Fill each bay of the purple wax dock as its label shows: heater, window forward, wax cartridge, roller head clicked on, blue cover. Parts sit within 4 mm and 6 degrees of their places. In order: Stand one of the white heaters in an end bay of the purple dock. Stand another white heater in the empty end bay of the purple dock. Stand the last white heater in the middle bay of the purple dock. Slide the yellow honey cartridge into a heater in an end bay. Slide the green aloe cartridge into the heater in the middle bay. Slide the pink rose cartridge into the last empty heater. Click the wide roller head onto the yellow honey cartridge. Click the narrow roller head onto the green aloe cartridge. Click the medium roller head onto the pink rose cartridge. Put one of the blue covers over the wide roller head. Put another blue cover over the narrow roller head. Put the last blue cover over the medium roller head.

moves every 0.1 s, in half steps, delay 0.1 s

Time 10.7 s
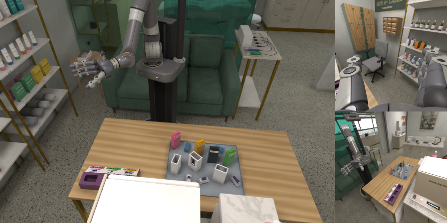C541 R391658495423507437437497577153t500408676i530590678m500590678r470590678e472573590

hold
B500500502
B500500507
B500500515
B500500523
R502500499 B500500531
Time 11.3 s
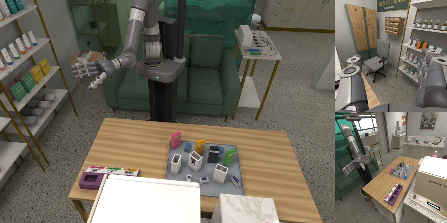C541 R396658491425507434434497575153t500408676i530590678m500590678r470590678e473573590

B500500537
B500500543
B500500549
R502500499 B500500556
B500500561
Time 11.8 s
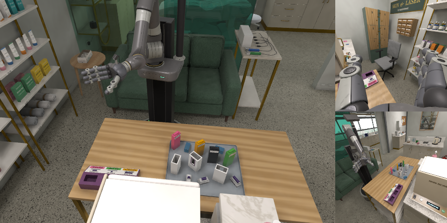C541 R420658477438507422422497562153t500408676i530590678m500590678r470590678e479573588

B500500565
B500500569
B500500573
B500500577
B500500579
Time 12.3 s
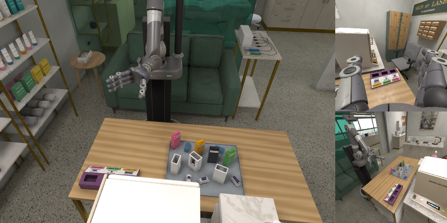C541 R460658466461507408408497538153t500408676i530590678m500590678r470590678e487573588

B500500580
R501500502 B500500581
B500500582
B500500582
R500498500 B500500581
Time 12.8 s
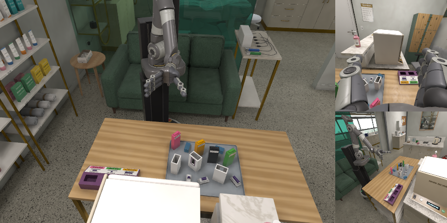C541 R509658467492507401400497508153t500408676i530590678m500590678r470590678e496573591

B500500579
B500500577
B500500574
B500500570
B500500566
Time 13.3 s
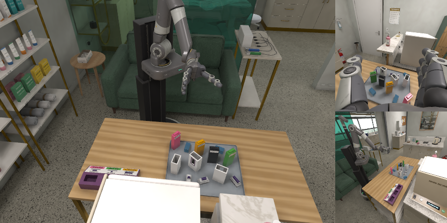C541 R552657481521507402402497479153t500408676i530590678m500590678r470590678e503573596

B500500561
B500500556
R499500498 B500500550
B500500544
B500500537
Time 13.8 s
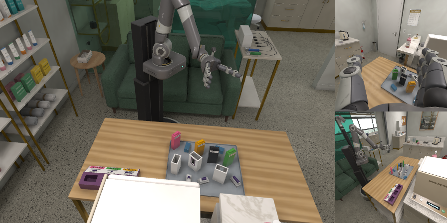C541 R579657498541507409409497459153t500408676i530590678m500590678r470590678e507573601

R497500499 B500500530
B500500523
B500500517
R499500498 B500500509
B503500503
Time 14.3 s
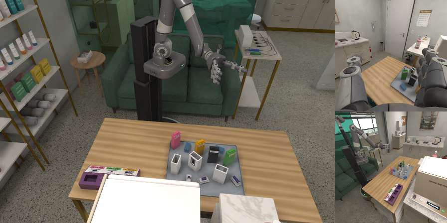C541 R588657506548507413413497452153t500408676i530590678m500590678r470590678e508573603

B513500500
B528500499
B542500499
B551500500
B555500500
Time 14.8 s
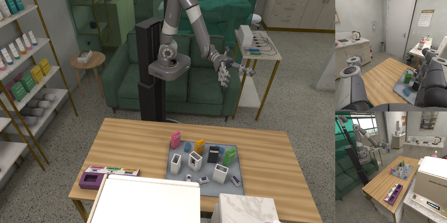C541 R602658496548507413413497451153t500408676i530590678m500590678r470590678e522573593

B554500500
B547500500
B537500500
B523500500
B508500499
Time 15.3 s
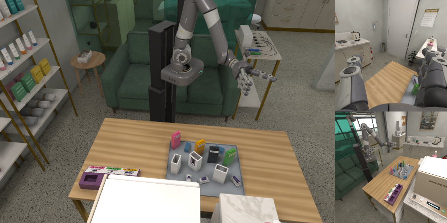C541 R621658482548507413413497452153t500408676i530590678m500590678r470590678e541573580

B500500493
B499500483
B500500471
R500502496 B500500460
R496500497 B500500451
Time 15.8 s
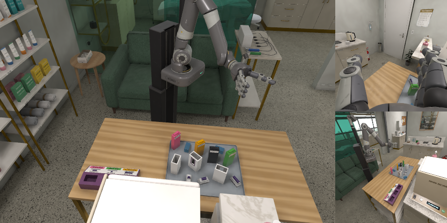C541 R611658474541507409409497459153t500408676i530590678m500590678r470590678e539573577

B500500443
B500500436
R499500498 B500500431
B500500427
B500500424
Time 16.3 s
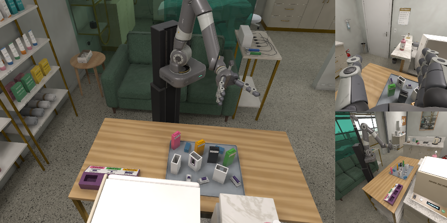C541 R577657454517507402401497483153t500408676i530590678m500590678r470590678e534573572

B500500423
B500500423
B500500426
B500500431
B500500437
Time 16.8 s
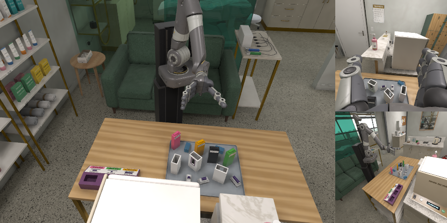C541 R534658442488507401401497512153t500408676i530590678m500590678r470590678e527573567

B500500443
B500500451
B500500460
R503500501 B500500471
B500500482
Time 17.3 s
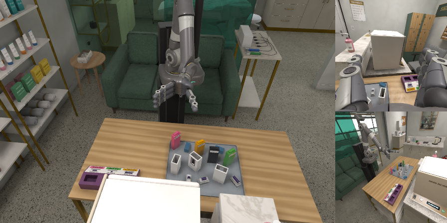C541 R508658441471507405404497529153t500408676i530590678m500590678r470590678e522573566

B500500492
R502500499
hold
hold
hold
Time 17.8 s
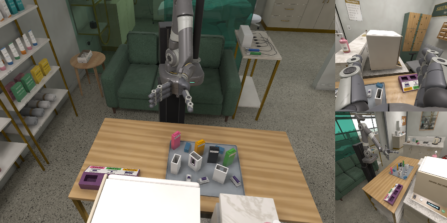C541 R506658441470507405405497530153t500408676i530590678m500590678r470590678e522573565

hold
Ri500505498r500505498
Ri500516492r500516492
Ri500522488r500522488
Ri500523486r500523486
Ri500516489r500516489
Ri500513490r500513490
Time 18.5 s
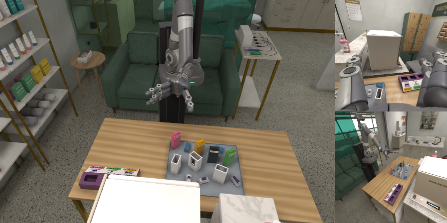C541 R506658441470507405405497530153t500407676i530616664m500590678r470616664e522573565

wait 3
Ri500501499r500501499
hold
hold
Re493500499
hold
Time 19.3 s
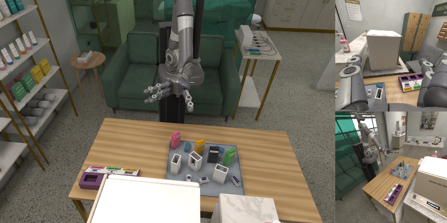C541 R506658441470507405405497530153t500407676i530625657m500590678r470625657e521573565

hold
hold
Re492500497
hold
hold
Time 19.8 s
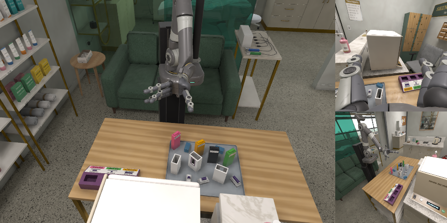C541 R506658441470507405405497530153t500407676i530625657m500590678r470625657e520573565

hold
hold
Re491500500
hold
hold
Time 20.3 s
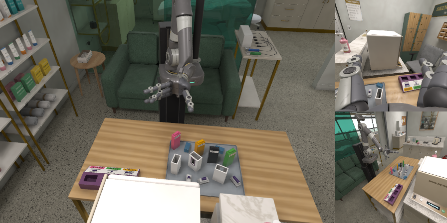C541 R506658441470507405405497530153t500407676i530625657m500590678r470625657e519573565

hold
hold
Re492500497
hold
hold
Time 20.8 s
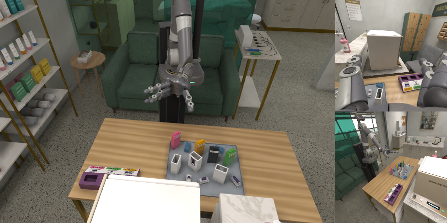C541 R506658441470507405405497530153t500407676i530625657m500590678r470625657e518573565

hold
Re493500499
hold
hold
hold
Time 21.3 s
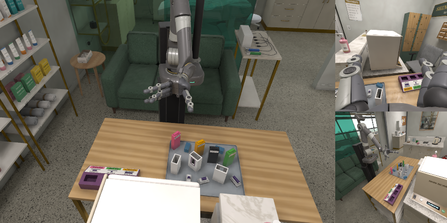C541 R506658441469507405405497530153t500407676i530625657m500590678r470625657e517573565

Re491500500
hold
hold
Re490500498
hold
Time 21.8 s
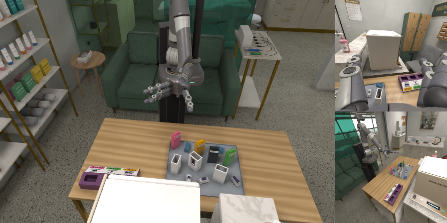C541 R506658441470507405405497530153t500407676i530625657m500590678r470625657e515573564

hold
Re488502499
hold
Re486500499
hold
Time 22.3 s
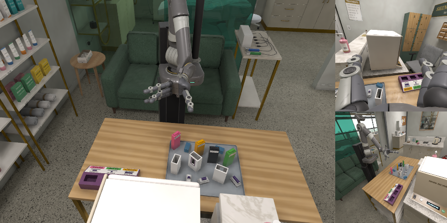C541 R506658441470507405405497530153t500407676i530625657m500590678r470625657e513574564

Re485502497
hold
Re480502497
Re473502496
Re472504494
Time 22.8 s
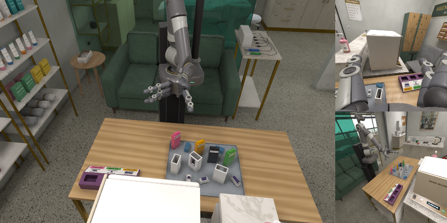C541 R506658441469507405405497530153t500407676i530625657m500590678r470625657e508574563

Re469504494
Re462506493
Re455510492
Re449512489
R499502498500498500500t500503500m500497500e444514489
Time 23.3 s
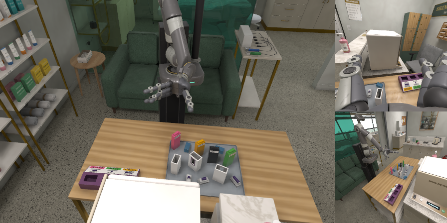C541 R506658441469507405405497530153t500407676i530625657m500590678r470625657e497576562

R502518495505492497500t500512500m500489500e443516494
R502536487513482495500m500489500e444518500
R501552481522470495500t500510499m500489499
R504562478529460496500t500508499m500490499
R503560480532456497500t500507500m500489500e429524528
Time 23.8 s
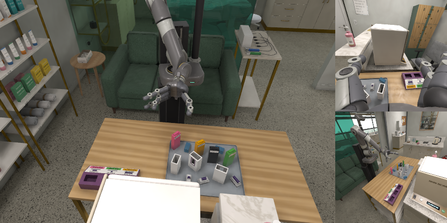C541 R507667438486520403401497514132t500420676i530625657m500576678r470625657e479581563

R501552481531458499500t500507500m500488500e436526525
R502548483532458501500t500507500m500488500e433534515
R500548482533458503500t500507500m500488500
R497550481533456507500t500508500m500488500
R501550481533456512500t500508499m500489500
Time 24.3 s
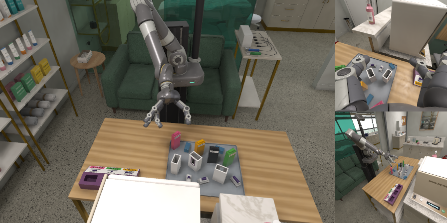C541 R508681432522547415404498474104t500430676i530625657m500558678r470625657e461591564

R503548480533456512500t500509500m500495500
R505550479533454516500t500509500m500496500
R502554478533452519500t500510500m500498500
R506556477530452523500t500510500
R508558477529454525500t500501500i500499501m500494500r500499501
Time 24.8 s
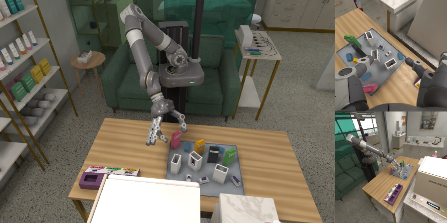C541 R509697427544574449425499434083t500443676i530625657m500549678r470625657e455603545

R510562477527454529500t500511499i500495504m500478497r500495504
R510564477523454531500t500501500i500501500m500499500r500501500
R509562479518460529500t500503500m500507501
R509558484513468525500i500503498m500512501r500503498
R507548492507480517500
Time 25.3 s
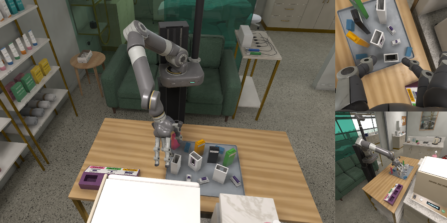C541 R512714422537592484459500409074t500449676i530624657m500545678r470624657e465614519

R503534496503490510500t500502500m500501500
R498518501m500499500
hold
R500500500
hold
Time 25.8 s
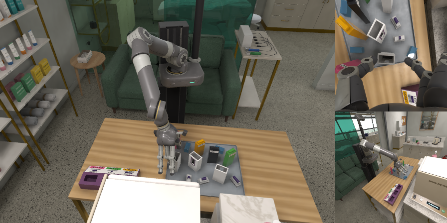C541 R512721421532594489466500406074t500450676i530625657m500547678r470625657e467616516

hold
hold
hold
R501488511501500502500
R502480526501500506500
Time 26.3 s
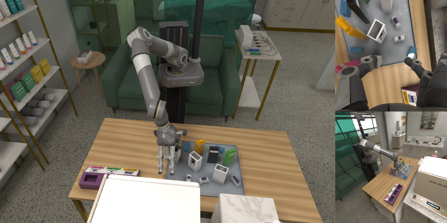C541 R512721421532594489466500406074t500450676i530625657m500547678r470625657e467615517

R506482549504500512500
R508492566507500517500
R508502566508500519500
R505506556506500515500
R503512537505500509500e510484511
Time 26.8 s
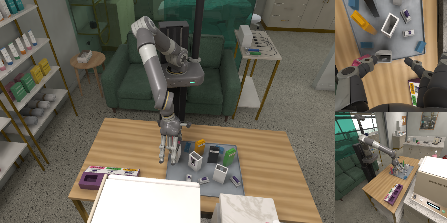C541 R513718436519598492465500406074t500450676i530625657m500547678r470625657e475602524

R500518518
hold
R500504500
hold
hold
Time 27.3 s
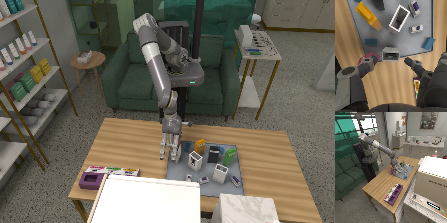C541 R514721440517598494465500406074t500450676i530625657m500547678r470625657e474602524

hold
hold
R500514500
R500528500t500503500m500497500
R500538500t500504499i500499501m500494499r500499501
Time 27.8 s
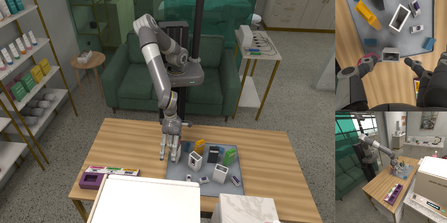C541 R513724440517598494465500406073t500451676i530625657m500547678r470625657e474603522

R500540500t500503500i500499500m500498500r500499500
R501536502t500506499i500499501m500492499r500499501
R500526500t500500501i500500499m500500501r500500499
R500514500t500504500i500502498m500494500r500502498
R500508500t500504500i500503497m500497500r500503497
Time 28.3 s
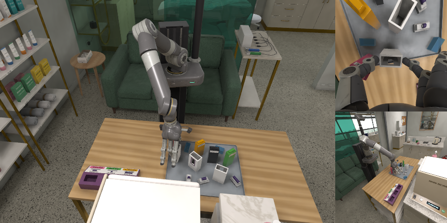C541 R513732439517598494465500406063t500455676i530621660m500541678r470621660e473607519

Rt500505500m500495500
Rt500505500m500495500
Rt500503500i500503497r500503497
Rt500508498i500500499m500486497r500500499
Rt500514497i500496503m500478494r500496503
R500496500t500516496i500494505m500477493r500494505
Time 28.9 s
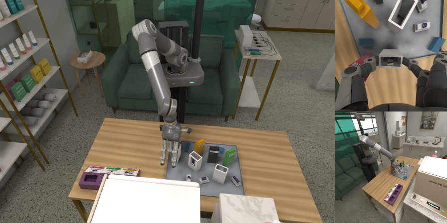C541 R513733439517598494465500406055t500459676i530617664m500537678r470617664e473607519

R500474500500502500500t500517496i500495504m500475493r500495504
R495452496500506500500i500496503r500496503
R474440484500518500500i500496502r500496502e503478523
R449440468500532500500i500497502r500497502e499484519
R427454452500542500500e497496508
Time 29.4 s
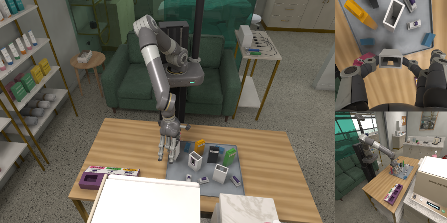C541 R508721436515598492453500412054t500459675i530609670m500536678r470609670e474602523

R419472445500546500500i500495503r500495503e495508496
R418484444500550500500i500496502r500496502e495514487
R419488445500554500500e500514482
R419492445499554503500i500496502r500496502e502518478
R420494447499554503500i500495503r500495503
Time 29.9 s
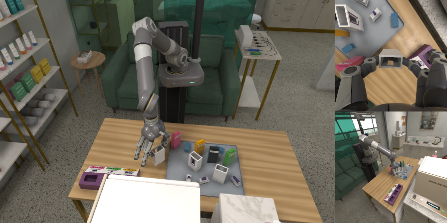C541 R485716420510599486416500445054t500459675i530604672m500536678r470604672e473606520

R420496447498554501500
R416498445498552501500
R416500443498550501500
R416502443498548501500
R423504448499540503500
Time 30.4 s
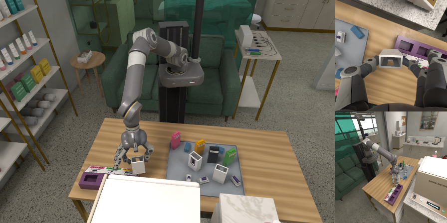C541 R461716405502599483400501492054t500459675i530600675m500536678r470600675e474617510

R433504454499530503500
R456510469498518501500
R476514485498508501500
R491510496
R499502498
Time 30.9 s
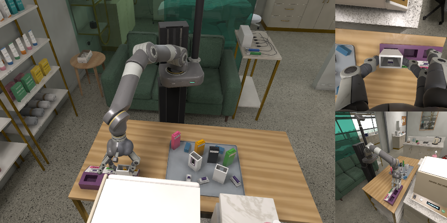C541 R450719398499599483400500508054t500459675i530600675m500536678r470600675e474628503

hold
hold
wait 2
R498498501
hold
hold
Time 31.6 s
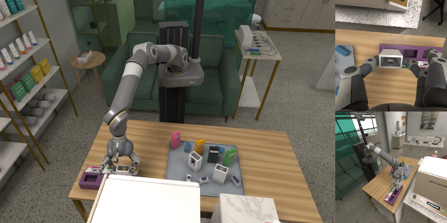C541 R450719398499598483400500508054t500459675i530600675m500536678r470600675e474628503

R500498500
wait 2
R503504501500502500500
R505508502498502501500e493498504
R504510500
R501510502
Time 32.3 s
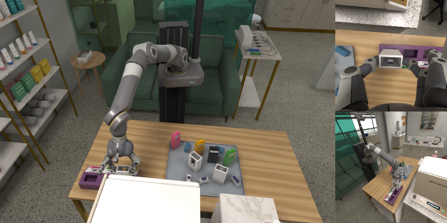C541 R451720398498598482400500509054t500459675i530600675m500536678r470600675e473628503

R500514500
R500516500
R498522501
R498526501
R500528500
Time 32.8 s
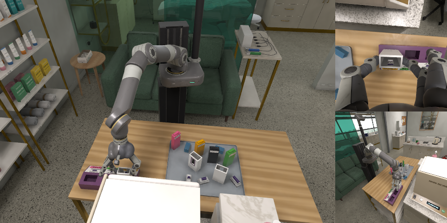C541 R451725398498598482400500509054t500459675i530600675m500536678r470600675e473630503

R502524499
R500518500
R500512500
hold
hold
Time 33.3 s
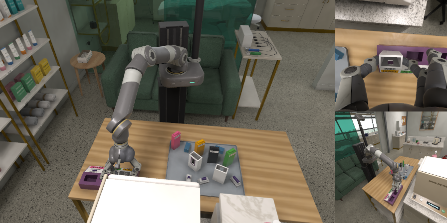C541 R451730397498598482400500509054t500459675i530600675m500537678r470600675e472632502

hold
Rt500508499m500487498
R500500500t500499500m500499500
Rt500498500m500501500
R500500500t500497500m500502500
Rt500497500m500503500
Rt500496500i500507496m500505500r500507496
Rt500497500i500514491m500505500r500514491
Ri500518488r500518488
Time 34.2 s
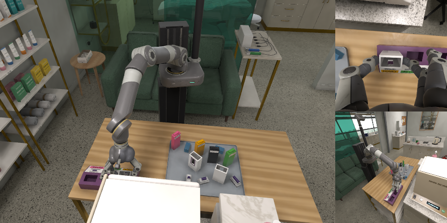C541 R451730398498598482400500509064t500455675i530603673m500542678r470603673e472632502

Ri500516488r500516488
R500496500t500498500i500511491m500502500r500511491
R500474500i500507494r500507494
R500446500t500497500m500503500
R501414502
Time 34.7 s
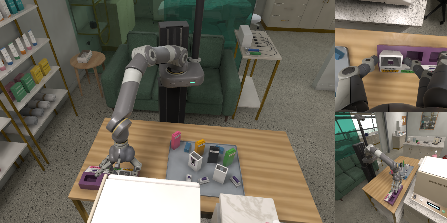C541 R451726397498598482400500509069t500453675i530624658m500545678r470624658e473629503

R501394502
R502388499
R507398501e513476507
R530422502
R556446504503494501500
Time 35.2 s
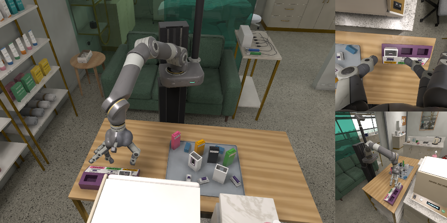C541 R452699398498598481400500509073t500451675i530625657m500547678r470625657e477620506

R587472506507478501500
R603490507509462500500
R603500507509452500500
R599500507510448502500
R596500506513446502500e531508481
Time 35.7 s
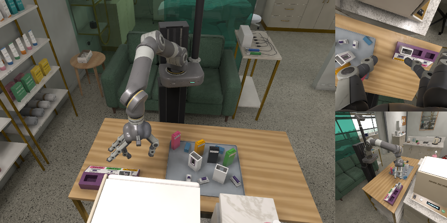C541 R477693400502599488402499478073t500451675i530625657m500547678r470625657e486615505

R595500504511446503500e532512479
R589502505512444505500e539512479
R587500506510444506500e543512479
R586498504508444507500e544510481
R584500505509442509500
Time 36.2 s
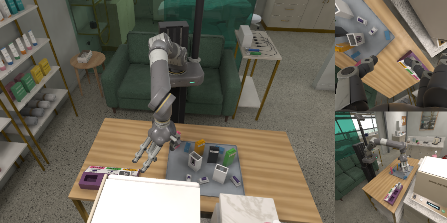C541 R502693401500600498428499431073t500451675i530625657m500547678r470625657e497617500

R582500506507442510500
R582502506506442511500
R583500508506442511500
R581500507504444512500
R581500507502444512500
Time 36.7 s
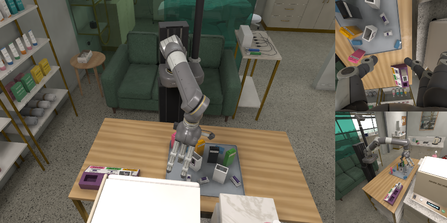C541 R525693403490599502477500403073t500451675i530625657m500547678r470624657e511618498

R581500507501442511500
R583500508499442512500e536492504
R583500508499442512500
R583500508497444511500
R586502509494444510500
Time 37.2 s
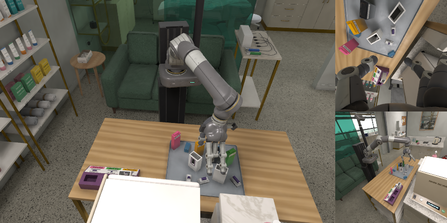C541 R548693405479598493532500405073t500451675i530625657m500547678r470624657e522615499

R584516510494444510500
R577536509493446508500
R557564506494448506500
R536584504494450506500e485508492
R517588502493458504500e478512489
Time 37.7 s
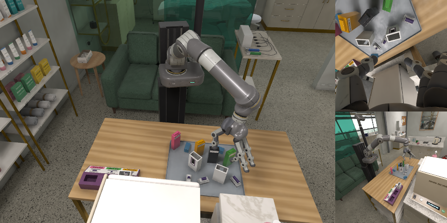C541 R568704406479595477576501435073t500451675i530625657m500547678r470625657e526614500

R508580503493468504500e479512491
R502560504496480502500e486512491
R498540501497490499500
R497518499499496498500
R498506501
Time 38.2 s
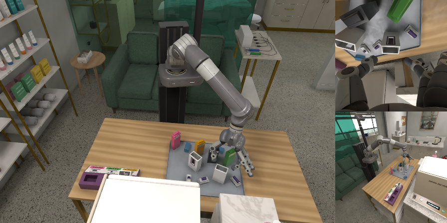C541 R570721407483593468588500453073t500451675i530624657m500547678r470624657e523617498

R500500500
hold
hold
hold
R496512500
R496528500498498501500t500501500m500499500
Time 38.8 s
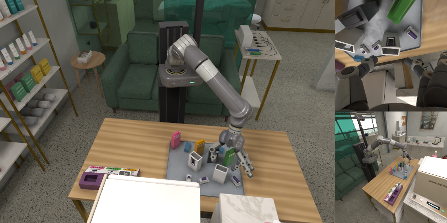C541 R570722407483593469588500453073t500451675i530624657m500547678r470624657e523618498

R496538500t500505500i500499501m500493499r500499501
R499540503500500500500t500502500i500500499m500498500r500500499
R501534502t500506500i500499501m500491499r500499501
R500526500t500500501i500501499m500500501r500501499
R500514500t500504500i500502498m500495500r500502498
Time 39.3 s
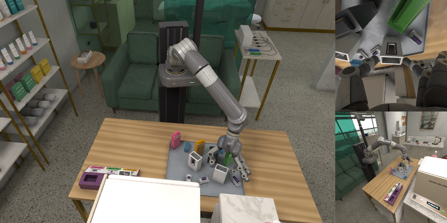C541 R569732407483593468589500454062t500455676i530622659m500540677r470622659e524622495

R500506500t500504500i500502498r500502498
R500502500t500505500i500502498m500495500r500502498
Rt500505500m500501500
Rt500503500m500496500
Rt500508498i500499500m500486497r500499500
Rt500513497i500496503m500476494r500496503
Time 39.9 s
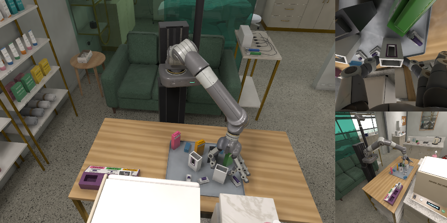C541 R569733407483593468589500454056t500459676i530621661m500538678r470621661e524622495

R500496500t500515497i500493505m500476494r500493505
R500474500t500516497i500494504m500475494r500494504
R498446501i500497502r500497502
R492416502500498500500i500499500r500499500e484464522
R480402501e474456527
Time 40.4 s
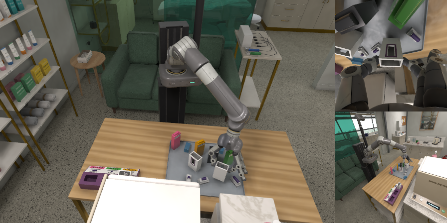C541 R569722407483593468589500455054t500459676i530606672m500537678r470606672e522617498

R449406498500496500500
R417422496500494500500
R394444497502494499500
R384458495502494499500
R383470496500494500500e431478532
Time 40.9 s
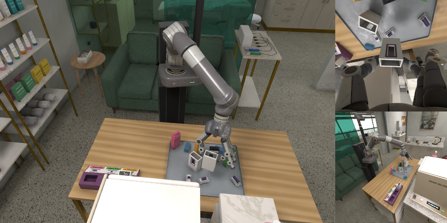C541 R546703406486593467591500459054t500459676i530603674m500537678r470603674e507604508

R383476496500492500500e433484531
R381480497501492502500e436486529
R378484496501492502500
R380488495500494500500
R378490496500492500500
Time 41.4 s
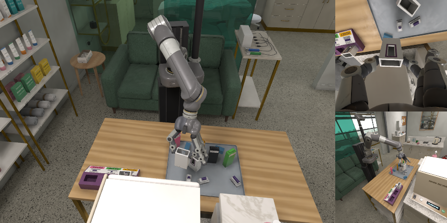C541 R513698405488593466594500466054t500459676i530603674m500537678r470603674e489601516

R379492498500492500500
R380494495500492500500e440512520
R380494495501492502500e440520518
R378496496500492500500e443522516
R379498498500492500500
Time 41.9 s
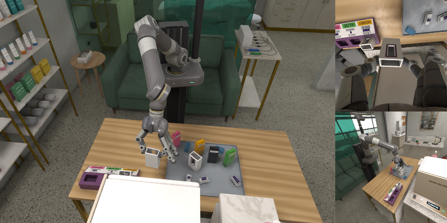C541 R479696404491593465597500475054t500459676i530603674m500537678r470603674e473604522

R378500496500492500500
R380502495500492500500
R378504496498492501500
R378508496498492501500e451546501
R381512497501492502500e452554496
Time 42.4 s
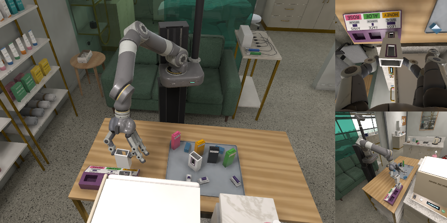C541 R445697403494593464599500483054t500459676i530603674m500537678r470603674e459614524

R381518497501494502500e460556489
R384524495498494501500
R387536496498494501500
R394546497498494501500
R419560497
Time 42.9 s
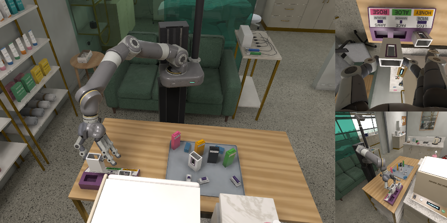C541 R413706402497593464599500490054t500459676i530603674m500537678r470603674e450633519

R447564498499498503500
R476552497499498503500
R492536497
R500518500
R501504502500500500500
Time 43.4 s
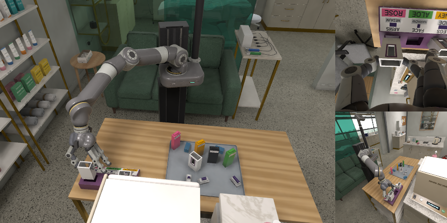C541 R406719402496593464600500491054t500459676i530603674m500537678r470603674e448643516

hold
hold
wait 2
R504502498500498500500
R504508495499498498500
R504512498
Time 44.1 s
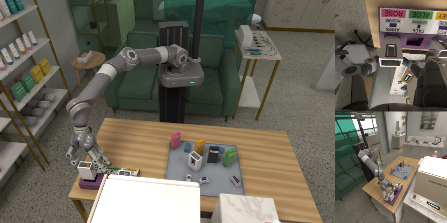C541 R406719402497593464600500492054t500459676i530603674m500537678r470603674e448644516

R502512499
R500512500
R500516500
R501522502
R501526502
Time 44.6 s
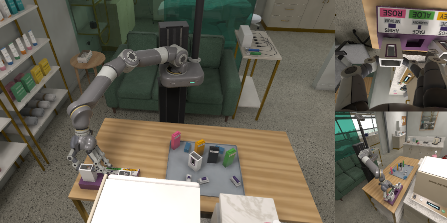C541 R406723401498593464600499492054t500459676i530603674m500537678r470603674e448645516

R500526500
R500524500
R500518500
R500512500
R500506500
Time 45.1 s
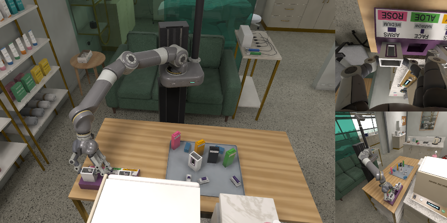C541 R406730401498593464600499492054t500459676i530603674m500537678r470603674e447648515

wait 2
Rt500512498i500504497m500481496r500504497
R500500500t500504499i500502499m500493499r500502499
Rt500499500i500501500m500501500r500501500
Rt500498500m500502500
Rt500497500m500503500
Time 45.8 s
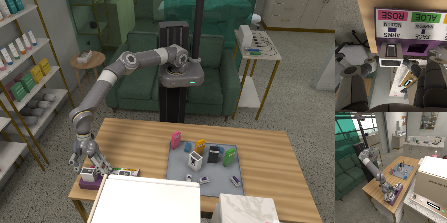C541 R406730401498593464600499492058t500458676i530602674m500539678r470602674e447648515

Rt500496500i500499500m500504500r500499500
Rt500495500i500511493m500505500r500511493
Rt500497500i500517488r500517488
Rt500499500i500517488m500502500r500517488
R501494502t500499500i500510492m500502500r500510492
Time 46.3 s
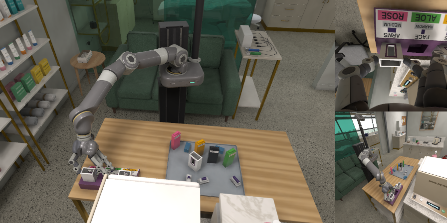C541 R406730401498593464600499492067t500454676i530615665m500544678r470615665e447648515

R501476502500502500500i500509493r500509493
R505458502500506500500i500505496r500505496
R530456505504514500500t500499500i500504496r500504496e508460507
R558464508509522500500t500504500m500496500
R583476513512532498500t500505500m500495500
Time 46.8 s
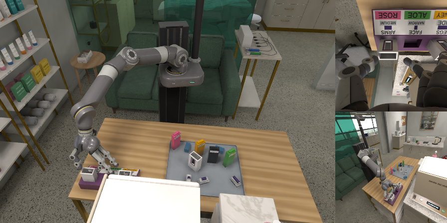C541 R413721402494594467598500482068t500453676i530623658m500544678r470623658e449639517

R597484517513538495500m500495500
R601492517515544494500t500505500m500495500
R600498518517546493500t500505500m500495500
R596500515516548492500t500505500m500495500e546476476
R592498515515550490500t500502500m500496499
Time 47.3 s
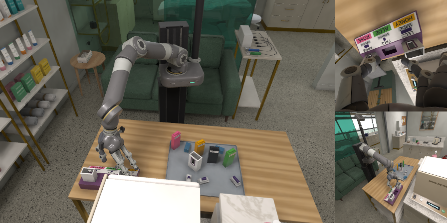C541 R440719407489598483582500443053t500460676i530624657m500537678r470624657e462625513

R590500516513550486500t500507499i500496504m500489498r500496504
R589500514513550486500t500502499i500500501m500496499r500500501
R585500516512550485500t500501500i500501499m500502501r500501499
R584500514509550484500
R583500515509552484500
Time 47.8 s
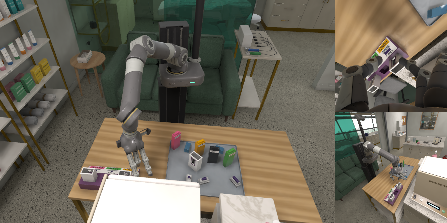C541 R464719412498600498545499411047t500463675i530622659m500534678r470622659e472622508

R583500515509552482500i500504497r500504497e509496500
R585500516506550481500
R582498518503550480500i500502498r500502498
R584498517501550481500
R585500519500550482500
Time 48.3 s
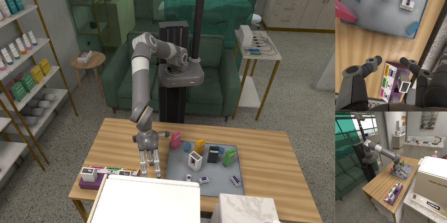C541 R488719416514599500497500400049t500463676i530625657m500535678r470625657e474618510

R587500520497550481500
R589500519495550482500e500464530
R592500519493550483500e504464529
R594500520492548484500
R600500522492544484500
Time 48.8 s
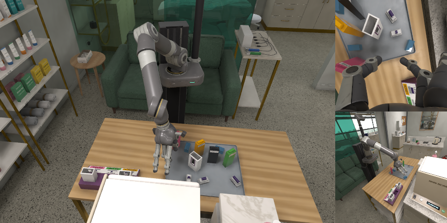C541 R514719421526595485451499413049t500463676i530625657m500535678r470625657e477607517

R600500522493540486500
R589500519493534490500
R574500515494526492500
R557500513494516494500
R536500508496508497500
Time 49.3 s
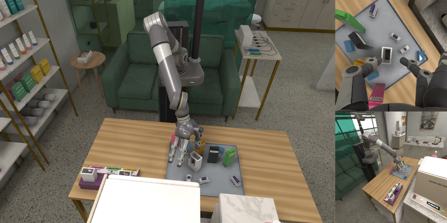C541 R536719426528592471428500431049t500463676i530625657m500535678r470625657e489598520

R517500502
R504500500
hold
hold
R498512501502500499500
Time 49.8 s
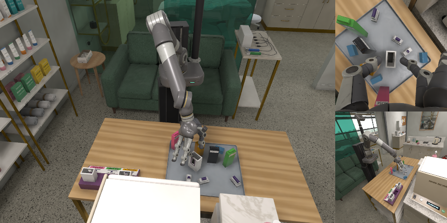C541 R538719426528591470427500432049t500463676i530625657m500535678r470625657e490597521

R498528501t500502500m500498500
R498540501t500503500i500499501m500493499r500499501
R498544501t500502500i500500499m500498500r500500499
R500536500t500505499i500498501m500493498r500498501
R500526500t500502500i500501499m500500501r500501499
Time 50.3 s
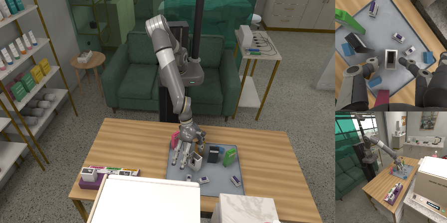C541 R538729426528591471427500432042t500466675i530623658m500530678r470623658e490602516

R501516502t500502500i500500501m500495499r500500501
R500506500t500502501i500501499m500499501r500501499
R500502500t500504500m500495500
Rt500504500
Rt500505500m500495500
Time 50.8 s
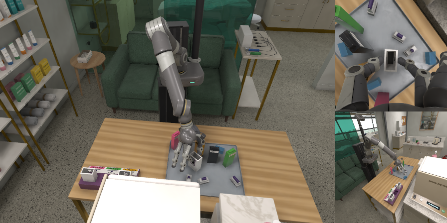C541 R538731426528591471427500432034t500470676i530624657m500526678r470624657e490603515

Rt500502500i500500501m500496499r500500501
Rt500508498i500498502m500487496r500498502
Rt500513496i500493506m500478492r500493506
Rt500515495i500490508m500477491r500490508
R498496501t500516495i500492506m500476491r500492506
R498474501500502500500i500495503r500495503
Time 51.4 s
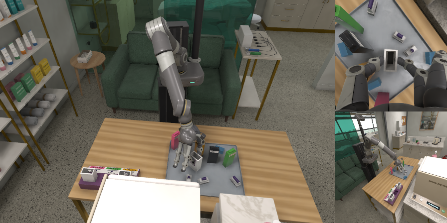C541 R538731426528591471427500432030t500471676i530612667m500524678r470612667e490603515

R497446499500508500500i500498501r500498501e503472528
R493416499500518500500
R486398499500530500500
R471394493500538500500
R456402489500542500500
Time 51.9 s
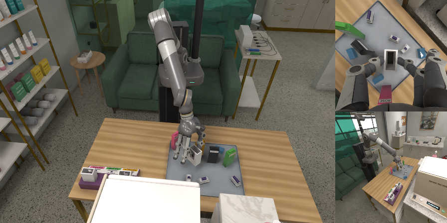C541 R535712426522591466416500446030t500471676i530603673m500524678r470603673e496590528

R438414485500544500500
R427426482501546502500i500505497r500505497
R419440479501550502500
R414454478500552500500e513492511
R410464475500552500500
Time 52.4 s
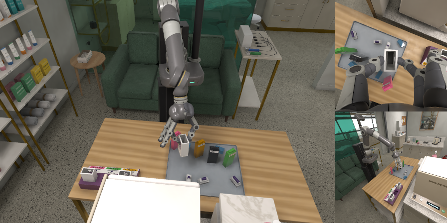C541 R516691421505591460401500488030t500471676i530606671m500524678r470606671e504583537

R406472475501552502500
R410478475501552502500
R410484475499554503500
R406490475499554503500
R406492475500554500500
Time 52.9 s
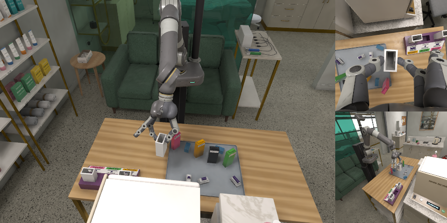C541 R490684414485592463408500539030t500471676i530608670m500524678r470608670e506586531

R407496474500554500500e495530455
R407500474499552503500e492536450
R406504475499552503500e491542444
R405508473501552502500
R405518473501552502500
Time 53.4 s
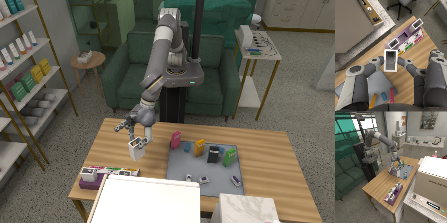C541 R463684408468592476439500579030t500471676i530608670m500524678r470608670e503597516

R405526473499550503500
R409538473499546503500
R415550477498544501500
R429566481498542501500
R441574483499538503500
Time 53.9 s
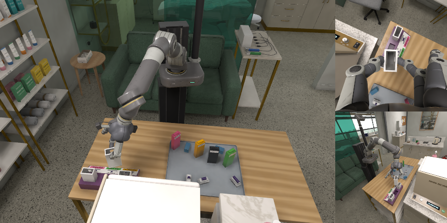C541 R438695401461592493481500598030t500471676i530608670m500524678r470608670e496622497

R459578487499532503500
R475580491498526501500
R488566495498518501500
R496546497498510501500
R500524500
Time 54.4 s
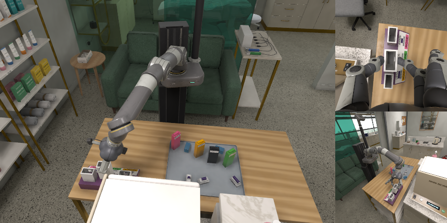C541 R429715399460591503507500600030t500471676i530608670m500524678r470608670e491645489

hold
R500498500500500500500
hold
hold
hold
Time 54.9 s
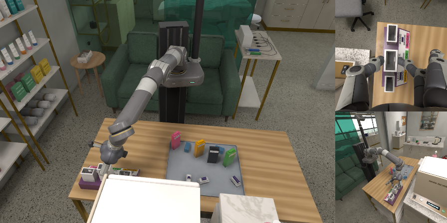C541 R429717399460591503508500600030t500471676i530608670m500524678r470608670e491645489

R499502503
R499508503
R501510502
R501512502
R500514500
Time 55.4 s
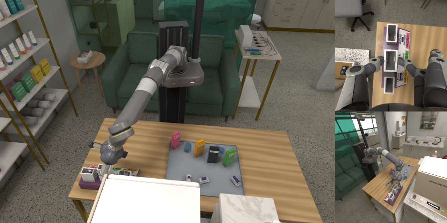C541 R429719399460591503508500600030t500471676i530608670m500524678r470608670e491645489

R500516500
R500520500
R502524499
R502526499
R500526500
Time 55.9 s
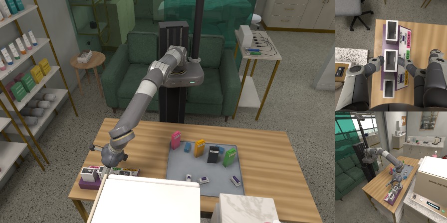C541 R429725399460591503508500600030t500471676i530608670m500524678r470608670e491647489

R501520502
R501512502
R500504500
R500502500
hold
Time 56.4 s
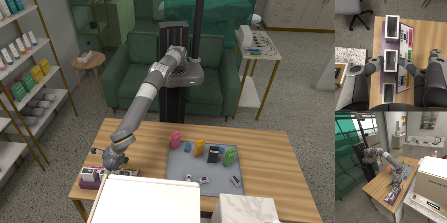C541 R429729399460591503508500600031t500471676i530608670m500525678r470608670e491648488

hold
Rt500508498m500488497
R500500500t500501500m500499500
Rt500498500m500501500
Rt500497500m500502500
Rt500496500m500503500
Rt500496500m500504500
Rt500498500i500502499m500504500r500502499
R500498500i500508494r500508494
Ri500507495m500502500r500507495
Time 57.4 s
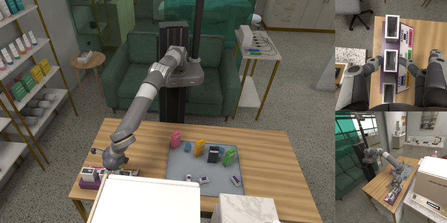C541 R429729399460591503508500600042t500466676i530608670m500530678r470608670e491648488

R500494500t500499500i500512490m500503500r500512490
R501476502501498502500
R506458503500496500500t500497500i500507495m500504500r500507495
R523458510500490500500t500490500m500509500e511432517
R541470517500482500500t500491500i500505496r500505496
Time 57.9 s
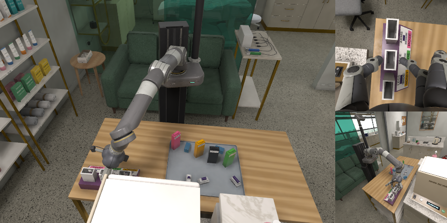C541 R430723400459591502506500600047t500464676i530618663m500535678r470618663e493640490

R554476521500478500500i500506494r500506494
R569480527501472497500e544406536
R579484533501466497500i500503497r500503497e549406542
R586488538501460497500i500503497r500503497
R592492542501452497500i500503497r500503497
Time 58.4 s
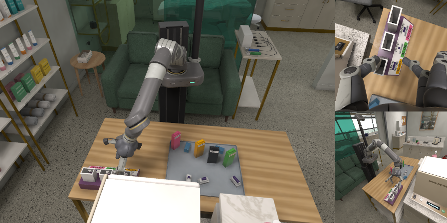C541 R448717407461592491478500598062t500456676i530620661m500542678r470620661e504613501

R595494543503448496500i500503497r500503497
R594494541503448496500i500503497r500503497
R593496539504446498500i500503497r500503497
R590498538504444498500i500503497r500503497
R588498537503444496500i500503497r500507494e486460550
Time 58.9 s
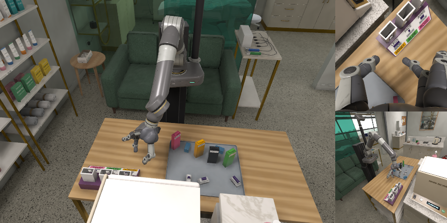C541 R475716418471592474433500574062t500456676i530618663m500542678r470618663e509595517

R586498538504444495500e480466547
R586498538505444497500r500508493e483472541
R589500537504444498500r500503497e483478536
R588500535504444498500
R588500537504446498500
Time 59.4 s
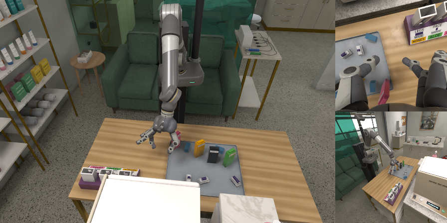C541 R500715428489593466404499528062t500456676i530616665m500542678r470625657e505588529

R590500538504448498500
R594502536504446498500
R597502537505448497500
R599500538505452497500
R597500537504458498500e495498503
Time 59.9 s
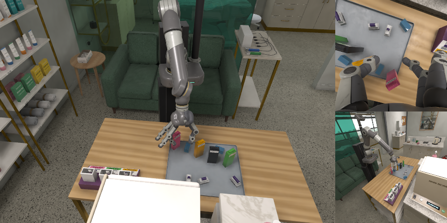C541 R527715438507595468403499477062t500456676i530616665m500542678r470625657e503585533

R586500534502466499500e498500501
R565500525502478499500e504500498
R546500519502488499500
R526502511
R509500504
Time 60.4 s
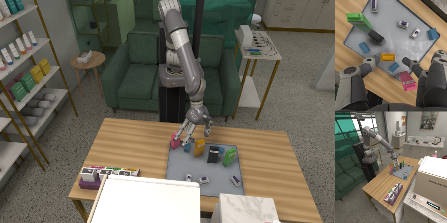C541 R546715446514595472411499454062t500456676i530616665m500542678r470625657e505585533

hold
R499500498
hold
R500508500
R500522500t500501500i500509492m500499500
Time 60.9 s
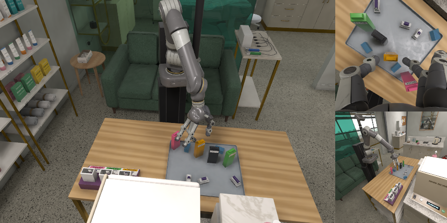C541 R546715446514595472411500455062t500456676i530616665m500542678r470625657e505585533

R500536500499498498500t500503499i500509493m500496499r500499501
R500544500t500507499i500505495m500489498r500495504
R498540501500500500500t500504499i500505496m500495499r500499501
R500530500t500500501i500503497m500500501r500501499
R500520500t500500501
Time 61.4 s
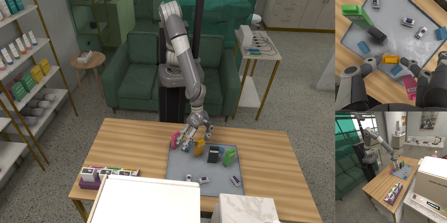C541 R546725446515595472411500454051t500461675i530623658m500535677r470623659e506589526

R501510502
R498504501m500501500
hold
hold
Rt500505500m500495500
hold
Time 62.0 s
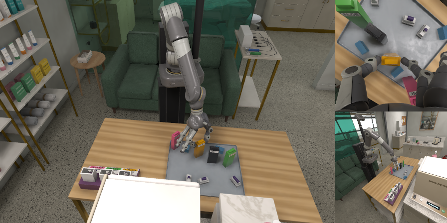C541 R546728446515595472411500454054t500461676i530624657m500537678r470624657e506589526

Rt500505500m500495500
Rt500501500m500499500
Rt500511497i500497503m500483495r500497503
Rt500521494i500493506m500468489r500493506
R500494500t500528490i500493506m500459483r500493506
R500470500i500492506m500461484r500492506
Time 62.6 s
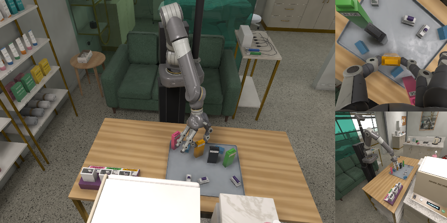C541 R546728446515595472411500454044t500465676i530620661m500532678r470620661e506589526

R496444497500502500500t500528490i500492506m500460483r500492506
R485420492500506500500t500527491i500492506r500492506
R469410485500510500500i500492505r500492505
R448416473500512500500i500492505r500492505e479482541
R429430465502512499500i500492505r500492505
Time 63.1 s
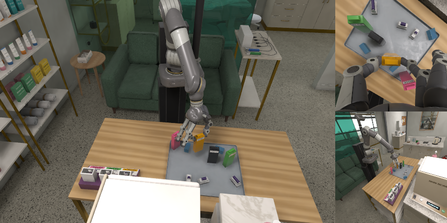C541 R541709443513595471409500459043t500466675i530608669m500532678r470608670e503583538

R417446458502514499500i500492505r500492505
R415460454500514500500
R412470454500516500500
R408478454500516500500
R405484453500516500500
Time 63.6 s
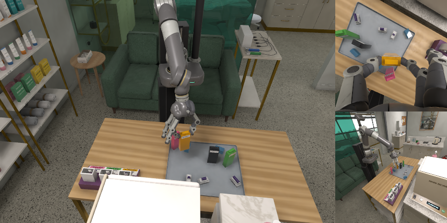C541 R518697432509595470404501472043t500466675i530599675m500532678r470599675e497584538

R407486452499518503500
R407492452499518503500e468524474
R407496452500518500500
R404498451500516500500
R407498452498516501500
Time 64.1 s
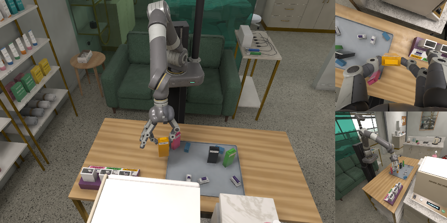C541 R491694418504595469401501488043t500466675i530599675m500532678r470599675e488591530

R410498453498516501500
R407500452498514501500
R404502451498514501500
R407502452498514501500
R414502457498510501500e467552463
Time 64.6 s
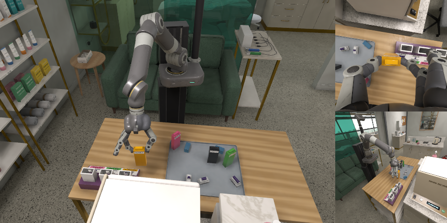C541 R465695405500595469400501503043t500466675i530599675m500532678r470599675e480603519

R429504465498508501500e470548468
R451510476
R477514487499502503500
R494508497
hold
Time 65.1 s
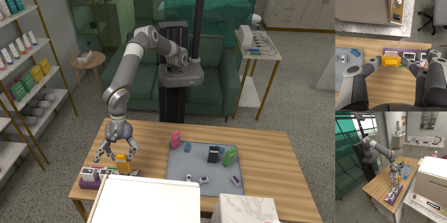C541 R451697398498595469400500508043t500466675i530599675m500532678r470599675e476612513

hold
hold
R501504502
R501508502497500499500
R500510500
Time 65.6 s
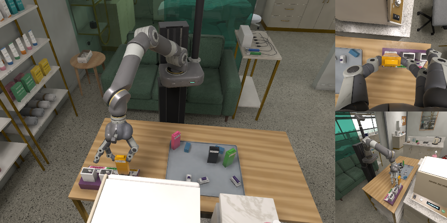C541 R451698398497595468400500508043t500466675i530599675m500532678r470599675e476611514

R501510502
R502514499
R502518499
R502530499
R502542499
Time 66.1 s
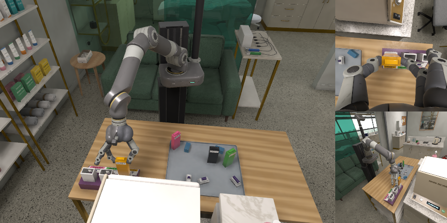C541 R451702397498594467400500508043t500466675i530599675m500532678r470599675e475612513

R502562499
R500574500
R500576500
R502570499
R503566501
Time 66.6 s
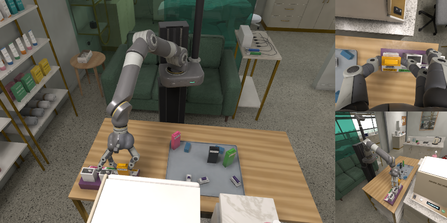C541 R451716397498594467400500508043t500466675i530599675m500532677r470599675e473618510

R500558500
R502546499
R501534497
hold
hold
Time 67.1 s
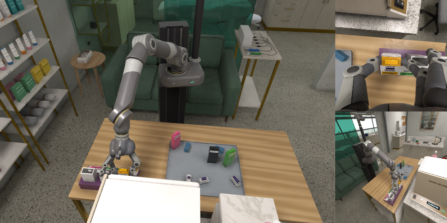C541 R451723397497594467400500508043t500466675i530599675m500532677r470599675e473620508

R500514500t500514496m500478494e493506499
R501502502t500499500m500499500e495500503
R501500502t500498500m500501500e498500501
Rt500498500m500502500
Rt500497500m500503500
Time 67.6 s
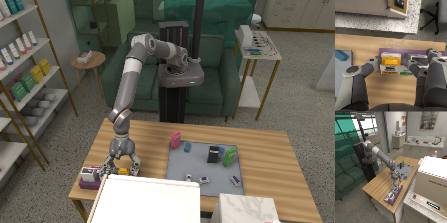C541 R451723398498595468400500508048t500464675i530599675m500535677r470599675e472620509

Rt500497500m500503500
Rt500497500
Ri500511494r500511494
Rt500498500i500515491m500501500r500518488
R500496500t500497501i500513492m500503501r500517489
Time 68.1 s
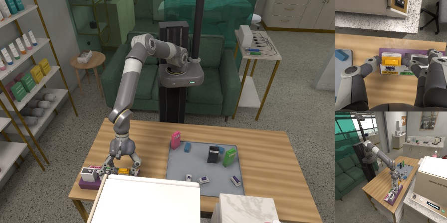C541 R451723398498595468400500508054t500460675i530609670m500538678r470610669e472620509

R500474500i500507495r500508494
R508448503t500496500i500506495m500504500r500506495
R534436509500496500500t500497500i500506495r500507494
R563438517500492500500i500505496r500507494
R585450519500490500500i500506495r500506495
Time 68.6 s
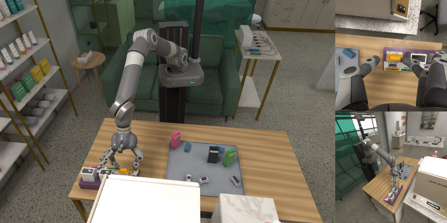C541 R458711400499594467400500505062t500456676i530616664m500542678r470622660e476611514

R596464524500488500500
R602476526502488499500i500505496e532458522
R604480526502488499500i500505496e529464521
R606486525500486500500i500505496
R606490525500486500500
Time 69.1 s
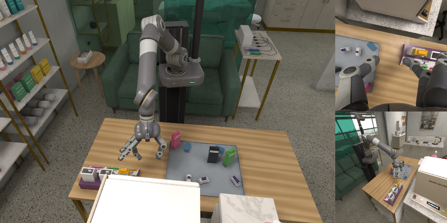C541 R487704406502594467400500493063t500456676i530623659m500542678r470625657e486599520

R606492525502486499500i500502498
R604494526502484499500
R603494525500484500500
R604496526499484498500e525486509
R606496525499484498500e523488506
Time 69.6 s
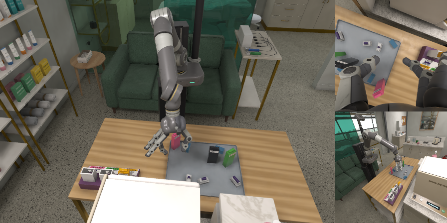C541 R516702413507594467402500478063t500456676i530625657m500542678r470625657e496593524

R603498525500484500500e529490503
R606500525500484500500
R607502527502484499500
R604502526499486498500
R603504525499486498500
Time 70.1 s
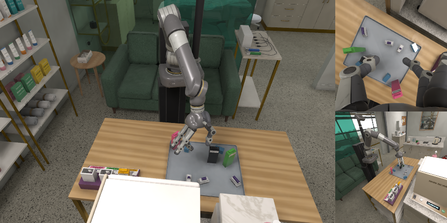C541 R546702421512594468407500464063t500456676i530625657m500542678r470625657e506590524

R606506525500486500500
R606510525500488500500e534506487
R604516526499488498500
R599524525499488498500
R586534522500490500500
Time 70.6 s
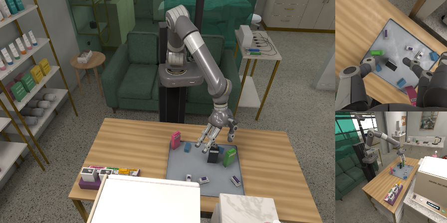C541 R575706428516594470412500453063t500456676i530625657m500542678r470625657e516592521

R570542517500494500500
R541542510499496498500
R515534503
R503518501
hold
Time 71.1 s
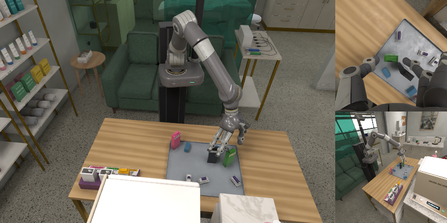C541 R585715430517594470413500450063t500456676i530625657m500542678r470625657e523596516

hold
hold
R496514500
R496528500501498502500t500502500m500497500
R498540501t500505499i500498502m500493499r500499501
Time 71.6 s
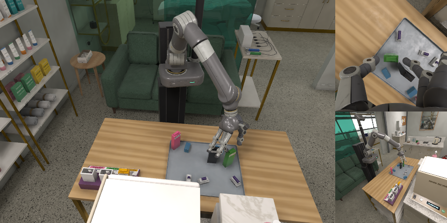C541 R585718430517594470414500450063t500456676i530625657m500542678r470625657e523597515

R500544500t500502500i500499500m500498500r500500499
R498538501t500506499i500498502m500492499r500499501
R498526501t500500501i500501499m500501501r500501499
R501514502t500503500i500500501m500495500r500502498
R500508500t500503501i500500499m500497501r500502498
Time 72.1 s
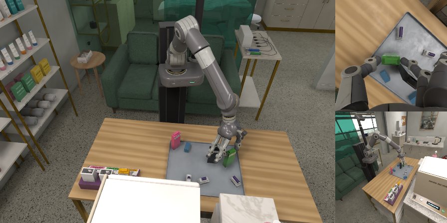C541 R585727430517594471414500450053t500460676i530624658m500536678r470623659e525600512

Rt500505500i500501499m500496500r500502498
Rt500505500m500495500
Rt500504499m500493498
Rt500514496i500494505m500478493r500499500
Rt500524492i500493506m500464486r500496503
R500494500t500527491i500493506m500461484r500493505
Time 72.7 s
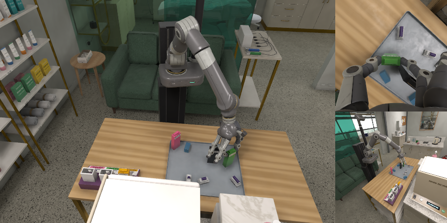C541 R584728430517594471414500450045t500464676i530622659m500532677r470619662e525601511

R500472500t500527491i500492506m500460484r500494504e486490507
R500444500i500492506r500496502
R498412501i500492506
R496390502500502500500i500492505r500502499
R481384499502506499500i500492505
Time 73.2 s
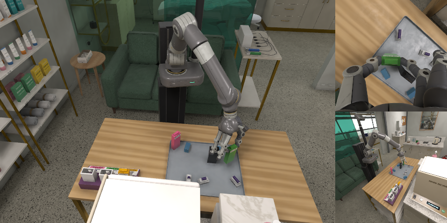C541 R584713430517594470413500450043t500465675i530611668m500531677r470604673e521594519

R460392492502508499500
R428412484500508500500i500494504e462474540
R404432481500508500500
R391448478502510499500
R386460477502512499500i500500499
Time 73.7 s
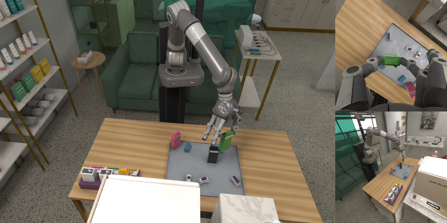C541 R566688427515594469410500457043t500465675i530601674m500531677r470608670e512586530

R384472477501512502500
R381478477501514502500i500500499
R381484477500514500500i500496502e463500508
R381488477500514500500i500494503e461504503
R379490476500514500500
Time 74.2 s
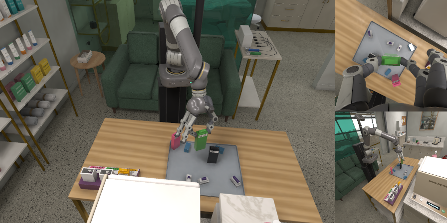C541 R534681420511594468405500468043t500465675i530599675m500531677r470608670e502585534

R381490477500514500500
R381492477501516502500
R381496477501516502500
R381498477498514501500e460518489
R380498478498514501500e457520487
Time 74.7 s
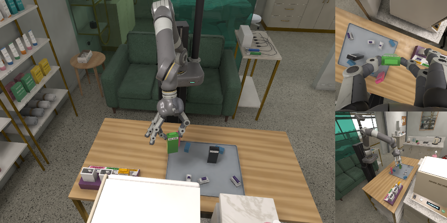C541 R501680414506594467402500482043t500465675i530595676m500531677r470608670e493589532

R380500478500514500500
R380502475500514500500
R380504475498514501500
R380506478499514503500
R382510478501512502500
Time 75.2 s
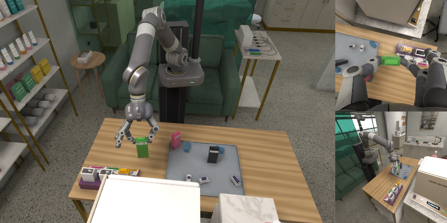C541 R467680407502594466400500495043t500465675i530595676m500531677r470608670e482597525

R383516476500512500500e452552469
R383526476498512501500
R390534479498510501500
R411544481498508501500
R436552486498506501500
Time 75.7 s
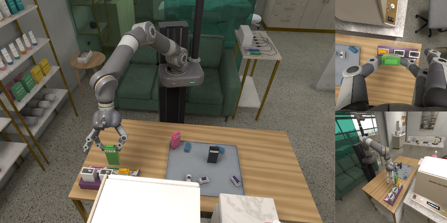C541 R435687401499594467400501506043t500465675i530595676m500531677r470608670e470614516

R464546492
R487534498499502503500
R500518500
hold
hold
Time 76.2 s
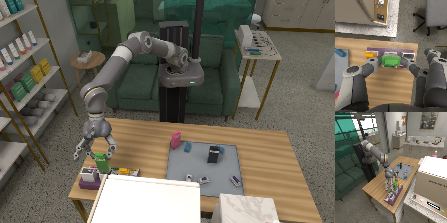C541 R428697400497594466400500508043t500465675i530595676m500531677r470608670e467618513

hold
R501502502
R501506502501500502500
R501510502
R503512501
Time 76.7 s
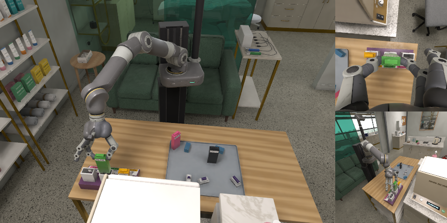C541 R428698400497594467400499508043t500465675i530595676m500531677r470608670e468618513

R500514500
R500518500
R502530499
R500544500
R499562498
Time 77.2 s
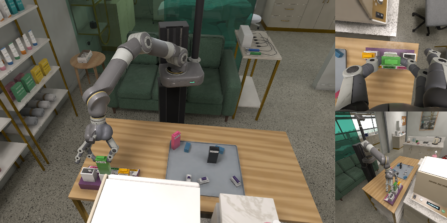C541 R428703400496594466400499508043t500465675i530595676m500532677r470608670e467620513

R499574498e487526493
R500576500e485528492
R501574502e488526490
R500566500e491524491
R500560500e493524490
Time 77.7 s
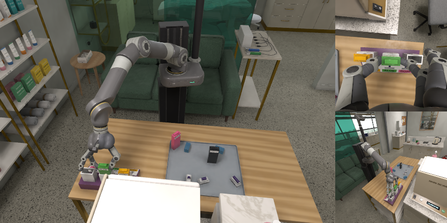C541 R428718400496594466400499508043t500465675i530595676m500532677r470608670e464626511

R499546498e494520492
R499536498
hold
hold
R500514500t500513497m500479494
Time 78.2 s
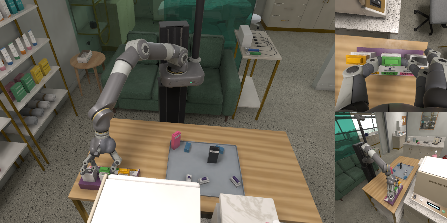C541 R428723399496594466400499508043t500466675i530595676m500532677r470608670e464627510

R500502504t500499500m500499500
R499498503t500499500m500501500
Rt500498500m500502500
Rt500497500m500503500
R500500500t500497500
Rt500497500m500502500
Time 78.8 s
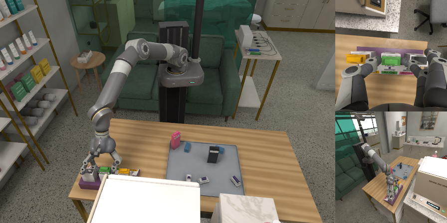C541 R428723400496594467400499508052t500461675i530595676m500536678r470608670e464626511

Rt500499500i500510495m500502500r500505496
Rt500499500i500517491m500502500r500507495
R500496500t500497500i500517490m500503500r500513490
R500474500t500497501i500515490
R504446503t500496501i500511491m500504501r500509493
R522422516500498500500i500510492r500505496
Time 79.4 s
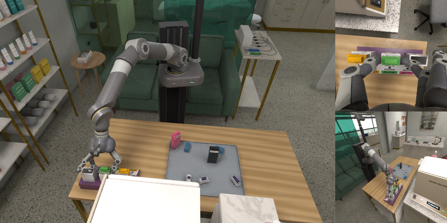C541 R428719400496594467400499508058t500458675i530616664m500539678r470619662e465623512

R541416530500494500500m500502500r500505496
R564432548500488500500
R585456562500482500500i500503497e521418566
R596478567499476498500i500502498
R598492570499474498500
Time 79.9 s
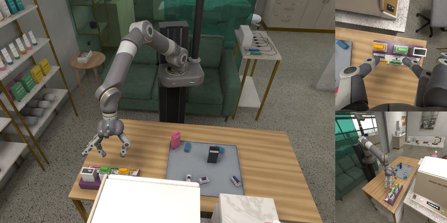C541 R445702412499594465400498497062t500457676i530623659m500542678r470624657e471602527

R596500571499472498500i500504497
R598502570499468498500
R595502570498468496500i500502498e509462556
R595502570498468496500e508468554
R595500570498468496500e513472550
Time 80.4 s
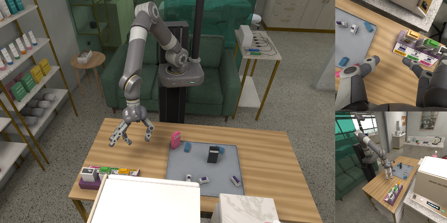C541 R472702431510593464405499469062t500456676i530625657m500542678r470624657e477589543

R600500569498468496500e514474547
R597500569500468496500
R595504568501470497500
R596512567499472498500
R594524566498474496500
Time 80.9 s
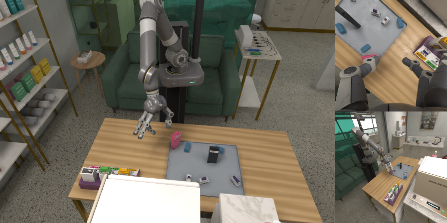C541 R499702450521592467418499443062t500456676i530625657m500542678r470624657e483581555

R573542552500478496500
R550554535501484497500
R527550517501490497500
R510538506
R501520502
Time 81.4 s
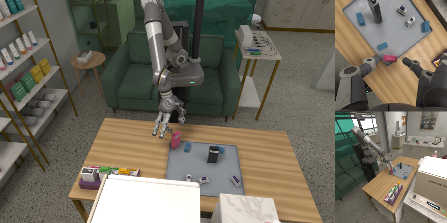C541 R514714461528591470427499431062t500456676i530625657m500542678r470624657e480584552

hold
hold
hold
R500512500
R499528498t500501500
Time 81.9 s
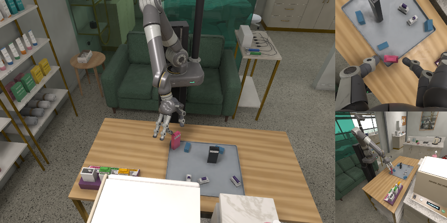C541 R514716461528591470427500431062t500456676i530625657m500542678r470624657e480584551

R500540500t500505499i500498502m500494499r500499501
R500542500t500502500i500499500m500498500r500500499
R500534500t500506499i500498502m500492499r500498501
R500526500t500500501i500501499m500501500r500501499
R500516500t500504500i500500501m500495500r500500501
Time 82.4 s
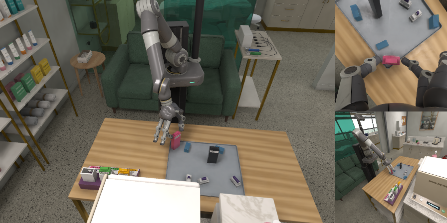C541 R514726461528591470427500431053t500460675i530624658m500536677r470623658e476589544

R501508502i500500499m500497501r500501499
Rt500505500i500501499
Rt500505500m500496500r500501499
R500500500t500501500m500501500
Rt500509498i500497503m500485496r500498503
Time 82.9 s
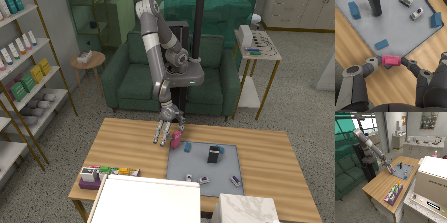C541 R514727461528591470427500431048t500464676i530625657m500535678r470625656e476589543

Rt500519494i500494506m500470490r500493506
R500496500t500527491i500493506m500459484
R500474500i500492506m500461484r500490508e500492522
R497446499t500527491i500492506m500460484r500494505
R488416495500502500500i500492506r500496503
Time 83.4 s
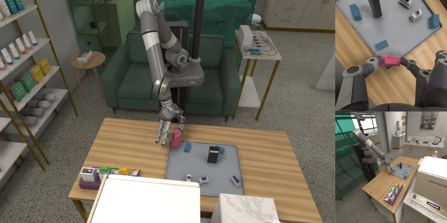C541 R513722461528591470427500431043t500465675i530615665m500532677r470611668e477587548

R478396489500504500500i500492505r500498501
R459396479500510500500i500492505r500498501
R442404467502514499500i500492505
R425420456501516497500i500492505r500496502e500494518
R412434449499518498500r500495503e486504503
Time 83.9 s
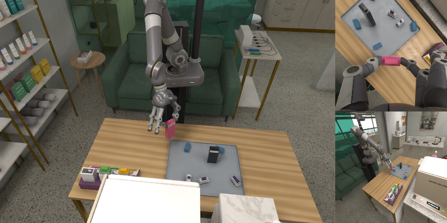C541 R501695454525591468421500439043t500465675i530603673m500532677r470607670e484580560

R404448447500522500500i500497501r500495503e479510491
R401460446500524500500i500499500r500495503
R400472444500524500500i500499500
R398478443500524500500i500497501
R398482443498524501500
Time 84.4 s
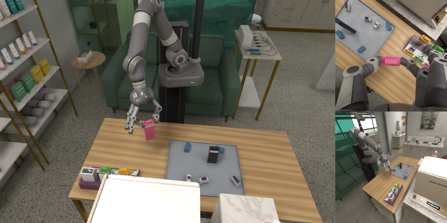C541 R473685438518591464409501458043t500465675i530598675m500532677r470601674e476585554

R398488443499526503500i500496501
R398492443499526503500e466534457
R399496442498526501500e463540456
R395500442498526501500e468544451
R397502441498524501500e471548445
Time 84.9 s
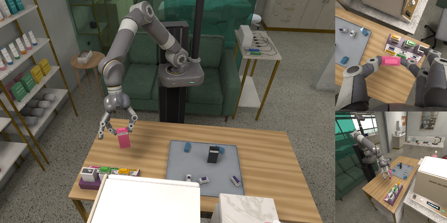C541 R444683423508592461402501482043t500465675i530594676m500532677r470601674e467596541

R399504442499522503500e472556442
R399508442499522503500
R402516443496520502500
R408522447496518502500
R420532456499516503500
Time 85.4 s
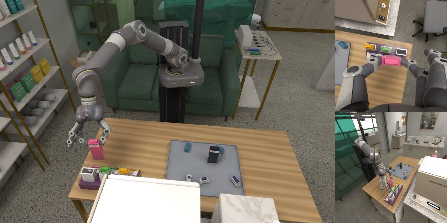C541 R416687407500592460400501501043t500465675i530594676m500532677r470601674e459615523

R436542464499512503500
R462542475498508501500
R485536488
R496518497
hold
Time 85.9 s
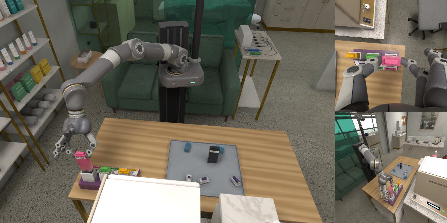C541 R406697402498592460400501508043t500465675i530594676m500532677r470601674e457629515

R500500500
R500500500
hold
R500502500498500501500
R500506500499500503500
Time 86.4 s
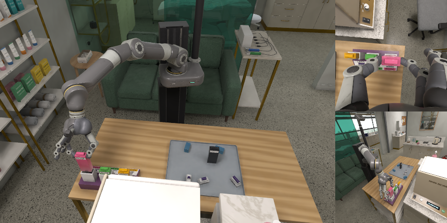C541 R406697402497591459400500508043t500465675i530594676m500532677r470601674e457628516

R500510500499500503500
R502512499
R502514499
R500516500
R500526500
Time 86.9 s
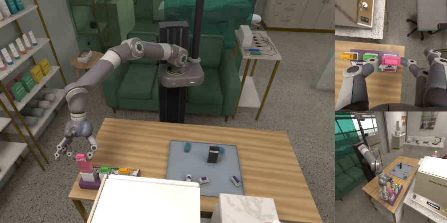C541 R406701401496591459400499508043t500466675i530594676m500532677r470601674e456628516

R500542500
R499562498
R499578498e483530498
R499582498e483532498
R498580501
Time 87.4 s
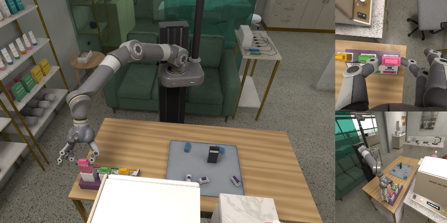C541 R406713401496591458400499507043t500466675i530594676m500532677r470601674e454632516

R500574500
R500568500
R499556498
R499542498
R501530497
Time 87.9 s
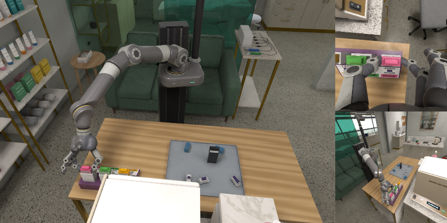C541 R406723401496591458400499507043t500466675i530594676m500532677r470601674e453636515

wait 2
R500536496
R500540496t500531488m500453478
R500542496t500532488m500451477
Rt500533488
Rm500451477
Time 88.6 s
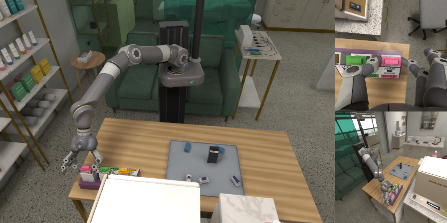C541 R406723401495590458400499508043t500466674i530594676m500532677r470601674e453637515

hold
R500538496t500525492m500461485
R500520500t500509498m500486497
R499504503t500499500m500500501
R499500503t500498500m500501500
Rt500497500m500502500
Rt500497500m500503500
Rt500497500i500504498m500503500r500503498
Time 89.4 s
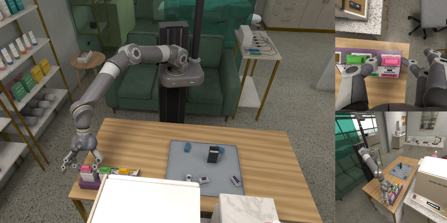C541 R406723401496591459400499508049t500463675i530594676m500535678r470601674e453636515

hold
R500494500t500497500i500514493m500503500r500513492
R500472500t500497501i500516491m500503500r500515490
R502446499t500497501i500520488r500514490
R503414501i500516489r500510492
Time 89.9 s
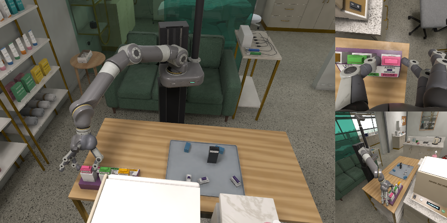C541 R406719401496591459400499508057t500459675i530609668m500539678r470614666e454633516

R501394502i500511492r500508493
R501392502i500506495r500506495
R507404501i500503497
R536424499502498499500e516466509
R570444499502496499500i500503497
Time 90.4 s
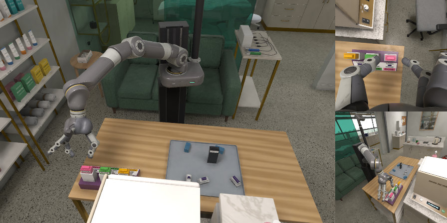C541 R407692402496591459400499508059t500458676i530622659m500540678r470625657e459623517

R596460502504488500500i500503497
R613472499509480500500
R619482498511474499500
R617486499511472499500i500503497
R616488502512470501500
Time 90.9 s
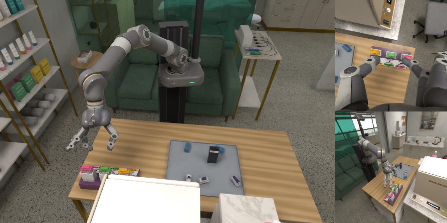C541 R436683401502593464400499491059t500458676i530620661m500540678r470625657e469611519

R620490500513468502500i500503497
R619494498513466502500e534494482
R616494497513464502500i500503497e532502479
R614496501514464504500i500503497e538504473
R615496500514462506500i500503497
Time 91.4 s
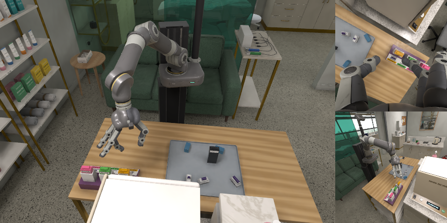C541 R469681402509597477409499459059t500458676i530618663m500540678r470625657e479608515

R617498499513462507500i500503497
R616500497513462507500i500504496
R614498498514460509500
R614498498512460510500i500506495
R615500500510460511500
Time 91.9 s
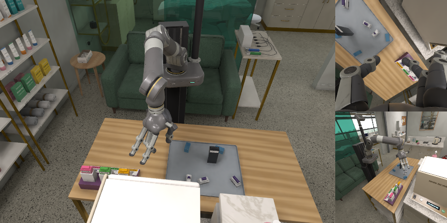C541 R501680402507599492430499428059t500458676i530615665m500540678r470625657e495611505

R615500500508458511500
R615502500509458513500i500505496e572528469
R617506499507460514500i500505496
R615512500505460513500i500505496
R616516502505460513500i500504496
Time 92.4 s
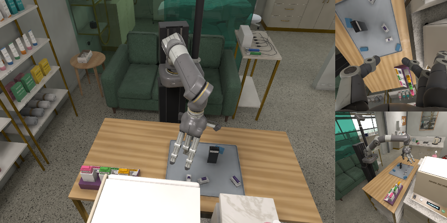C541 R533681402496600501463499407059t500458676i530621660m500540678r470624657e516618497

R614524501505460513500i500503497
R613532499503462514500
R609542501501462515500
R606550503499462514500
R598562502498464513500
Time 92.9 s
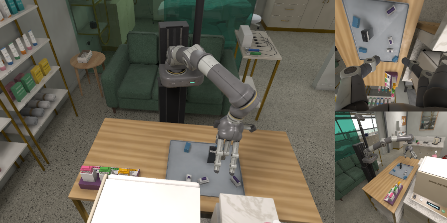C541 R564690402482598500501500400059t500458676i530624657m500540678r470624657e541631493

R590572500498466513500
R580586501498468513500
R566598501497468511500
R550606501496470509500e519532497
R536608499495474507500e508530494
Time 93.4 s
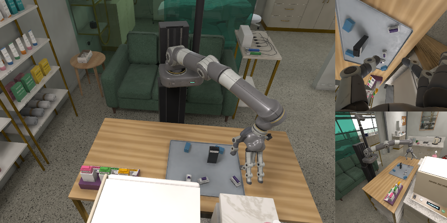C541 R586713403472596491533500406059t500458676i530625657m500540678r470624657e555645494

R522602500497478506500
R512588501497482504500
R504564500496488502500
R499540498
R499518498
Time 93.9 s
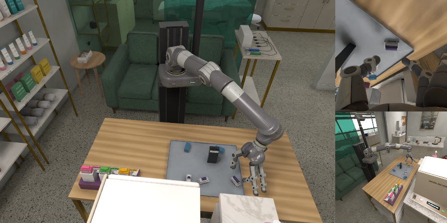C541 R591737403469594483548500412059t500458676i530625657m500540678r470624657e556651493

R500506500
hold
R500498500500498500500
hold
R500500500500500500500
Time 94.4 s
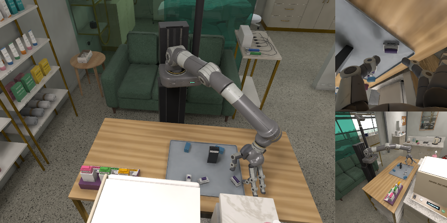C541 R591738402469594483549500413059t500458676i530625657m500540678r470624657e556651493

R498502501
R498514501
R496526500t500502500m500498500
R497536499t500503500i500499501m500495500
R498540501t500502500i500501500m500498500
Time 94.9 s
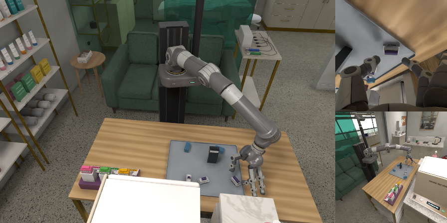C541 R590742403469594483549500413057t500459676i530625657m500539678r470624657e556654492

R500536500t500505499i500499501m500494499r500499501
R500526500t500503500i500500499m500499500r500500499
R500516500t500503500i500499501m500495500r500499500
R500506500i500502498m500498501r500501499
R500502500t500504501m500496501
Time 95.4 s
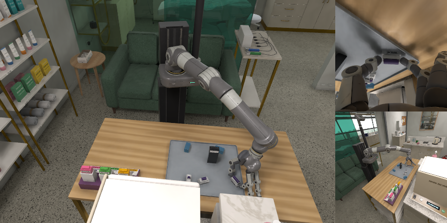C541 R590750403469594483548500413048t500463675i530622660m500534677r470620661e557658492

Rm500496500
Rt500504500m500501500
Rm500495499
Rt500507498i500500499m500487497r500499501
Rt500512497i500496503m500479494r500495504
Rt500513496i500493506m500479493r500492507
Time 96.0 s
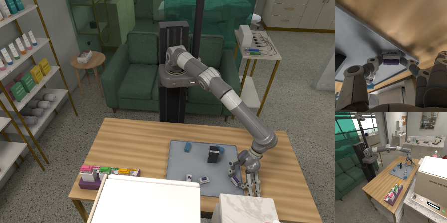C541 R590750403469594483549500413042t500466676i530619662m500531678r470622660e556658492

R500496500t500514496i500494505m500479493r500491507
R500474500i500496503r500492506
R498446501i500496503r500492505
R494414501500496500500i500497502
R485396501500492500500r500495503e470426502
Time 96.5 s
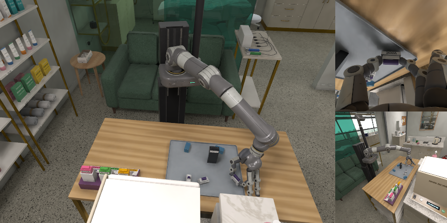C541 R590742403469594483549500413041t500466676i530610669m500530678r470608670e555649492

R459394499500488500500m500479494r500493504
R432408500502484499500
R410426497502482499500i500499501
R397442498501480502500r500496502
R388456498501478502500
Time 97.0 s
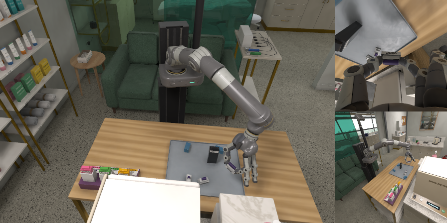C541 R574717402472594478561499421041t500466676i530608670m500530678r470601674e535624496

R384466498502476499500
R381474497502476499500e406452523
R380480495502476499500i500502499r500498501e408462523
R380484495500476500500e413468528
R381488497500474500500e417474528
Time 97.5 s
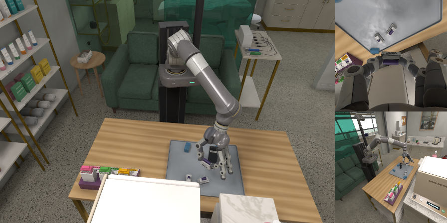C541 R541709401478594472578500438041t500466676i530607671m500530678r470598675e510610503

R381492497501474502500e420480529
R380494495500474500500e422488528
R380496495502476499500e422496528
R381498497502476499500e424502527
R378500496500476500500e425506526
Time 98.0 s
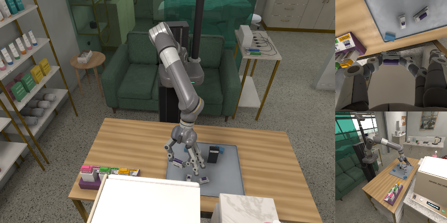C541 R508707400486594468591500459041t500466676i530608670m500530678r470597676e488607511

R378502496500476500500e425514526
R380500495500476500500e428520522
R380500495500478500500e432526520
R380502495498480501500e435532518
R383502496498482501500
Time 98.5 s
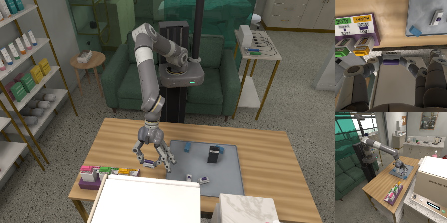C541 R475707399493594466598500481041t500466676i530608670m500530678r470597676e468614517

R394502497500486500500
R414506496500490500500
R444512498500494500500
R470514500
R488508499
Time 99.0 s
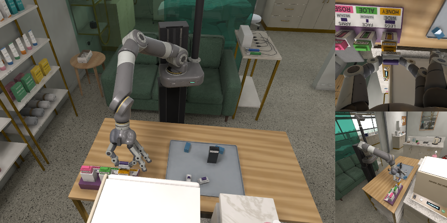C541 R452709398498594465600499492041t500466676i530608670m500530678r470597676e459621518

R497502499499500503500
hold
hold
R504508498499498498500t500517495m500475491
R504516495501498497500t500524492i500501499m500464486
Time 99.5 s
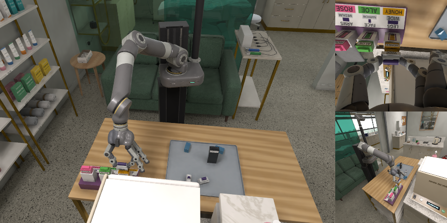C541 R451710398497594465600500492041t500466676i530608670m500530678r470597676e459622518

R503516496t500525492m500463485
R502512499i500499500m500462484
R501512502i500496502
R500512500i500494503r500499500
R499516498i500494503
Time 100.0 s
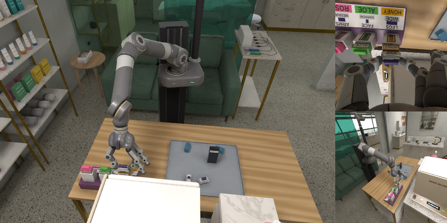C541 R451714398498594465600499493040t500467675i530605671m500530678r470597676e459624517

R499522498i500494503r500499500
R499528498i500494503r500499500
R501534497
R501538497i500496502r500499500
R502542499
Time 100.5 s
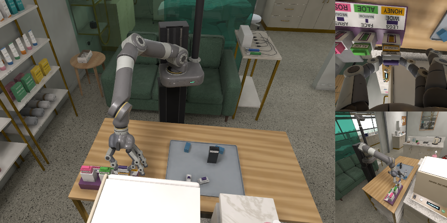C541 R451715397498593464600500493039t500467675i530597675m500530677r470595676e459624516

hold
R500536500
hold
hold
R500522500
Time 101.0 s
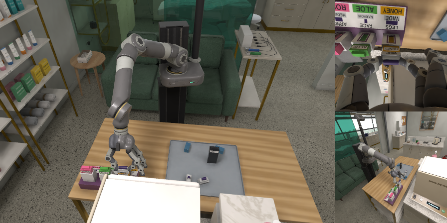C541 R451716397499593464600499493038t500467675i530595676m500528677r470594676e458625516

R501508502
R501498502
R501490502
R501490502
hold
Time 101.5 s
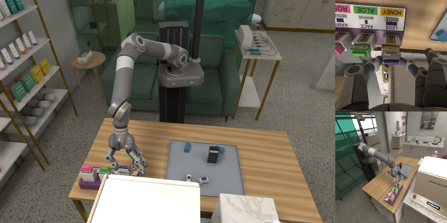C541 R452715398499594465600499493039t500468676i530595676m500529677r470594676e459624517

R498496501
hold
R498498501
R498500501t500519494m500471489
R500506500t500506499m500490498e493508499
R502512499t500499500m500501500
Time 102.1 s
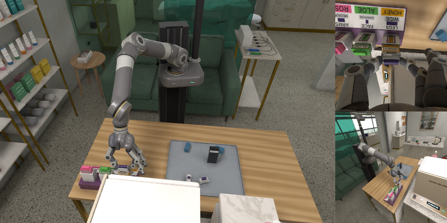C541 R451714398498594465600499493040t500467676i530595676m500530678r470594676e458624517

R500510500t500498500m500502500
Rt500497500m500503500
Rt500496500m500503500
Rt500495500i500514492m500504500r500514493
Ri500520488r500520489
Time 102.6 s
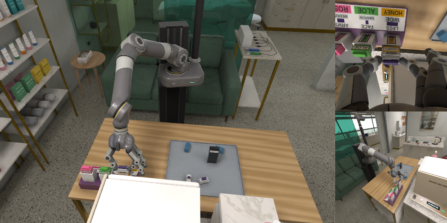C541 R451716398498594465600499493048t500463676i530596676m500534678r470595676e458625517

Rt500497500i500520487
Rt500499500i500515489m500501500r500515489
R500496500t500499500i500511492m500502500r500512491
R502478499500502500500i500507494m500502500r500510493
R507456501502506499500t500498500i500504497m500503500
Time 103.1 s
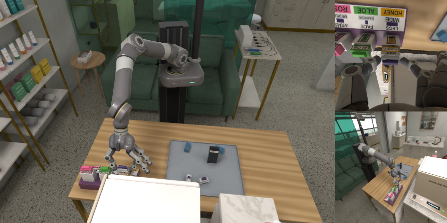C541 R451715398498594465600499493054t500460676i530622659m500537678r470621660e458624517

R529448503506514499500
R554452503511522499500m500502500
R580468505514530497500r500501498
R594480507518538495500
R597490508520542494500r500503497
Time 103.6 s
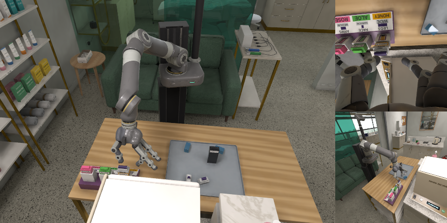C541 R465704399494596474596498472058t500458676i530625657m500540678r470622660e472616512

R596496506520544494500e562506458
R593498505519546492500e555516459
R591500506519546488500
R590502507518546486500r500504496
R587502506515546485500
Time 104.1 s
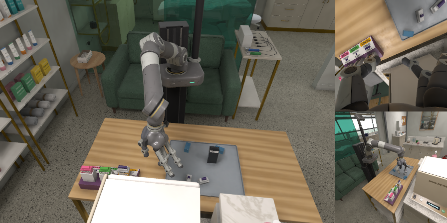C541 R491703401496600494575499434058t500458676i530625657m500540678r470622659e487620502

R585502507514548484500r500504496
R584506510513548482500
R583516508510546481500
R579532508509546479500
R569552507507544478500e484518495
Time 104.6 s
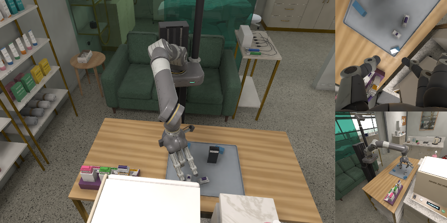C541 R515706403512599504537500407058t500458676i530625657m500540678r470622659e494624497

R557568506505544479500e472520499
R541584505503542480500e465522503
R530592505500538482500e460526501
R515586503499532485500
R505574502498524488500
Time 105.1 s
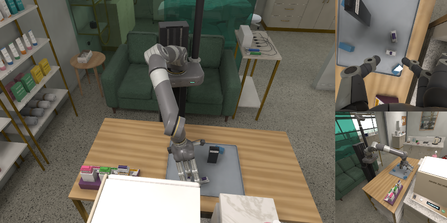C541 R529727405530595500498501400058t500458676i530625657m500540678r470622659e486631496

R501556502498514492500
R498536501497508495500
R498518501
hold
hold
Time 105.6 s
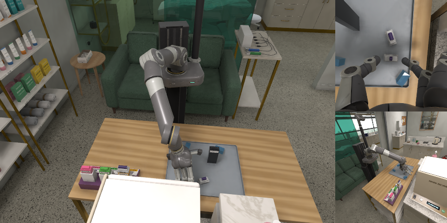C541 R529738405535593496488500401058t500458676i530625657m500540678r470622659e482634496

R500512500
R497528499r500503497
R497540499t500504499i500499501m500494499r500502498
R500542500t500502500i500500499m500498500r500503497
R501536502t500505499i500499501m500493499r500502498
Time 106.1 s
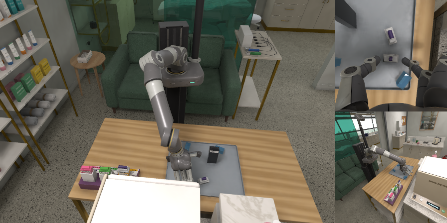C541 R529744405535594496488500401055t500460676i530624657m500537677r470621660e482639494

R500524500t500502501i500501499m500499501r500504496
R500516500t500503500i500502498m500495500r500503497
R499508498i500502498m500498501r500504496
Rt500505500i500502498m500495500
R500500500m500496500
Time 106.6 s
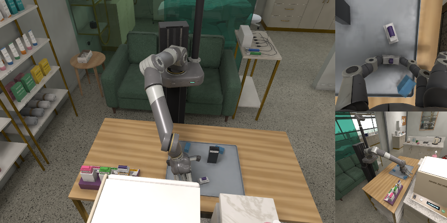C541 R529750405535594496488500401047t500463676i530622660m500533678r470620661e482641493

Rt500505500m500495500
Rt500503499i500502498m500493498r500504496
Rt500508498i500499501m500485496r500501499
R498496501t500513496i500495504m500478493r500497503
R498474501501502502500i500492506m500480493r500494504
R498446501501506502500t500514496i500492506m500479493r500494505
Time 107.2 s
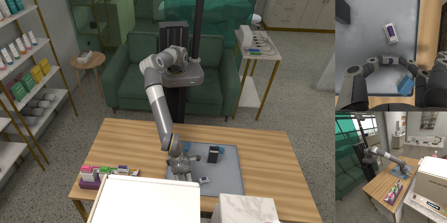C541 R529748405535594496487500401041t500466675i530616664m500530678r470615665e483639494

R494414501500514500500i500492506r500493505e492446524
R485394501500524500500i500492505r500492505
R469388501500532500500r500494504
R454396499500536500500
R437408497500538500500i500495503r500496502
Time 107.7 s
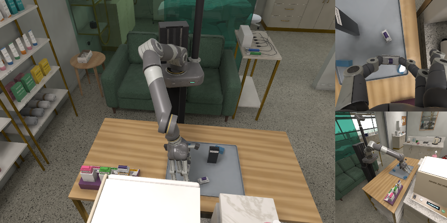C541 R522720405532594487463499407040t500466675i530606671m500530678r470606671e481620504

R421420496502540499500i500494503r500498501
R410434496501542497500r500498501e480462540
R402448498500544500500i500496502r500497501e479468538
R396460496500544500500i500496502
R395470494500544500500r500497501
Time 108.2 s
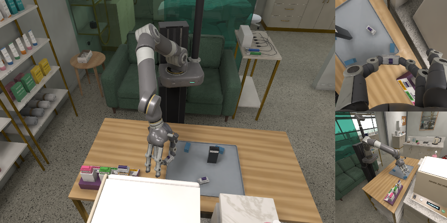C541 R496703403525594475429500430040t500466675i530599675m500530678r470600674e477609515

R393480493500546500500r500495502
R391486494500546500500
R389492495500544500500
R388498493501544502500
R388502493499544503500e484512499
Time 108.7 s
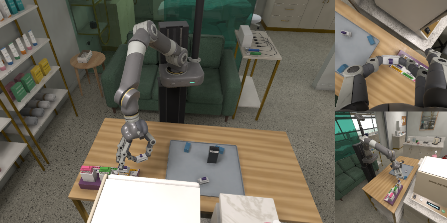C541 R465700402512594467406500467040t500466675i530597676m500530678r470596676e474608518

R388504493498540501500
R386508494500538500500
R388514493500534500500
R404526494499528503500
R423534495499522503500
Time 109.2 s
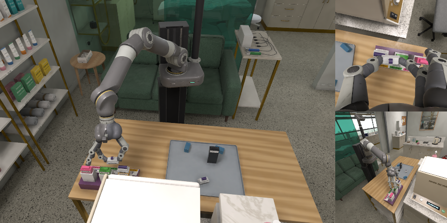C541 R435703400500594465400500501040t500466675i530596676m500530678r470596676e468616515

R455534496498514501500
R483530498498506501500
R497518499
hold
R501500502501500502500
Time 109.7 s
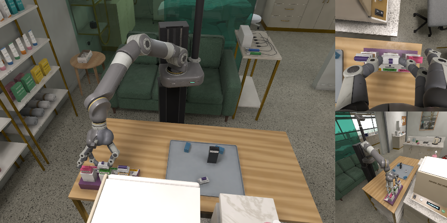C541 R428710399498593465400500507040t500466675i530596676m500530678r470596676e466621513

hold
R502500499t500517496i500499500m500475492
R500508500t500524492m500465486
R498518501497500499500t500525492m500463485
R498518501
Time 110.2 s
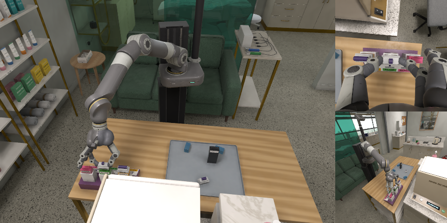C541 R428712400497593464400500507040t500467675i530595676m500529678r470596676e466621513

R498512501i500499500r500499501
R500512500
R500514500
R500516500
R499522498
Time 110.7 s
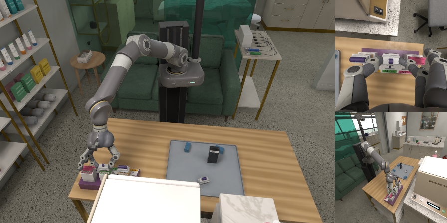C541 R428714399497593463400500507039t500467675i530594676m500529678r470595677e465622512

R501528497
R501532497
R501536497
R501536497
R500536500
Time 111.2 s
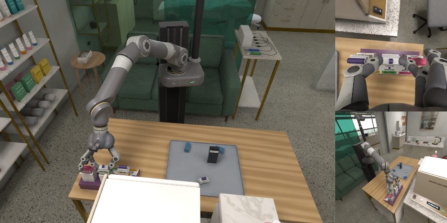C541 R428716399496593463400499508039t500467675i530594676m500529677r470595677e465623512

hold
hold
R501522502e490512498
R502510504e492504502
R501498502e496500502
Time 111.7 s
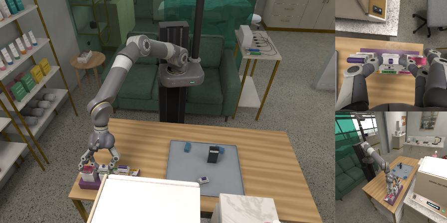C541 R428716400496593463400499507039t500467675i530594676m500529677r470595677e465622513

R501490502e498498501
R500490500e498498501
R500492500e498498501
hold
hold
R501506502t500513497m500480494
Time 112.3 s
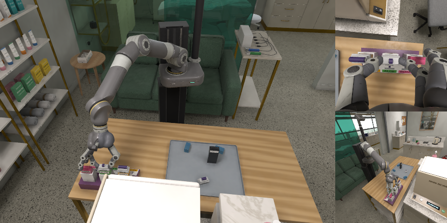C541 R428714400497593464400500507039t500467675i530594676m500529678r470595677e465622513

R501512502t500501500m500499500
Rt500499500m500501500
R500504500t500498500m500503500
Rt500497500m500503500
Rt500496500m500503500
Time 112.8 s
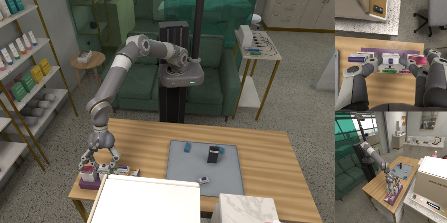C541 R428716400497593464400500507045t500464676i530594676m500532678r470595677e465622513

Rm500503500
Rt500497500
Rm500501500
R500496500t500498500i500507497m500503500r500507496
R502474499t500499500i500518490r500517491
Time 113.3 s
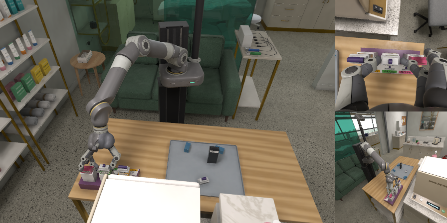C541 R428716400497593464400500507052t500460676i530596676m500536678r470596676e465622513

R509448500t500498500i500520489m500504500r500519489
R538436503500498500500i500519487r500516489
R570438504502496499500t500498500i500513490r500510492
R598450502503494501500i500509493r500510492
R615464503501492502500i500506496m500501500r500508494e545448517
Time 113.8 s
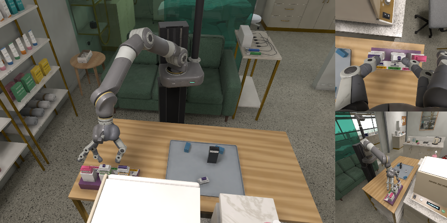C541 R442701400498593464400500505058t500458676i530622659m500539678r470620661e473611516

R620476505500492500500
R619482507502492499500
R623488505502490499500i500501499r500502498
R624492503500490500500r500502498
R623496505502492499500
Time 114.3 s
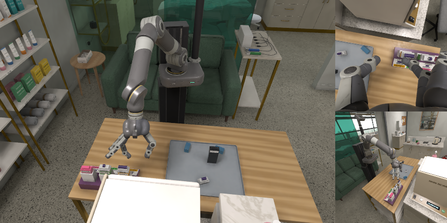C541 R476696401500593464400499496059t500458676i530623659m500540678r470623659e486600519

R623496505502490499500e539482502
R623498505502490499500r500503497e536486499
R620502505500490500500
R622508504499490498500
R622514504501490497500
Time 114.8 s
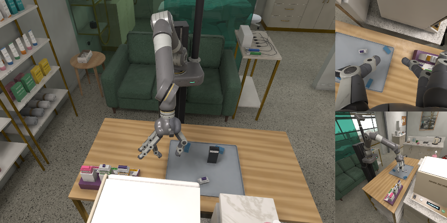C541 R510697403504593465401500487059t500458676i530623659m500540678r470622659e498596519

R616526505500490500500
R611542505500492500500
R604560504500492500500e536522470
R592578503500492500500
R572596503500492500500
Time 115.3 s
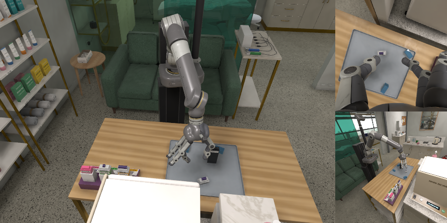C541 R540710404507594466402499479059t500458676i530623659m500540678r470622659e510600512

R554604503499492498500
R532600501499494498500
R516588501
R504564500500498500500
R501542502
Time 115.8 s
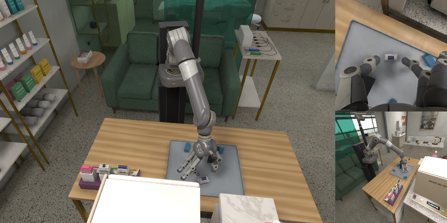C541 R549735404509594467403500475059t500458676i530623659m500540678r470622659e515611502

R498518501
R498504501
hold
R500500500
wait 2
R500512500
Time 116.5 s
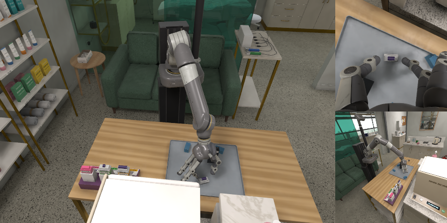C541 R549738404509594467403500474059t500458676i530623659m500540678r470622659e516613501

R498528501r500502498e494514489
R498538501t500504500i500501499m500494500
R498542501t500502500i500502498m500498500
R500534500t500505500i500501499m500493499r500502498
R501526502t500502500i500502498m500499500r500503497
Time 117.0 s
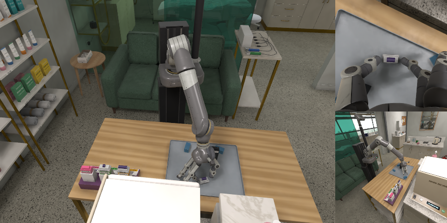C541 R549747404509594467403500474053t500460676i530622659m500536678r470621660e516618497

R500516500t500503499i500502498m500494499r500503497
R500508500t500503500i500503497m500498501r500504496
R500504500t500504501m500496501
Rt500504501m500497501
R498500501t500504500m500500501
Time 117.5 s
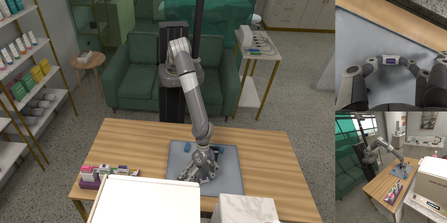C541 R549750404509594466403500474044t500465676i530621660m500532679r470620661e516619496

Rt500504499i500502498m500493498r500504497
Rt500508497i500499501m500484495r500500499
R500496500t500513496i500495504m500478492r500495504
R500474500i500493506m500479493r500492506
R497444499t500513497i500492506m500479494r500492506
R491414500i500493505r500492506
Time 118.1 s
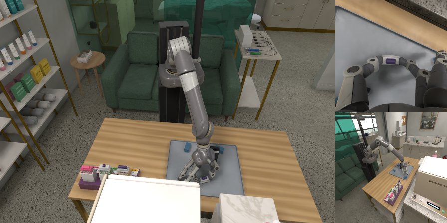C541 R548746404509594467403500475041t500466675i530616665m500530677r470615665e516616499

R484394499500504500500i500495503r500492505
R468386499500506500500i500499501r500492505e471446544
R453390500500506500500r500492505
R434400499502506499500i500503498r500492504
R419412497502506499500
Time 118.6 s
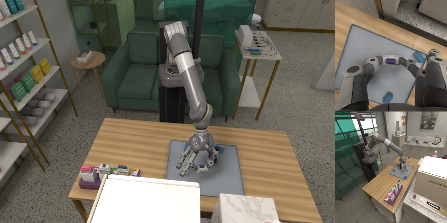C541 R540717404507593465402500479041t500466675i530606672m500530678r470604672e508601511

R405426496500506500500
R397436498500506500500r500495502
R390448497502508499500
R385458497502508499500e454496520
R383468496500508500500e452502516
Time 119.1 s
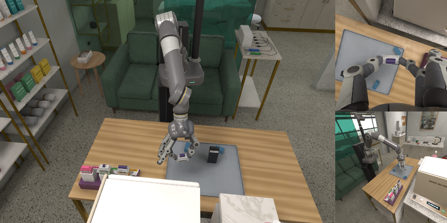C541 R512699404505594465401500485041t500466675i530605672m500530678r470596676e497596519

R381474497500508500500e455504513
R381482497500508500500e456508507
R380486495501508502500e459512504
R378492496501508502500e457518500
R379494498500508500500e456522498
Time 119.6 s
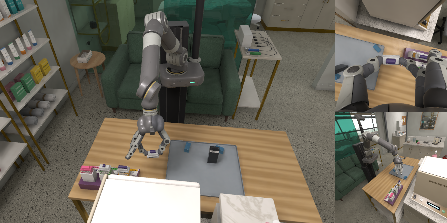C541 R479693403502594465400500493041t500466675i530605672m500530678r470595676e484599521

R379498498500508500500e457528496
R378500496498508501500e456532494
R378504496498508501500e456538489
R379506498500508500500e455544488
R379510498500508500500
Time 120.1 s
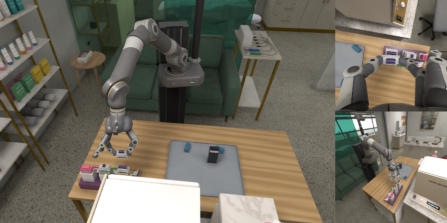C541 R445693402500594465400500500041t500466675i530605672m500530678r470595676e472609518

R381516497499508503500
R383526496499506503500
R390534497500506500500
R409548498
R436556498498504501500
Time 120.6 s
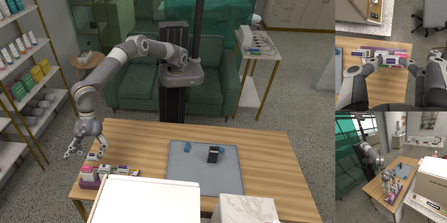C541 R413700402498594466400501506041t500466675i530605672m500530678r470595676e461630511

R465548498
R488534499
R498518501
R500506500
hold
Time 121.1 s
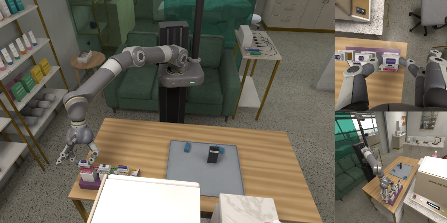C541 R406710402498594465400500507041t500466675i530605672m500530678r470595676e458636510

hold
R502508499t500516496m500475492r500501500
R499516498498502501500t500524492m500465486
R499516498t500525492m500464485
R500512500m500463484r500499500
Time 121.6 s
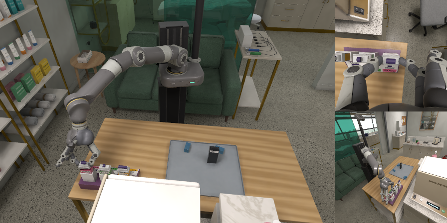C541 R406712401497593464400500508040t500467675i530605672m500530678r470596676e458636510

R500512500
R500512500
R502516499
R501522497
R500528496
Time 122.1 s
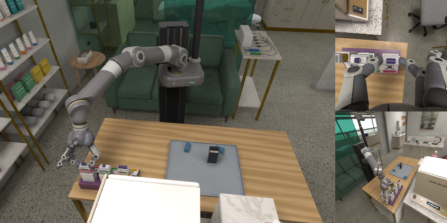C541 R406714401496593464400499509039t500467675i530605672m500529677r470595676e458636510

R500534496
R500536496
R501540497
R501538497
R501534497
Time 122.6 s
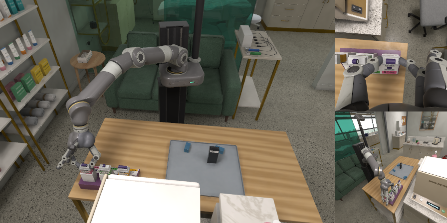C541 R406716401496593463400499508039t500467675i530605672m500529677r470595676e458637510

hold
hold
R500520500
R501508502
R501498502
R501488502
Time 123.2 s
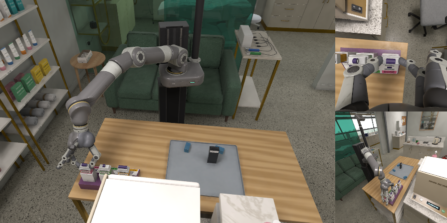C541 R406716401496593464400499508039t500467675i530605672m500529677r470595676e458636510

hold
R502492499
hold
R500498500
hold
Rt500519494i500502499m500471490
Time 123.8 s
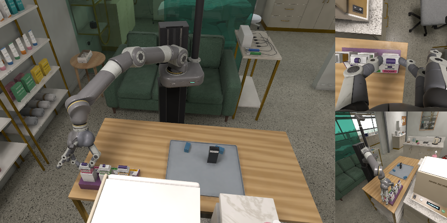C541 R406714401497593464400500508039t500467675i530605672m500529677r470595676e458636510

R501506502t500506499i500501500m500490498
R501512502t500499500m500501500
R500510500t500498500i500499501m500502500
Rt500497500m500503500
Rt500496500m500503500
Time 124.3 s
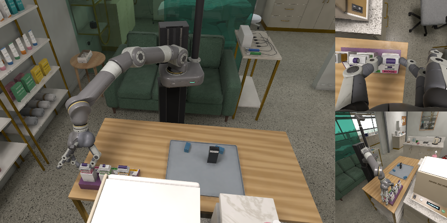C541 R406716401497593464400500508045t500464676i530605672m500532678r470595676e458636510

Ri500502499m500504500r500502499
Rt500497500
R500496500t500496500i500504497m500503500r500507497
R503474501i500508494m500503500r500515492e498492505
R510452502t500496500i500515489m500505500r500517490e503476510
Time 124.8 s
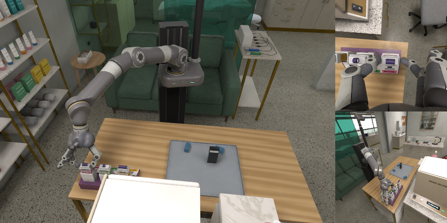C541 R406714401497593464400500508054t500459676i530606671m500537678r470602673e458636511

R538448512500502500500t500495500m500507500r500516489e515438519
R570458522502504499500i500509493r500514490e527410533
R595466529503504501500i500505496r500510493e537402539
R605474533503504501500i500505496r500507495
R611482534502506499500
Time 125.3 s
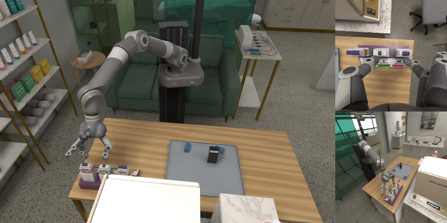C541 R426703407495594465401499512065t500455675i530620662m500543678r470623658e466613519

R616488536504506498500i500505496r500501499
R616492536504506498500i500504496
R616492536504506498500r500502498
R616494536504506498500e558450524
R618496535504508498500e558458524
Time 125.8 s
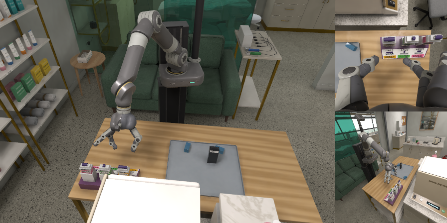C541 R458700417493594467402500518065t500455675i530624657m500543678r470623659e483595528

R618496535504508498500e559462521
R615496534504506500500e560466520
R615496534504506500500e558472519
R618500535504508498500
R616500536504508498500r500503497
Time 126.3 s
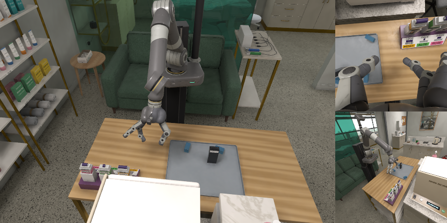C541 R490700427492595470403500526065t500455675i530625657m500543678r470623659e500585534

R615498534504508498500
R617500533504508498500
R616502536504508500500
R616504536503508501500
R615508534502508499500e534496505
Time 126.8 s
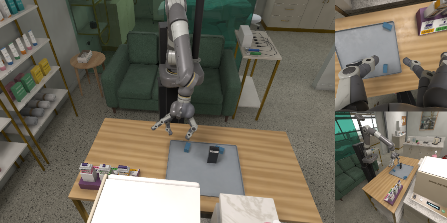C541 R523700437489596473406499534065t500455675i530625657m500543678r470622659e514582538

R615514534504506498500
R614520532504506498500
R615526534502506499500
R613534535502506499500
R605546533502506499500
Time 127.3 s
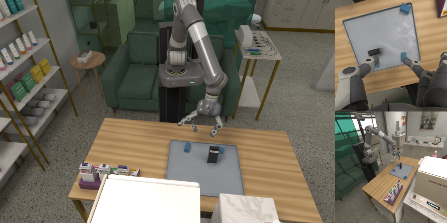C541 R555706446488596475408499540065t500455675i530625657m500543678r470622659e526583536

R599558529501506497500
R588574526501506497500e545532456
R573586523502506499500
R548590513502504499500
R527586508501502497500
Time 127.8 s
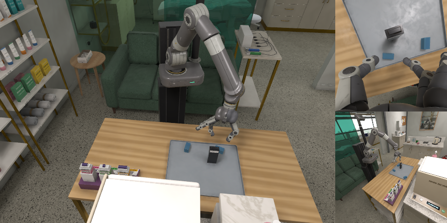C541 R577727453487597478411499545066t500455675i530625657m500543678r470622659e539593524

R512564505e538528482
R502542504e535516497
R501520502e521508500
hold
hold
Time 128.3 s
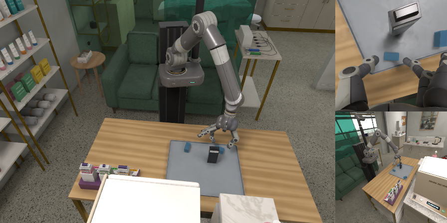C541 R578738453488597478411500546066t500455675i530625657m500543678r470622659e546597521

hold
R498512501
R496528502r500502498e526514498
R498540501t500503500i500498502m500495500r500501499e538520498
R500542500t500502500i500500501m500498500r500503498e537522494
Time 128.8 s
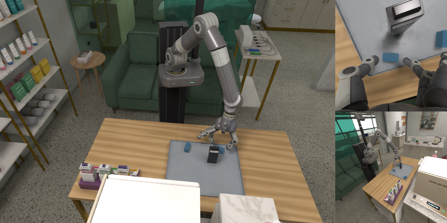C541 R578743454489597478411500546065t500455676i530625657m500543678r470622660e551600521

R500534500t500503500i500499501m500495500r500502498e528520494
R498524501500502500500t500503500i500500499m500498500r500503497e520516496
R500516500i500499500m500496500r500501499e516510501
R500508500t500503500i500503497r500501499e513506502
R500502500t500505500m500495500
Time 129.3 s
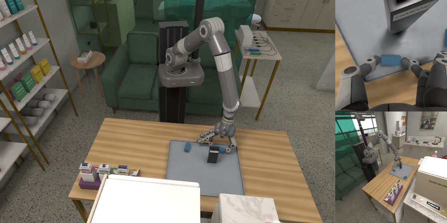C541 R578750454488597478411500546056t500458676i530620662m500538678r470624657e556604520

hold
Rt500505500m500495500
Rt500501500m500498500
R500500500t500503499i500502498m500493498r500497502
Rt500507498i500498502m500488497r500493506
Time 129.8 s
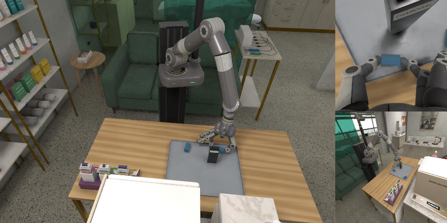C541 R578750454488597478411500546050t500462676i530621661m500535678r470624658e556604520

Rt500508498i500494505m500487497r500492506
R500496500t500509498i500493506m500487497r500492506
R500474500i500492506r500492506e502484517
R500444500i500494504r500492505e501470536
R497414499500498500500i500497502r500492505e486456546
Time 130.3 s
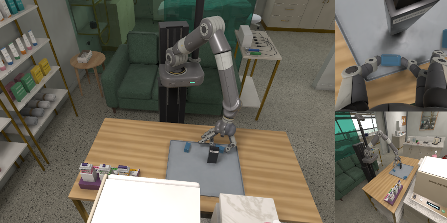C541 R578744453488597478411500546048t500462675i530609669m500534677r470611667e556600524

R489394497500496500500r500492505
R468392487501494502500i500501499r500492505
R446400479501492502500r500492504
R426414467500492500500r500492504
R411430461502492499500r500493504
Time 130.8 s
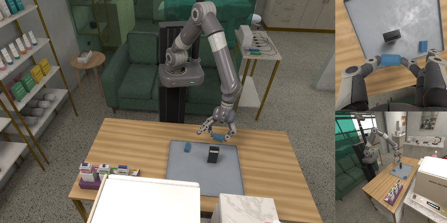C541 R567716449490597477409500541048t500462675i530603673m500534677r470599674e543587535

R402446455502492499500
R396458453500490500500
R392468453501490502500
R392474453501490502500
R389482452498490501500
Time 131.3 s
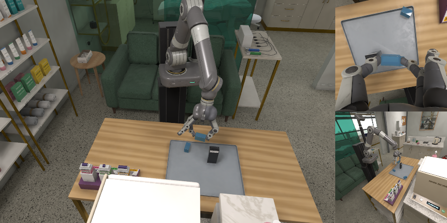C541 R538705436492597477405500532048t500462675i530602674m500534677r470595677e529584534

R388486451498490501500e448508478
R389488452500490500500e447512472
R388492451500490500500
R391496451500488500500
R389498452500490500500
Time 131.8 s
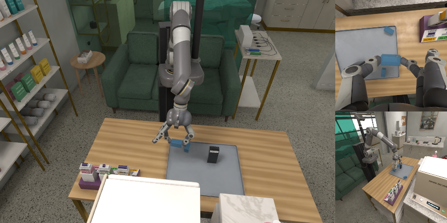C541 R507702423494597476402500522048t500462675i530602674m500534677r470595677e515588526

R386498451498490501500
R389500452498490501500
R391500451498490501500
R391500451498492501500
R389502452500492500500
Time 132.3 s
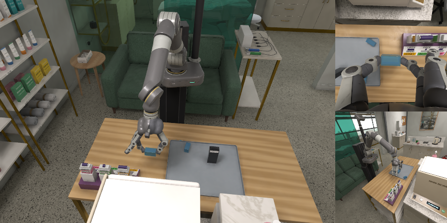C541 R476702409496597475401500513048t500462675i530602674m500534677r470595677e500598515

R390502454500494500500
R401504457498494501500e440558468
R420506463
R448510478497498499500
R474514489
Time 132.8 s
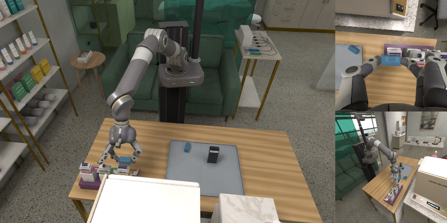C541 R452704399498597476400500508048t500462675i530602674m500534677r470595677e486614506

R491508496
hold
hold
R499508498501500502500
R498516496503500501500
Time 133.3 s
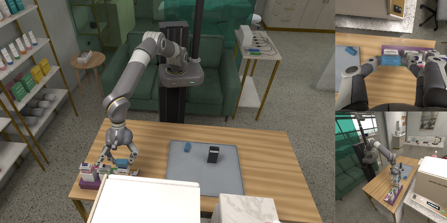C541 R450705398498597475400500507048t500462675i530602674m500534677r470595677e485615505

R501518497503500501500
R500516500
R501516502
R500514500
R500514500
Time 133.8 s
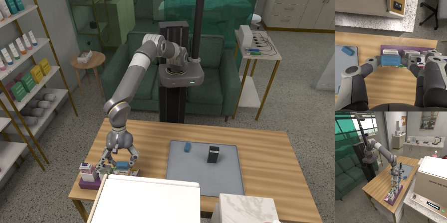C541 R450710398498597476400499507048t500462675i530602674m500534677r470595677e485618504

R500512500
R500512500
R500510500
R500506500
hold
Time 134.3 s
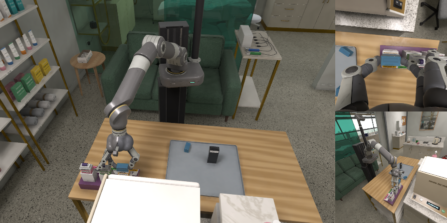C541 R450713398497597476400499507048t500462675i530602674m500534677r470595677e485618503

hold
R500500500t500506499i500504497m500490498
Rt500502500i500502499m500497500
R500498500t500499500i500501500m500501500
Rt500498500m500502500
Rt500497500m500503500
Rt500497500i500499500m500503500
Rt500497500i500504498m500503500r500505497
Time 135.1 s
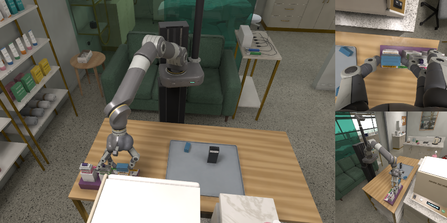C541 R450712398498597476400499507055t500459675i530602674m500537678r470595677e485618503

Rt500498500i500513491m500503500r500517491
Ri500515490r500517491
R502496499t500498500i500512491m500503500r500516490
R503478501500498500500i500511491r500511492
R505458504500496500500t500497500i500505495m500504500r500508493
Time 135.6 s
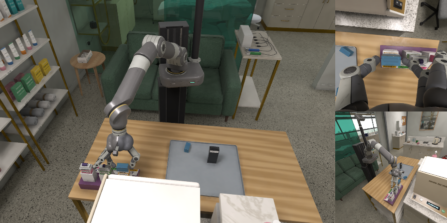C541 R451711398498597476400499507061t500457675i530617664m500541678r470616665e485618504

R525452521500490500500i500509492r500508493
R552462538500484500500
R576472555500478500500i500506494r500503497
R589480566499472498500i500505496r500503497
R591488570499466498500
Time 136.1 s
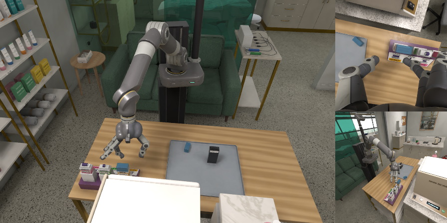C541 R466701409502597475401499489065t500455675i530621660m500543678r470617663e491601516

R590492568500464500500i500503497r500503497
R590494568500462500500i500503497r500504497
R591496570501460497500i500503497
R588498569501458497500i500505496e506466549
R588500564501458497500r500505496
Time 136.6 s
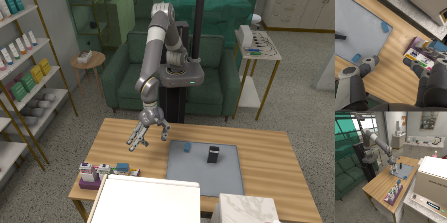C541 R492700428511596476412499453065t500455675i530622659m500544678r470620662e496587532

R588504564501460497500i500502498r500505496
R589510566501460497500r500504496
R588520564500458496500
R585534562500460496500r500503497
R577552556501462497500r500503497
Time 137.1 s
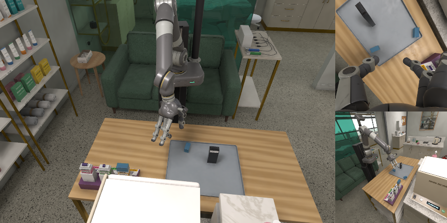C541 R516704447521596481436499423065t500455675i530625657m500544678r470621660e500582541

R570570551501464497500
R553588540501466497500
R538598530499470498500
R525594516499476498500r500503497
R514582509499480498500
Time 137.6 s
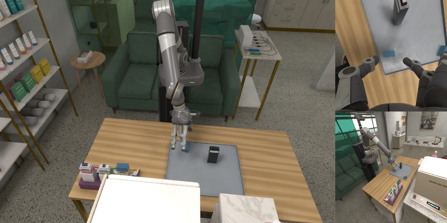C541 R530728457527596489463500407065t500455675i530625657m500544678r470620661e496589529

R505560504499488498500e471536459
R499540503r500503497
R498518501500498500500
Rr500503497
Rr500503497
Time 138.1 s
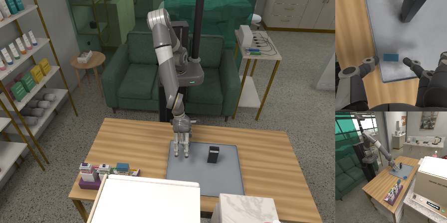C541 R531738457529595491469500405065t500455675i530624657m500544678r470618663e491595523

Rr500503497
R500502500
R500514500500502500500
R500528500t500502500m500497500r500509492
R500538500t500503500i500499501m500496500r500508493
R499540498t500502500i500500499m500498500r500508493
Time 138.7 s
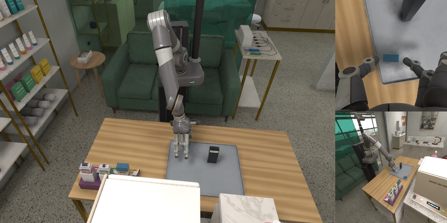C541 R531742457528595490468500405064t500456675i530624657m500542678r470618663e491598519

R498534501t500503500i500499501m500496500
R500526500t500500501i500501499m500500501
R500516500t500503500i500499501m500495500r500503497
R500508500t500503500i500501500m500497500r500504496
Rt500505500m500495500
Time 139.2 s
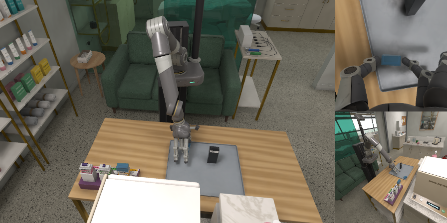C541 R531750457528595490468500405057t500458676i530624658m500538678r470620661e490602515

Rt500505500m500495500
Rt500505500m500495500
Rt500501500m500498500
R500500500t500504499i500499501m500493498r500503497
Rt500507498i500495504m500488497r500499501
Rt500508498i500491508m500486496r500495504
R500496500t500509498m500486497r500493505
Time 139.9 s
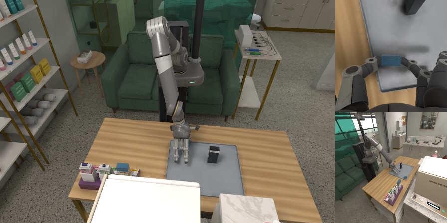C541 R531750457528595490468500405048t500463676i530619662m500534678r470618663e490602515

R500474500500502500500i500492506r500493505
R500446500500504500500i500492506r500492505
R494416497500510500500i500492505r500492505
R486398494500518500500i500494504r500492505
R469392485500524500500r500493504
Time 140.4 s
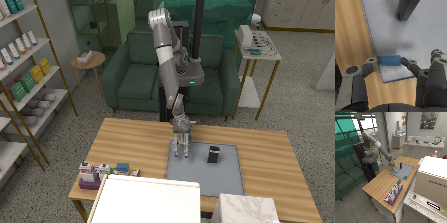C541 R529732456527595488460499408048t500463676i530607671m500534678r470605671e494591527

R457396475502528499500i500496502r500494503
R442408467502530499500
R428420459500532500500i500497502r500496502
R417434453500534500500i500496502r500496502
R410446450500534500500
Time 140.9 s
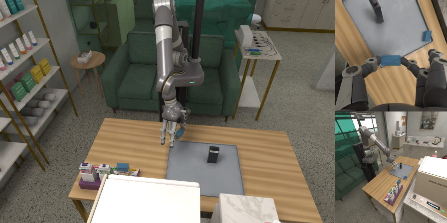C541 R512708447523595480435499424048t500463676i530603673m500534678r470598675e497583539

R407458447500534500500i500498501e482508496
R404468447500536500500i500498501r500498500
R402478448500538500500
R403482445500538500500
R402490443498536501500
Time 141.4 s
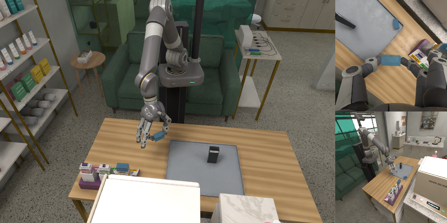C541 R485699432515595474413501451048t500463676i530599675m500534678r470595676e492587535

R400494444498536501500
R400496444498536501500
R400498444498534501500
R400502444499532503500
R399504442499532503500
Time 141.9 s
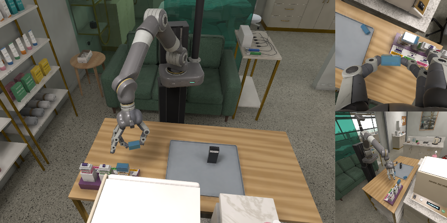C541 R456699416505595471401500483048t500463676i530599675m500534678r470595676e486597522

R401506441498530501500e465560451
R400508444498526501500
R410512453498522501500
R431516459498516501500
R456520473496510502500
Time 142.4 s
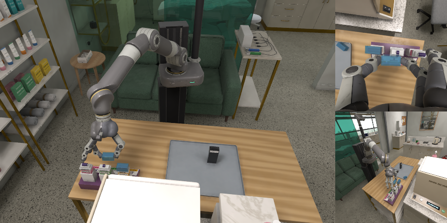C541 R431702402499596471400501506048t500463676i530599675m500534678r470595676e477617509

R479522486
R494514497499502503500
hold
R502500499
hold
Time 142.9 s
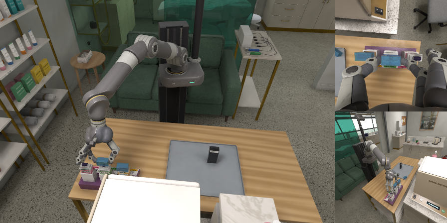C541 R429705400497595470400500508048t500463676i530599675m500534678r470595676e476620507

hold
R500508500
R499514498
R499518498
R500518500
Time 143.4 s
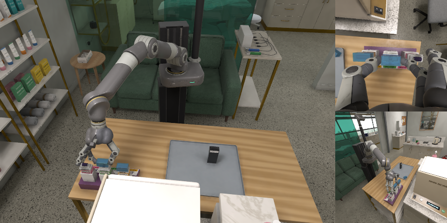C541 R428707400497595470400499508048t500463676i530599675m500534678r470595676e475621506

R503516501
R502514499
R500514500
R501514502
R501512502
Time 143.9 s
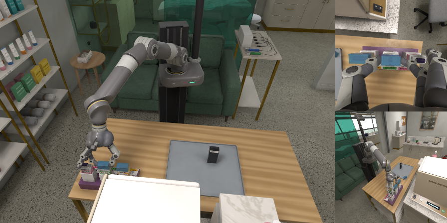C541 R428712400497595470400500508048t500463676i530599675m500534678r470595676e475622506

R500510500
hold
hold
R500502500502500499500t500507499i500499500m500490498
R500500500t500502500m500496500
Rt500499500i500501500m500501500
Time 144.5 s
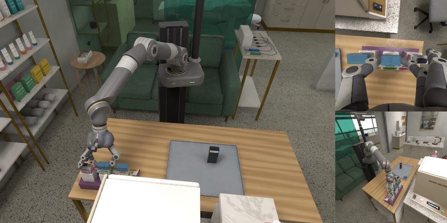C541 R428713400497595470400500508048t500463676i530598675m500534678r470595676e475623505

Rt500498500i500501500m500502500
R500500500t500497500m500503500
Rt500496500m500504500
Ri500501499r500502499
Rt500498500i500512492m500503500r500514493
Ri500519488r500520489
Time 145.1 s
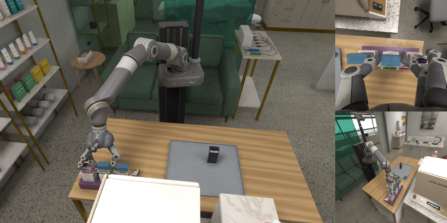C541 R428713400497596470400500508058t500458676i530599675m500539678r470596675e475623505

R500496500t500498500m500503500
R501476502i500514490r500515490
R507454501500502500500t500497500i500508493m500503500r500511491
R536450499498506501500t500497500i500506495r500508493
R568460496498510501500i500504497
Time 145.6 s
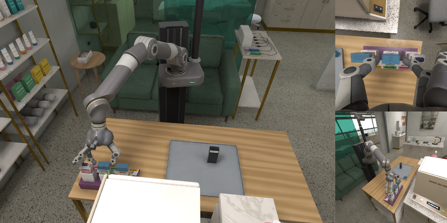C541 R430706400497595470400500510063t500456676i530622660m500542678r470621660e478618507

R592472494500512500500r500503498
R603482493500514500500
R605490494500516500500i500501499
R608492495498518501500e563466508
R610496494498518501500
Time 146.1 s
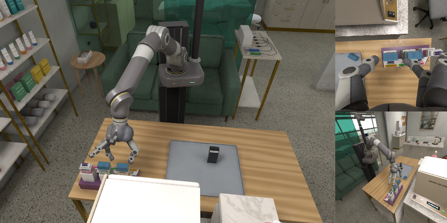C541 R456700398493595469403500523065t500455676i530623658m500543678r470625657e495606509

R608498495500520500500
R608500495500520500500
R608506495498520501500
R604518495498520501500
R599534495498520501500
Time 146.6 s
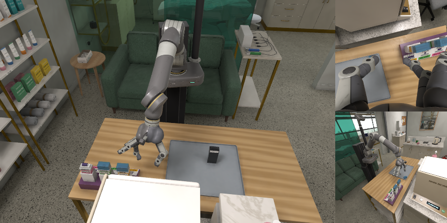C541 R486701397486594470409500542065t500454676i530623658m500543678r470625657e514603509

R589554494498518501500
R578570493498518501500
R559586496498518501500
R542596498498516501500
R524594499500512500500e524546469
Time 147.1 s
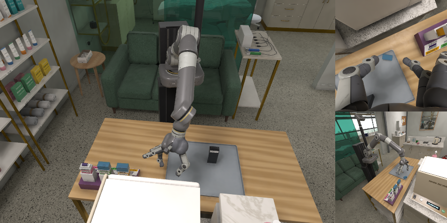C541 R507719396480594472418500557065t500454676i530623658m500543678r470625657e530612502

R512584498500510500500e513542473
R506564499498506501500
R503542501
R501518502
R498506501
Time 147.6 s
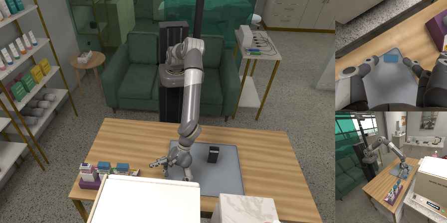C541 R510737395478594473422500563065t500454676i530623658m500543678r470625657e532620497

hold
hold
R501512502
R501526502500502500500m500499500
R501540502t500503500i500500499m500495500r500499501
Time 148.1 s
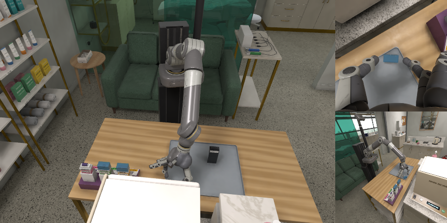C541 R510740396478594473422500563065t500454676i530623658m500543678r470625657e533621497

R500542500t500502500i500501498m500498500r500500499
R500536500t500504500i500501499m500495499r500499501
R500524500i500504496m500499500r500500499
R500516500i500504496m500496500r500502498
R500508500t500503500i500505496
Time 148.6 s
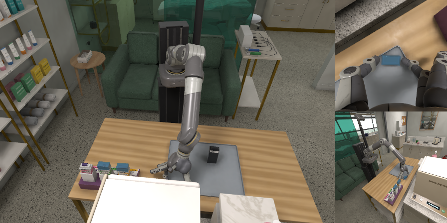C541 R510749395477594473422500563058t500458676i530620661m500539678r470622660e533626494

Rt500505500m500495500
Rm500495500
Rt500505500
Rt500501500m500498500
Rt500504499i500499500m500493498r500501499
R500502500t500507499i500495504m500487497r500497502
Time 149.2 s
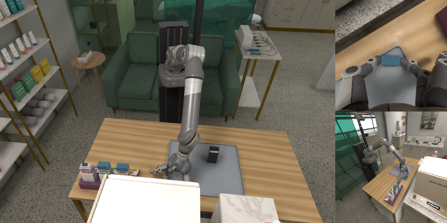C541 R510749396478594473422500563050t500461676i530623659m500535678r470621660e533626494

Rt500508498i500492506m500487497r500493505
R500496500t500509498i500493505m500486497r500493505
R500474500i500496503r500496503
R500444500i500499501r500499501
R498412501500496500500
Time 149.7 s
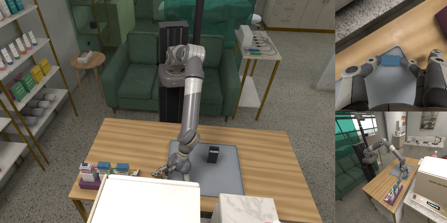C541 R510746395478594473422500563048t500462676i530608671m500533678r470607671e533623496

R494390501502492499500
R478382500502490499500e465438537
R461384503500488500500
R439396505500486500500i500499500r500499500
R423408504502484499500
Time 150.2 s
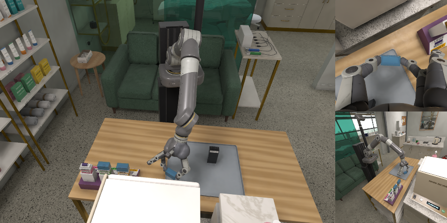C541 R504715396480593470417500556048t500462676i530609670m500533678r470609670e524606506

R405424505502484499500
R395438506500484500500i500495503r500495503
R386454506500482500500i500493504r500493504
R381466506500482500500
R379478507500482500500
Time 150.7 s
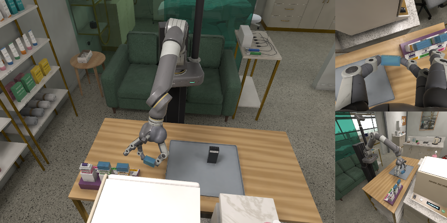C541 R476698398485594468409500541048t500462676i530602673m500533678r470602673e506602511

R378486508500480500500i500497501r500497501
R378492508499480498500
R377496506499482498500i500497501r500497501e417530501
R377500506500484500500i500496502r500496501e418540498
R378504508500484500500
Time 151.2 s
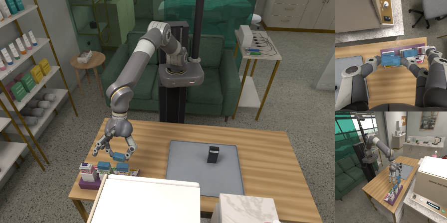C541 R442695400492594466403500524048t500462676i530598675m500533678r470597675e484609511

R378510508498486501500
R379516507498486501500
R396524505500488500500
R419532504500492500500
R454534502498496501500
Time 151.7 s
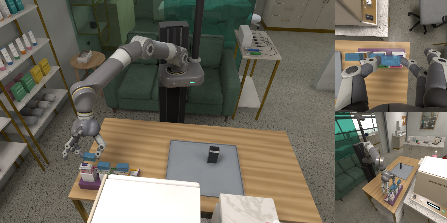C541 R410699402497594466401501511048t500462676i530595677m500533678r470594676e466629508

R480530501
R496518500
hold
hold
hold
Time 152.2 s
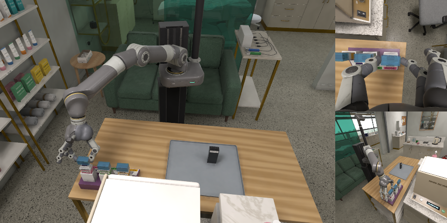C541 R406705402497594465401500510048t500462676i530595677m500533678r470594676e464632507

R501504497500498500500
R500510496500496500500
R501514497
R500516500
R500516500
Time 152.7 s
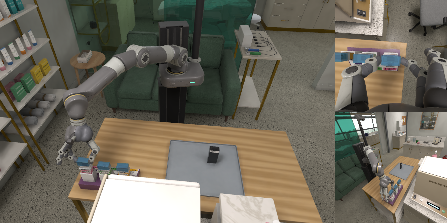C541 R406707401497594465400500508048t500462676i530595677m500533678r470594676e464633507

R500514500
R500514500
R500512500
R500512500
R500510500
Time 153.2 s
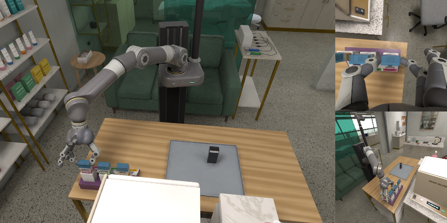C541 R406711401497594465400500508048t500462676i530595677m500533678r470594676e463634507

hold
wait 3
Rt500504500m500493499
R500498500t500499500m500499500
Rt500498500m500501500
Rt500497500m500503500
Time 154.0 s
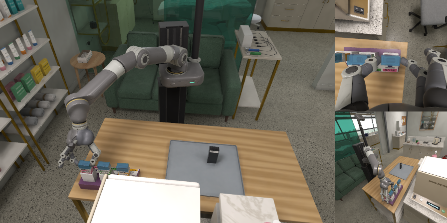C541 R406712401497594465400500509051t500460676i530595677m500534678r470594676e463635506

Rt500497500m500504500
Rt500497500i500502499m500504500r500502499
Rt500499500i500512493m500504500r500512494
Rt500499500i500517491r500520489
Ri500522486r500517490
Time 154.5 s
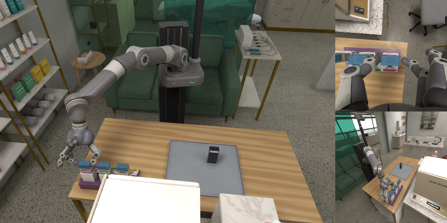C541 R406712401497594465400500509059t500458676i530605671m500540678r470605671e463635506

R501496502t500498500i500516489m500502500r500514491
R501484502i500511491m500502500r500511492
R501468502i500507494r500509493
R503446501r500506495
R506430506t500496500i500503498m500504500
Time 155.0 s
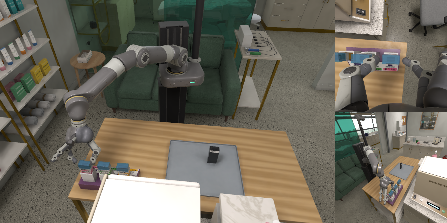C541 R406705402497594465400500509062t500456676i530623658m500541678r470623659e464632507

R514422522t500491500m500509500
R523422540
R533434555
R537450562i500502498
R533470555i500502498
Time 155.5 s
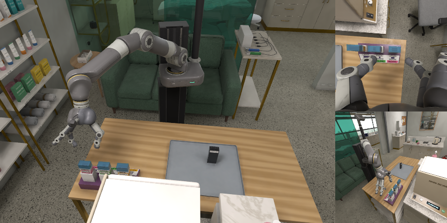C541 R413686413497593464400500509079t500448676i530623659m500550678r470624657e471610518

R526484541
R515496519
R505500504i500503497
hold
R500500500
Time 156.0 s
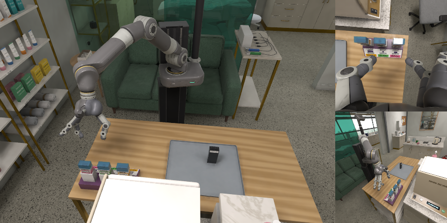C541 R417685418497594465400500509079t500448676i530623659m500550678r470624657e474603523

hold
hold
hold
hold
hold
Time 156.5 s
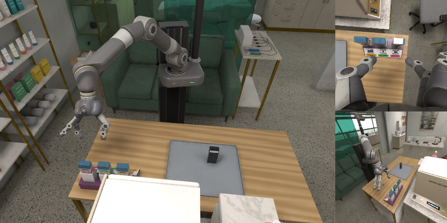C541 R417684419497594465400500509079t500448676i530622659m500550678r470624657e474603523

hold
hold
hold
hold
hold
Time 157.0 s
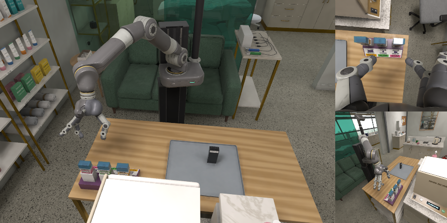C541 R417684419497594465400500509079t500448676i530622659m500550678r470624657e474603523

done
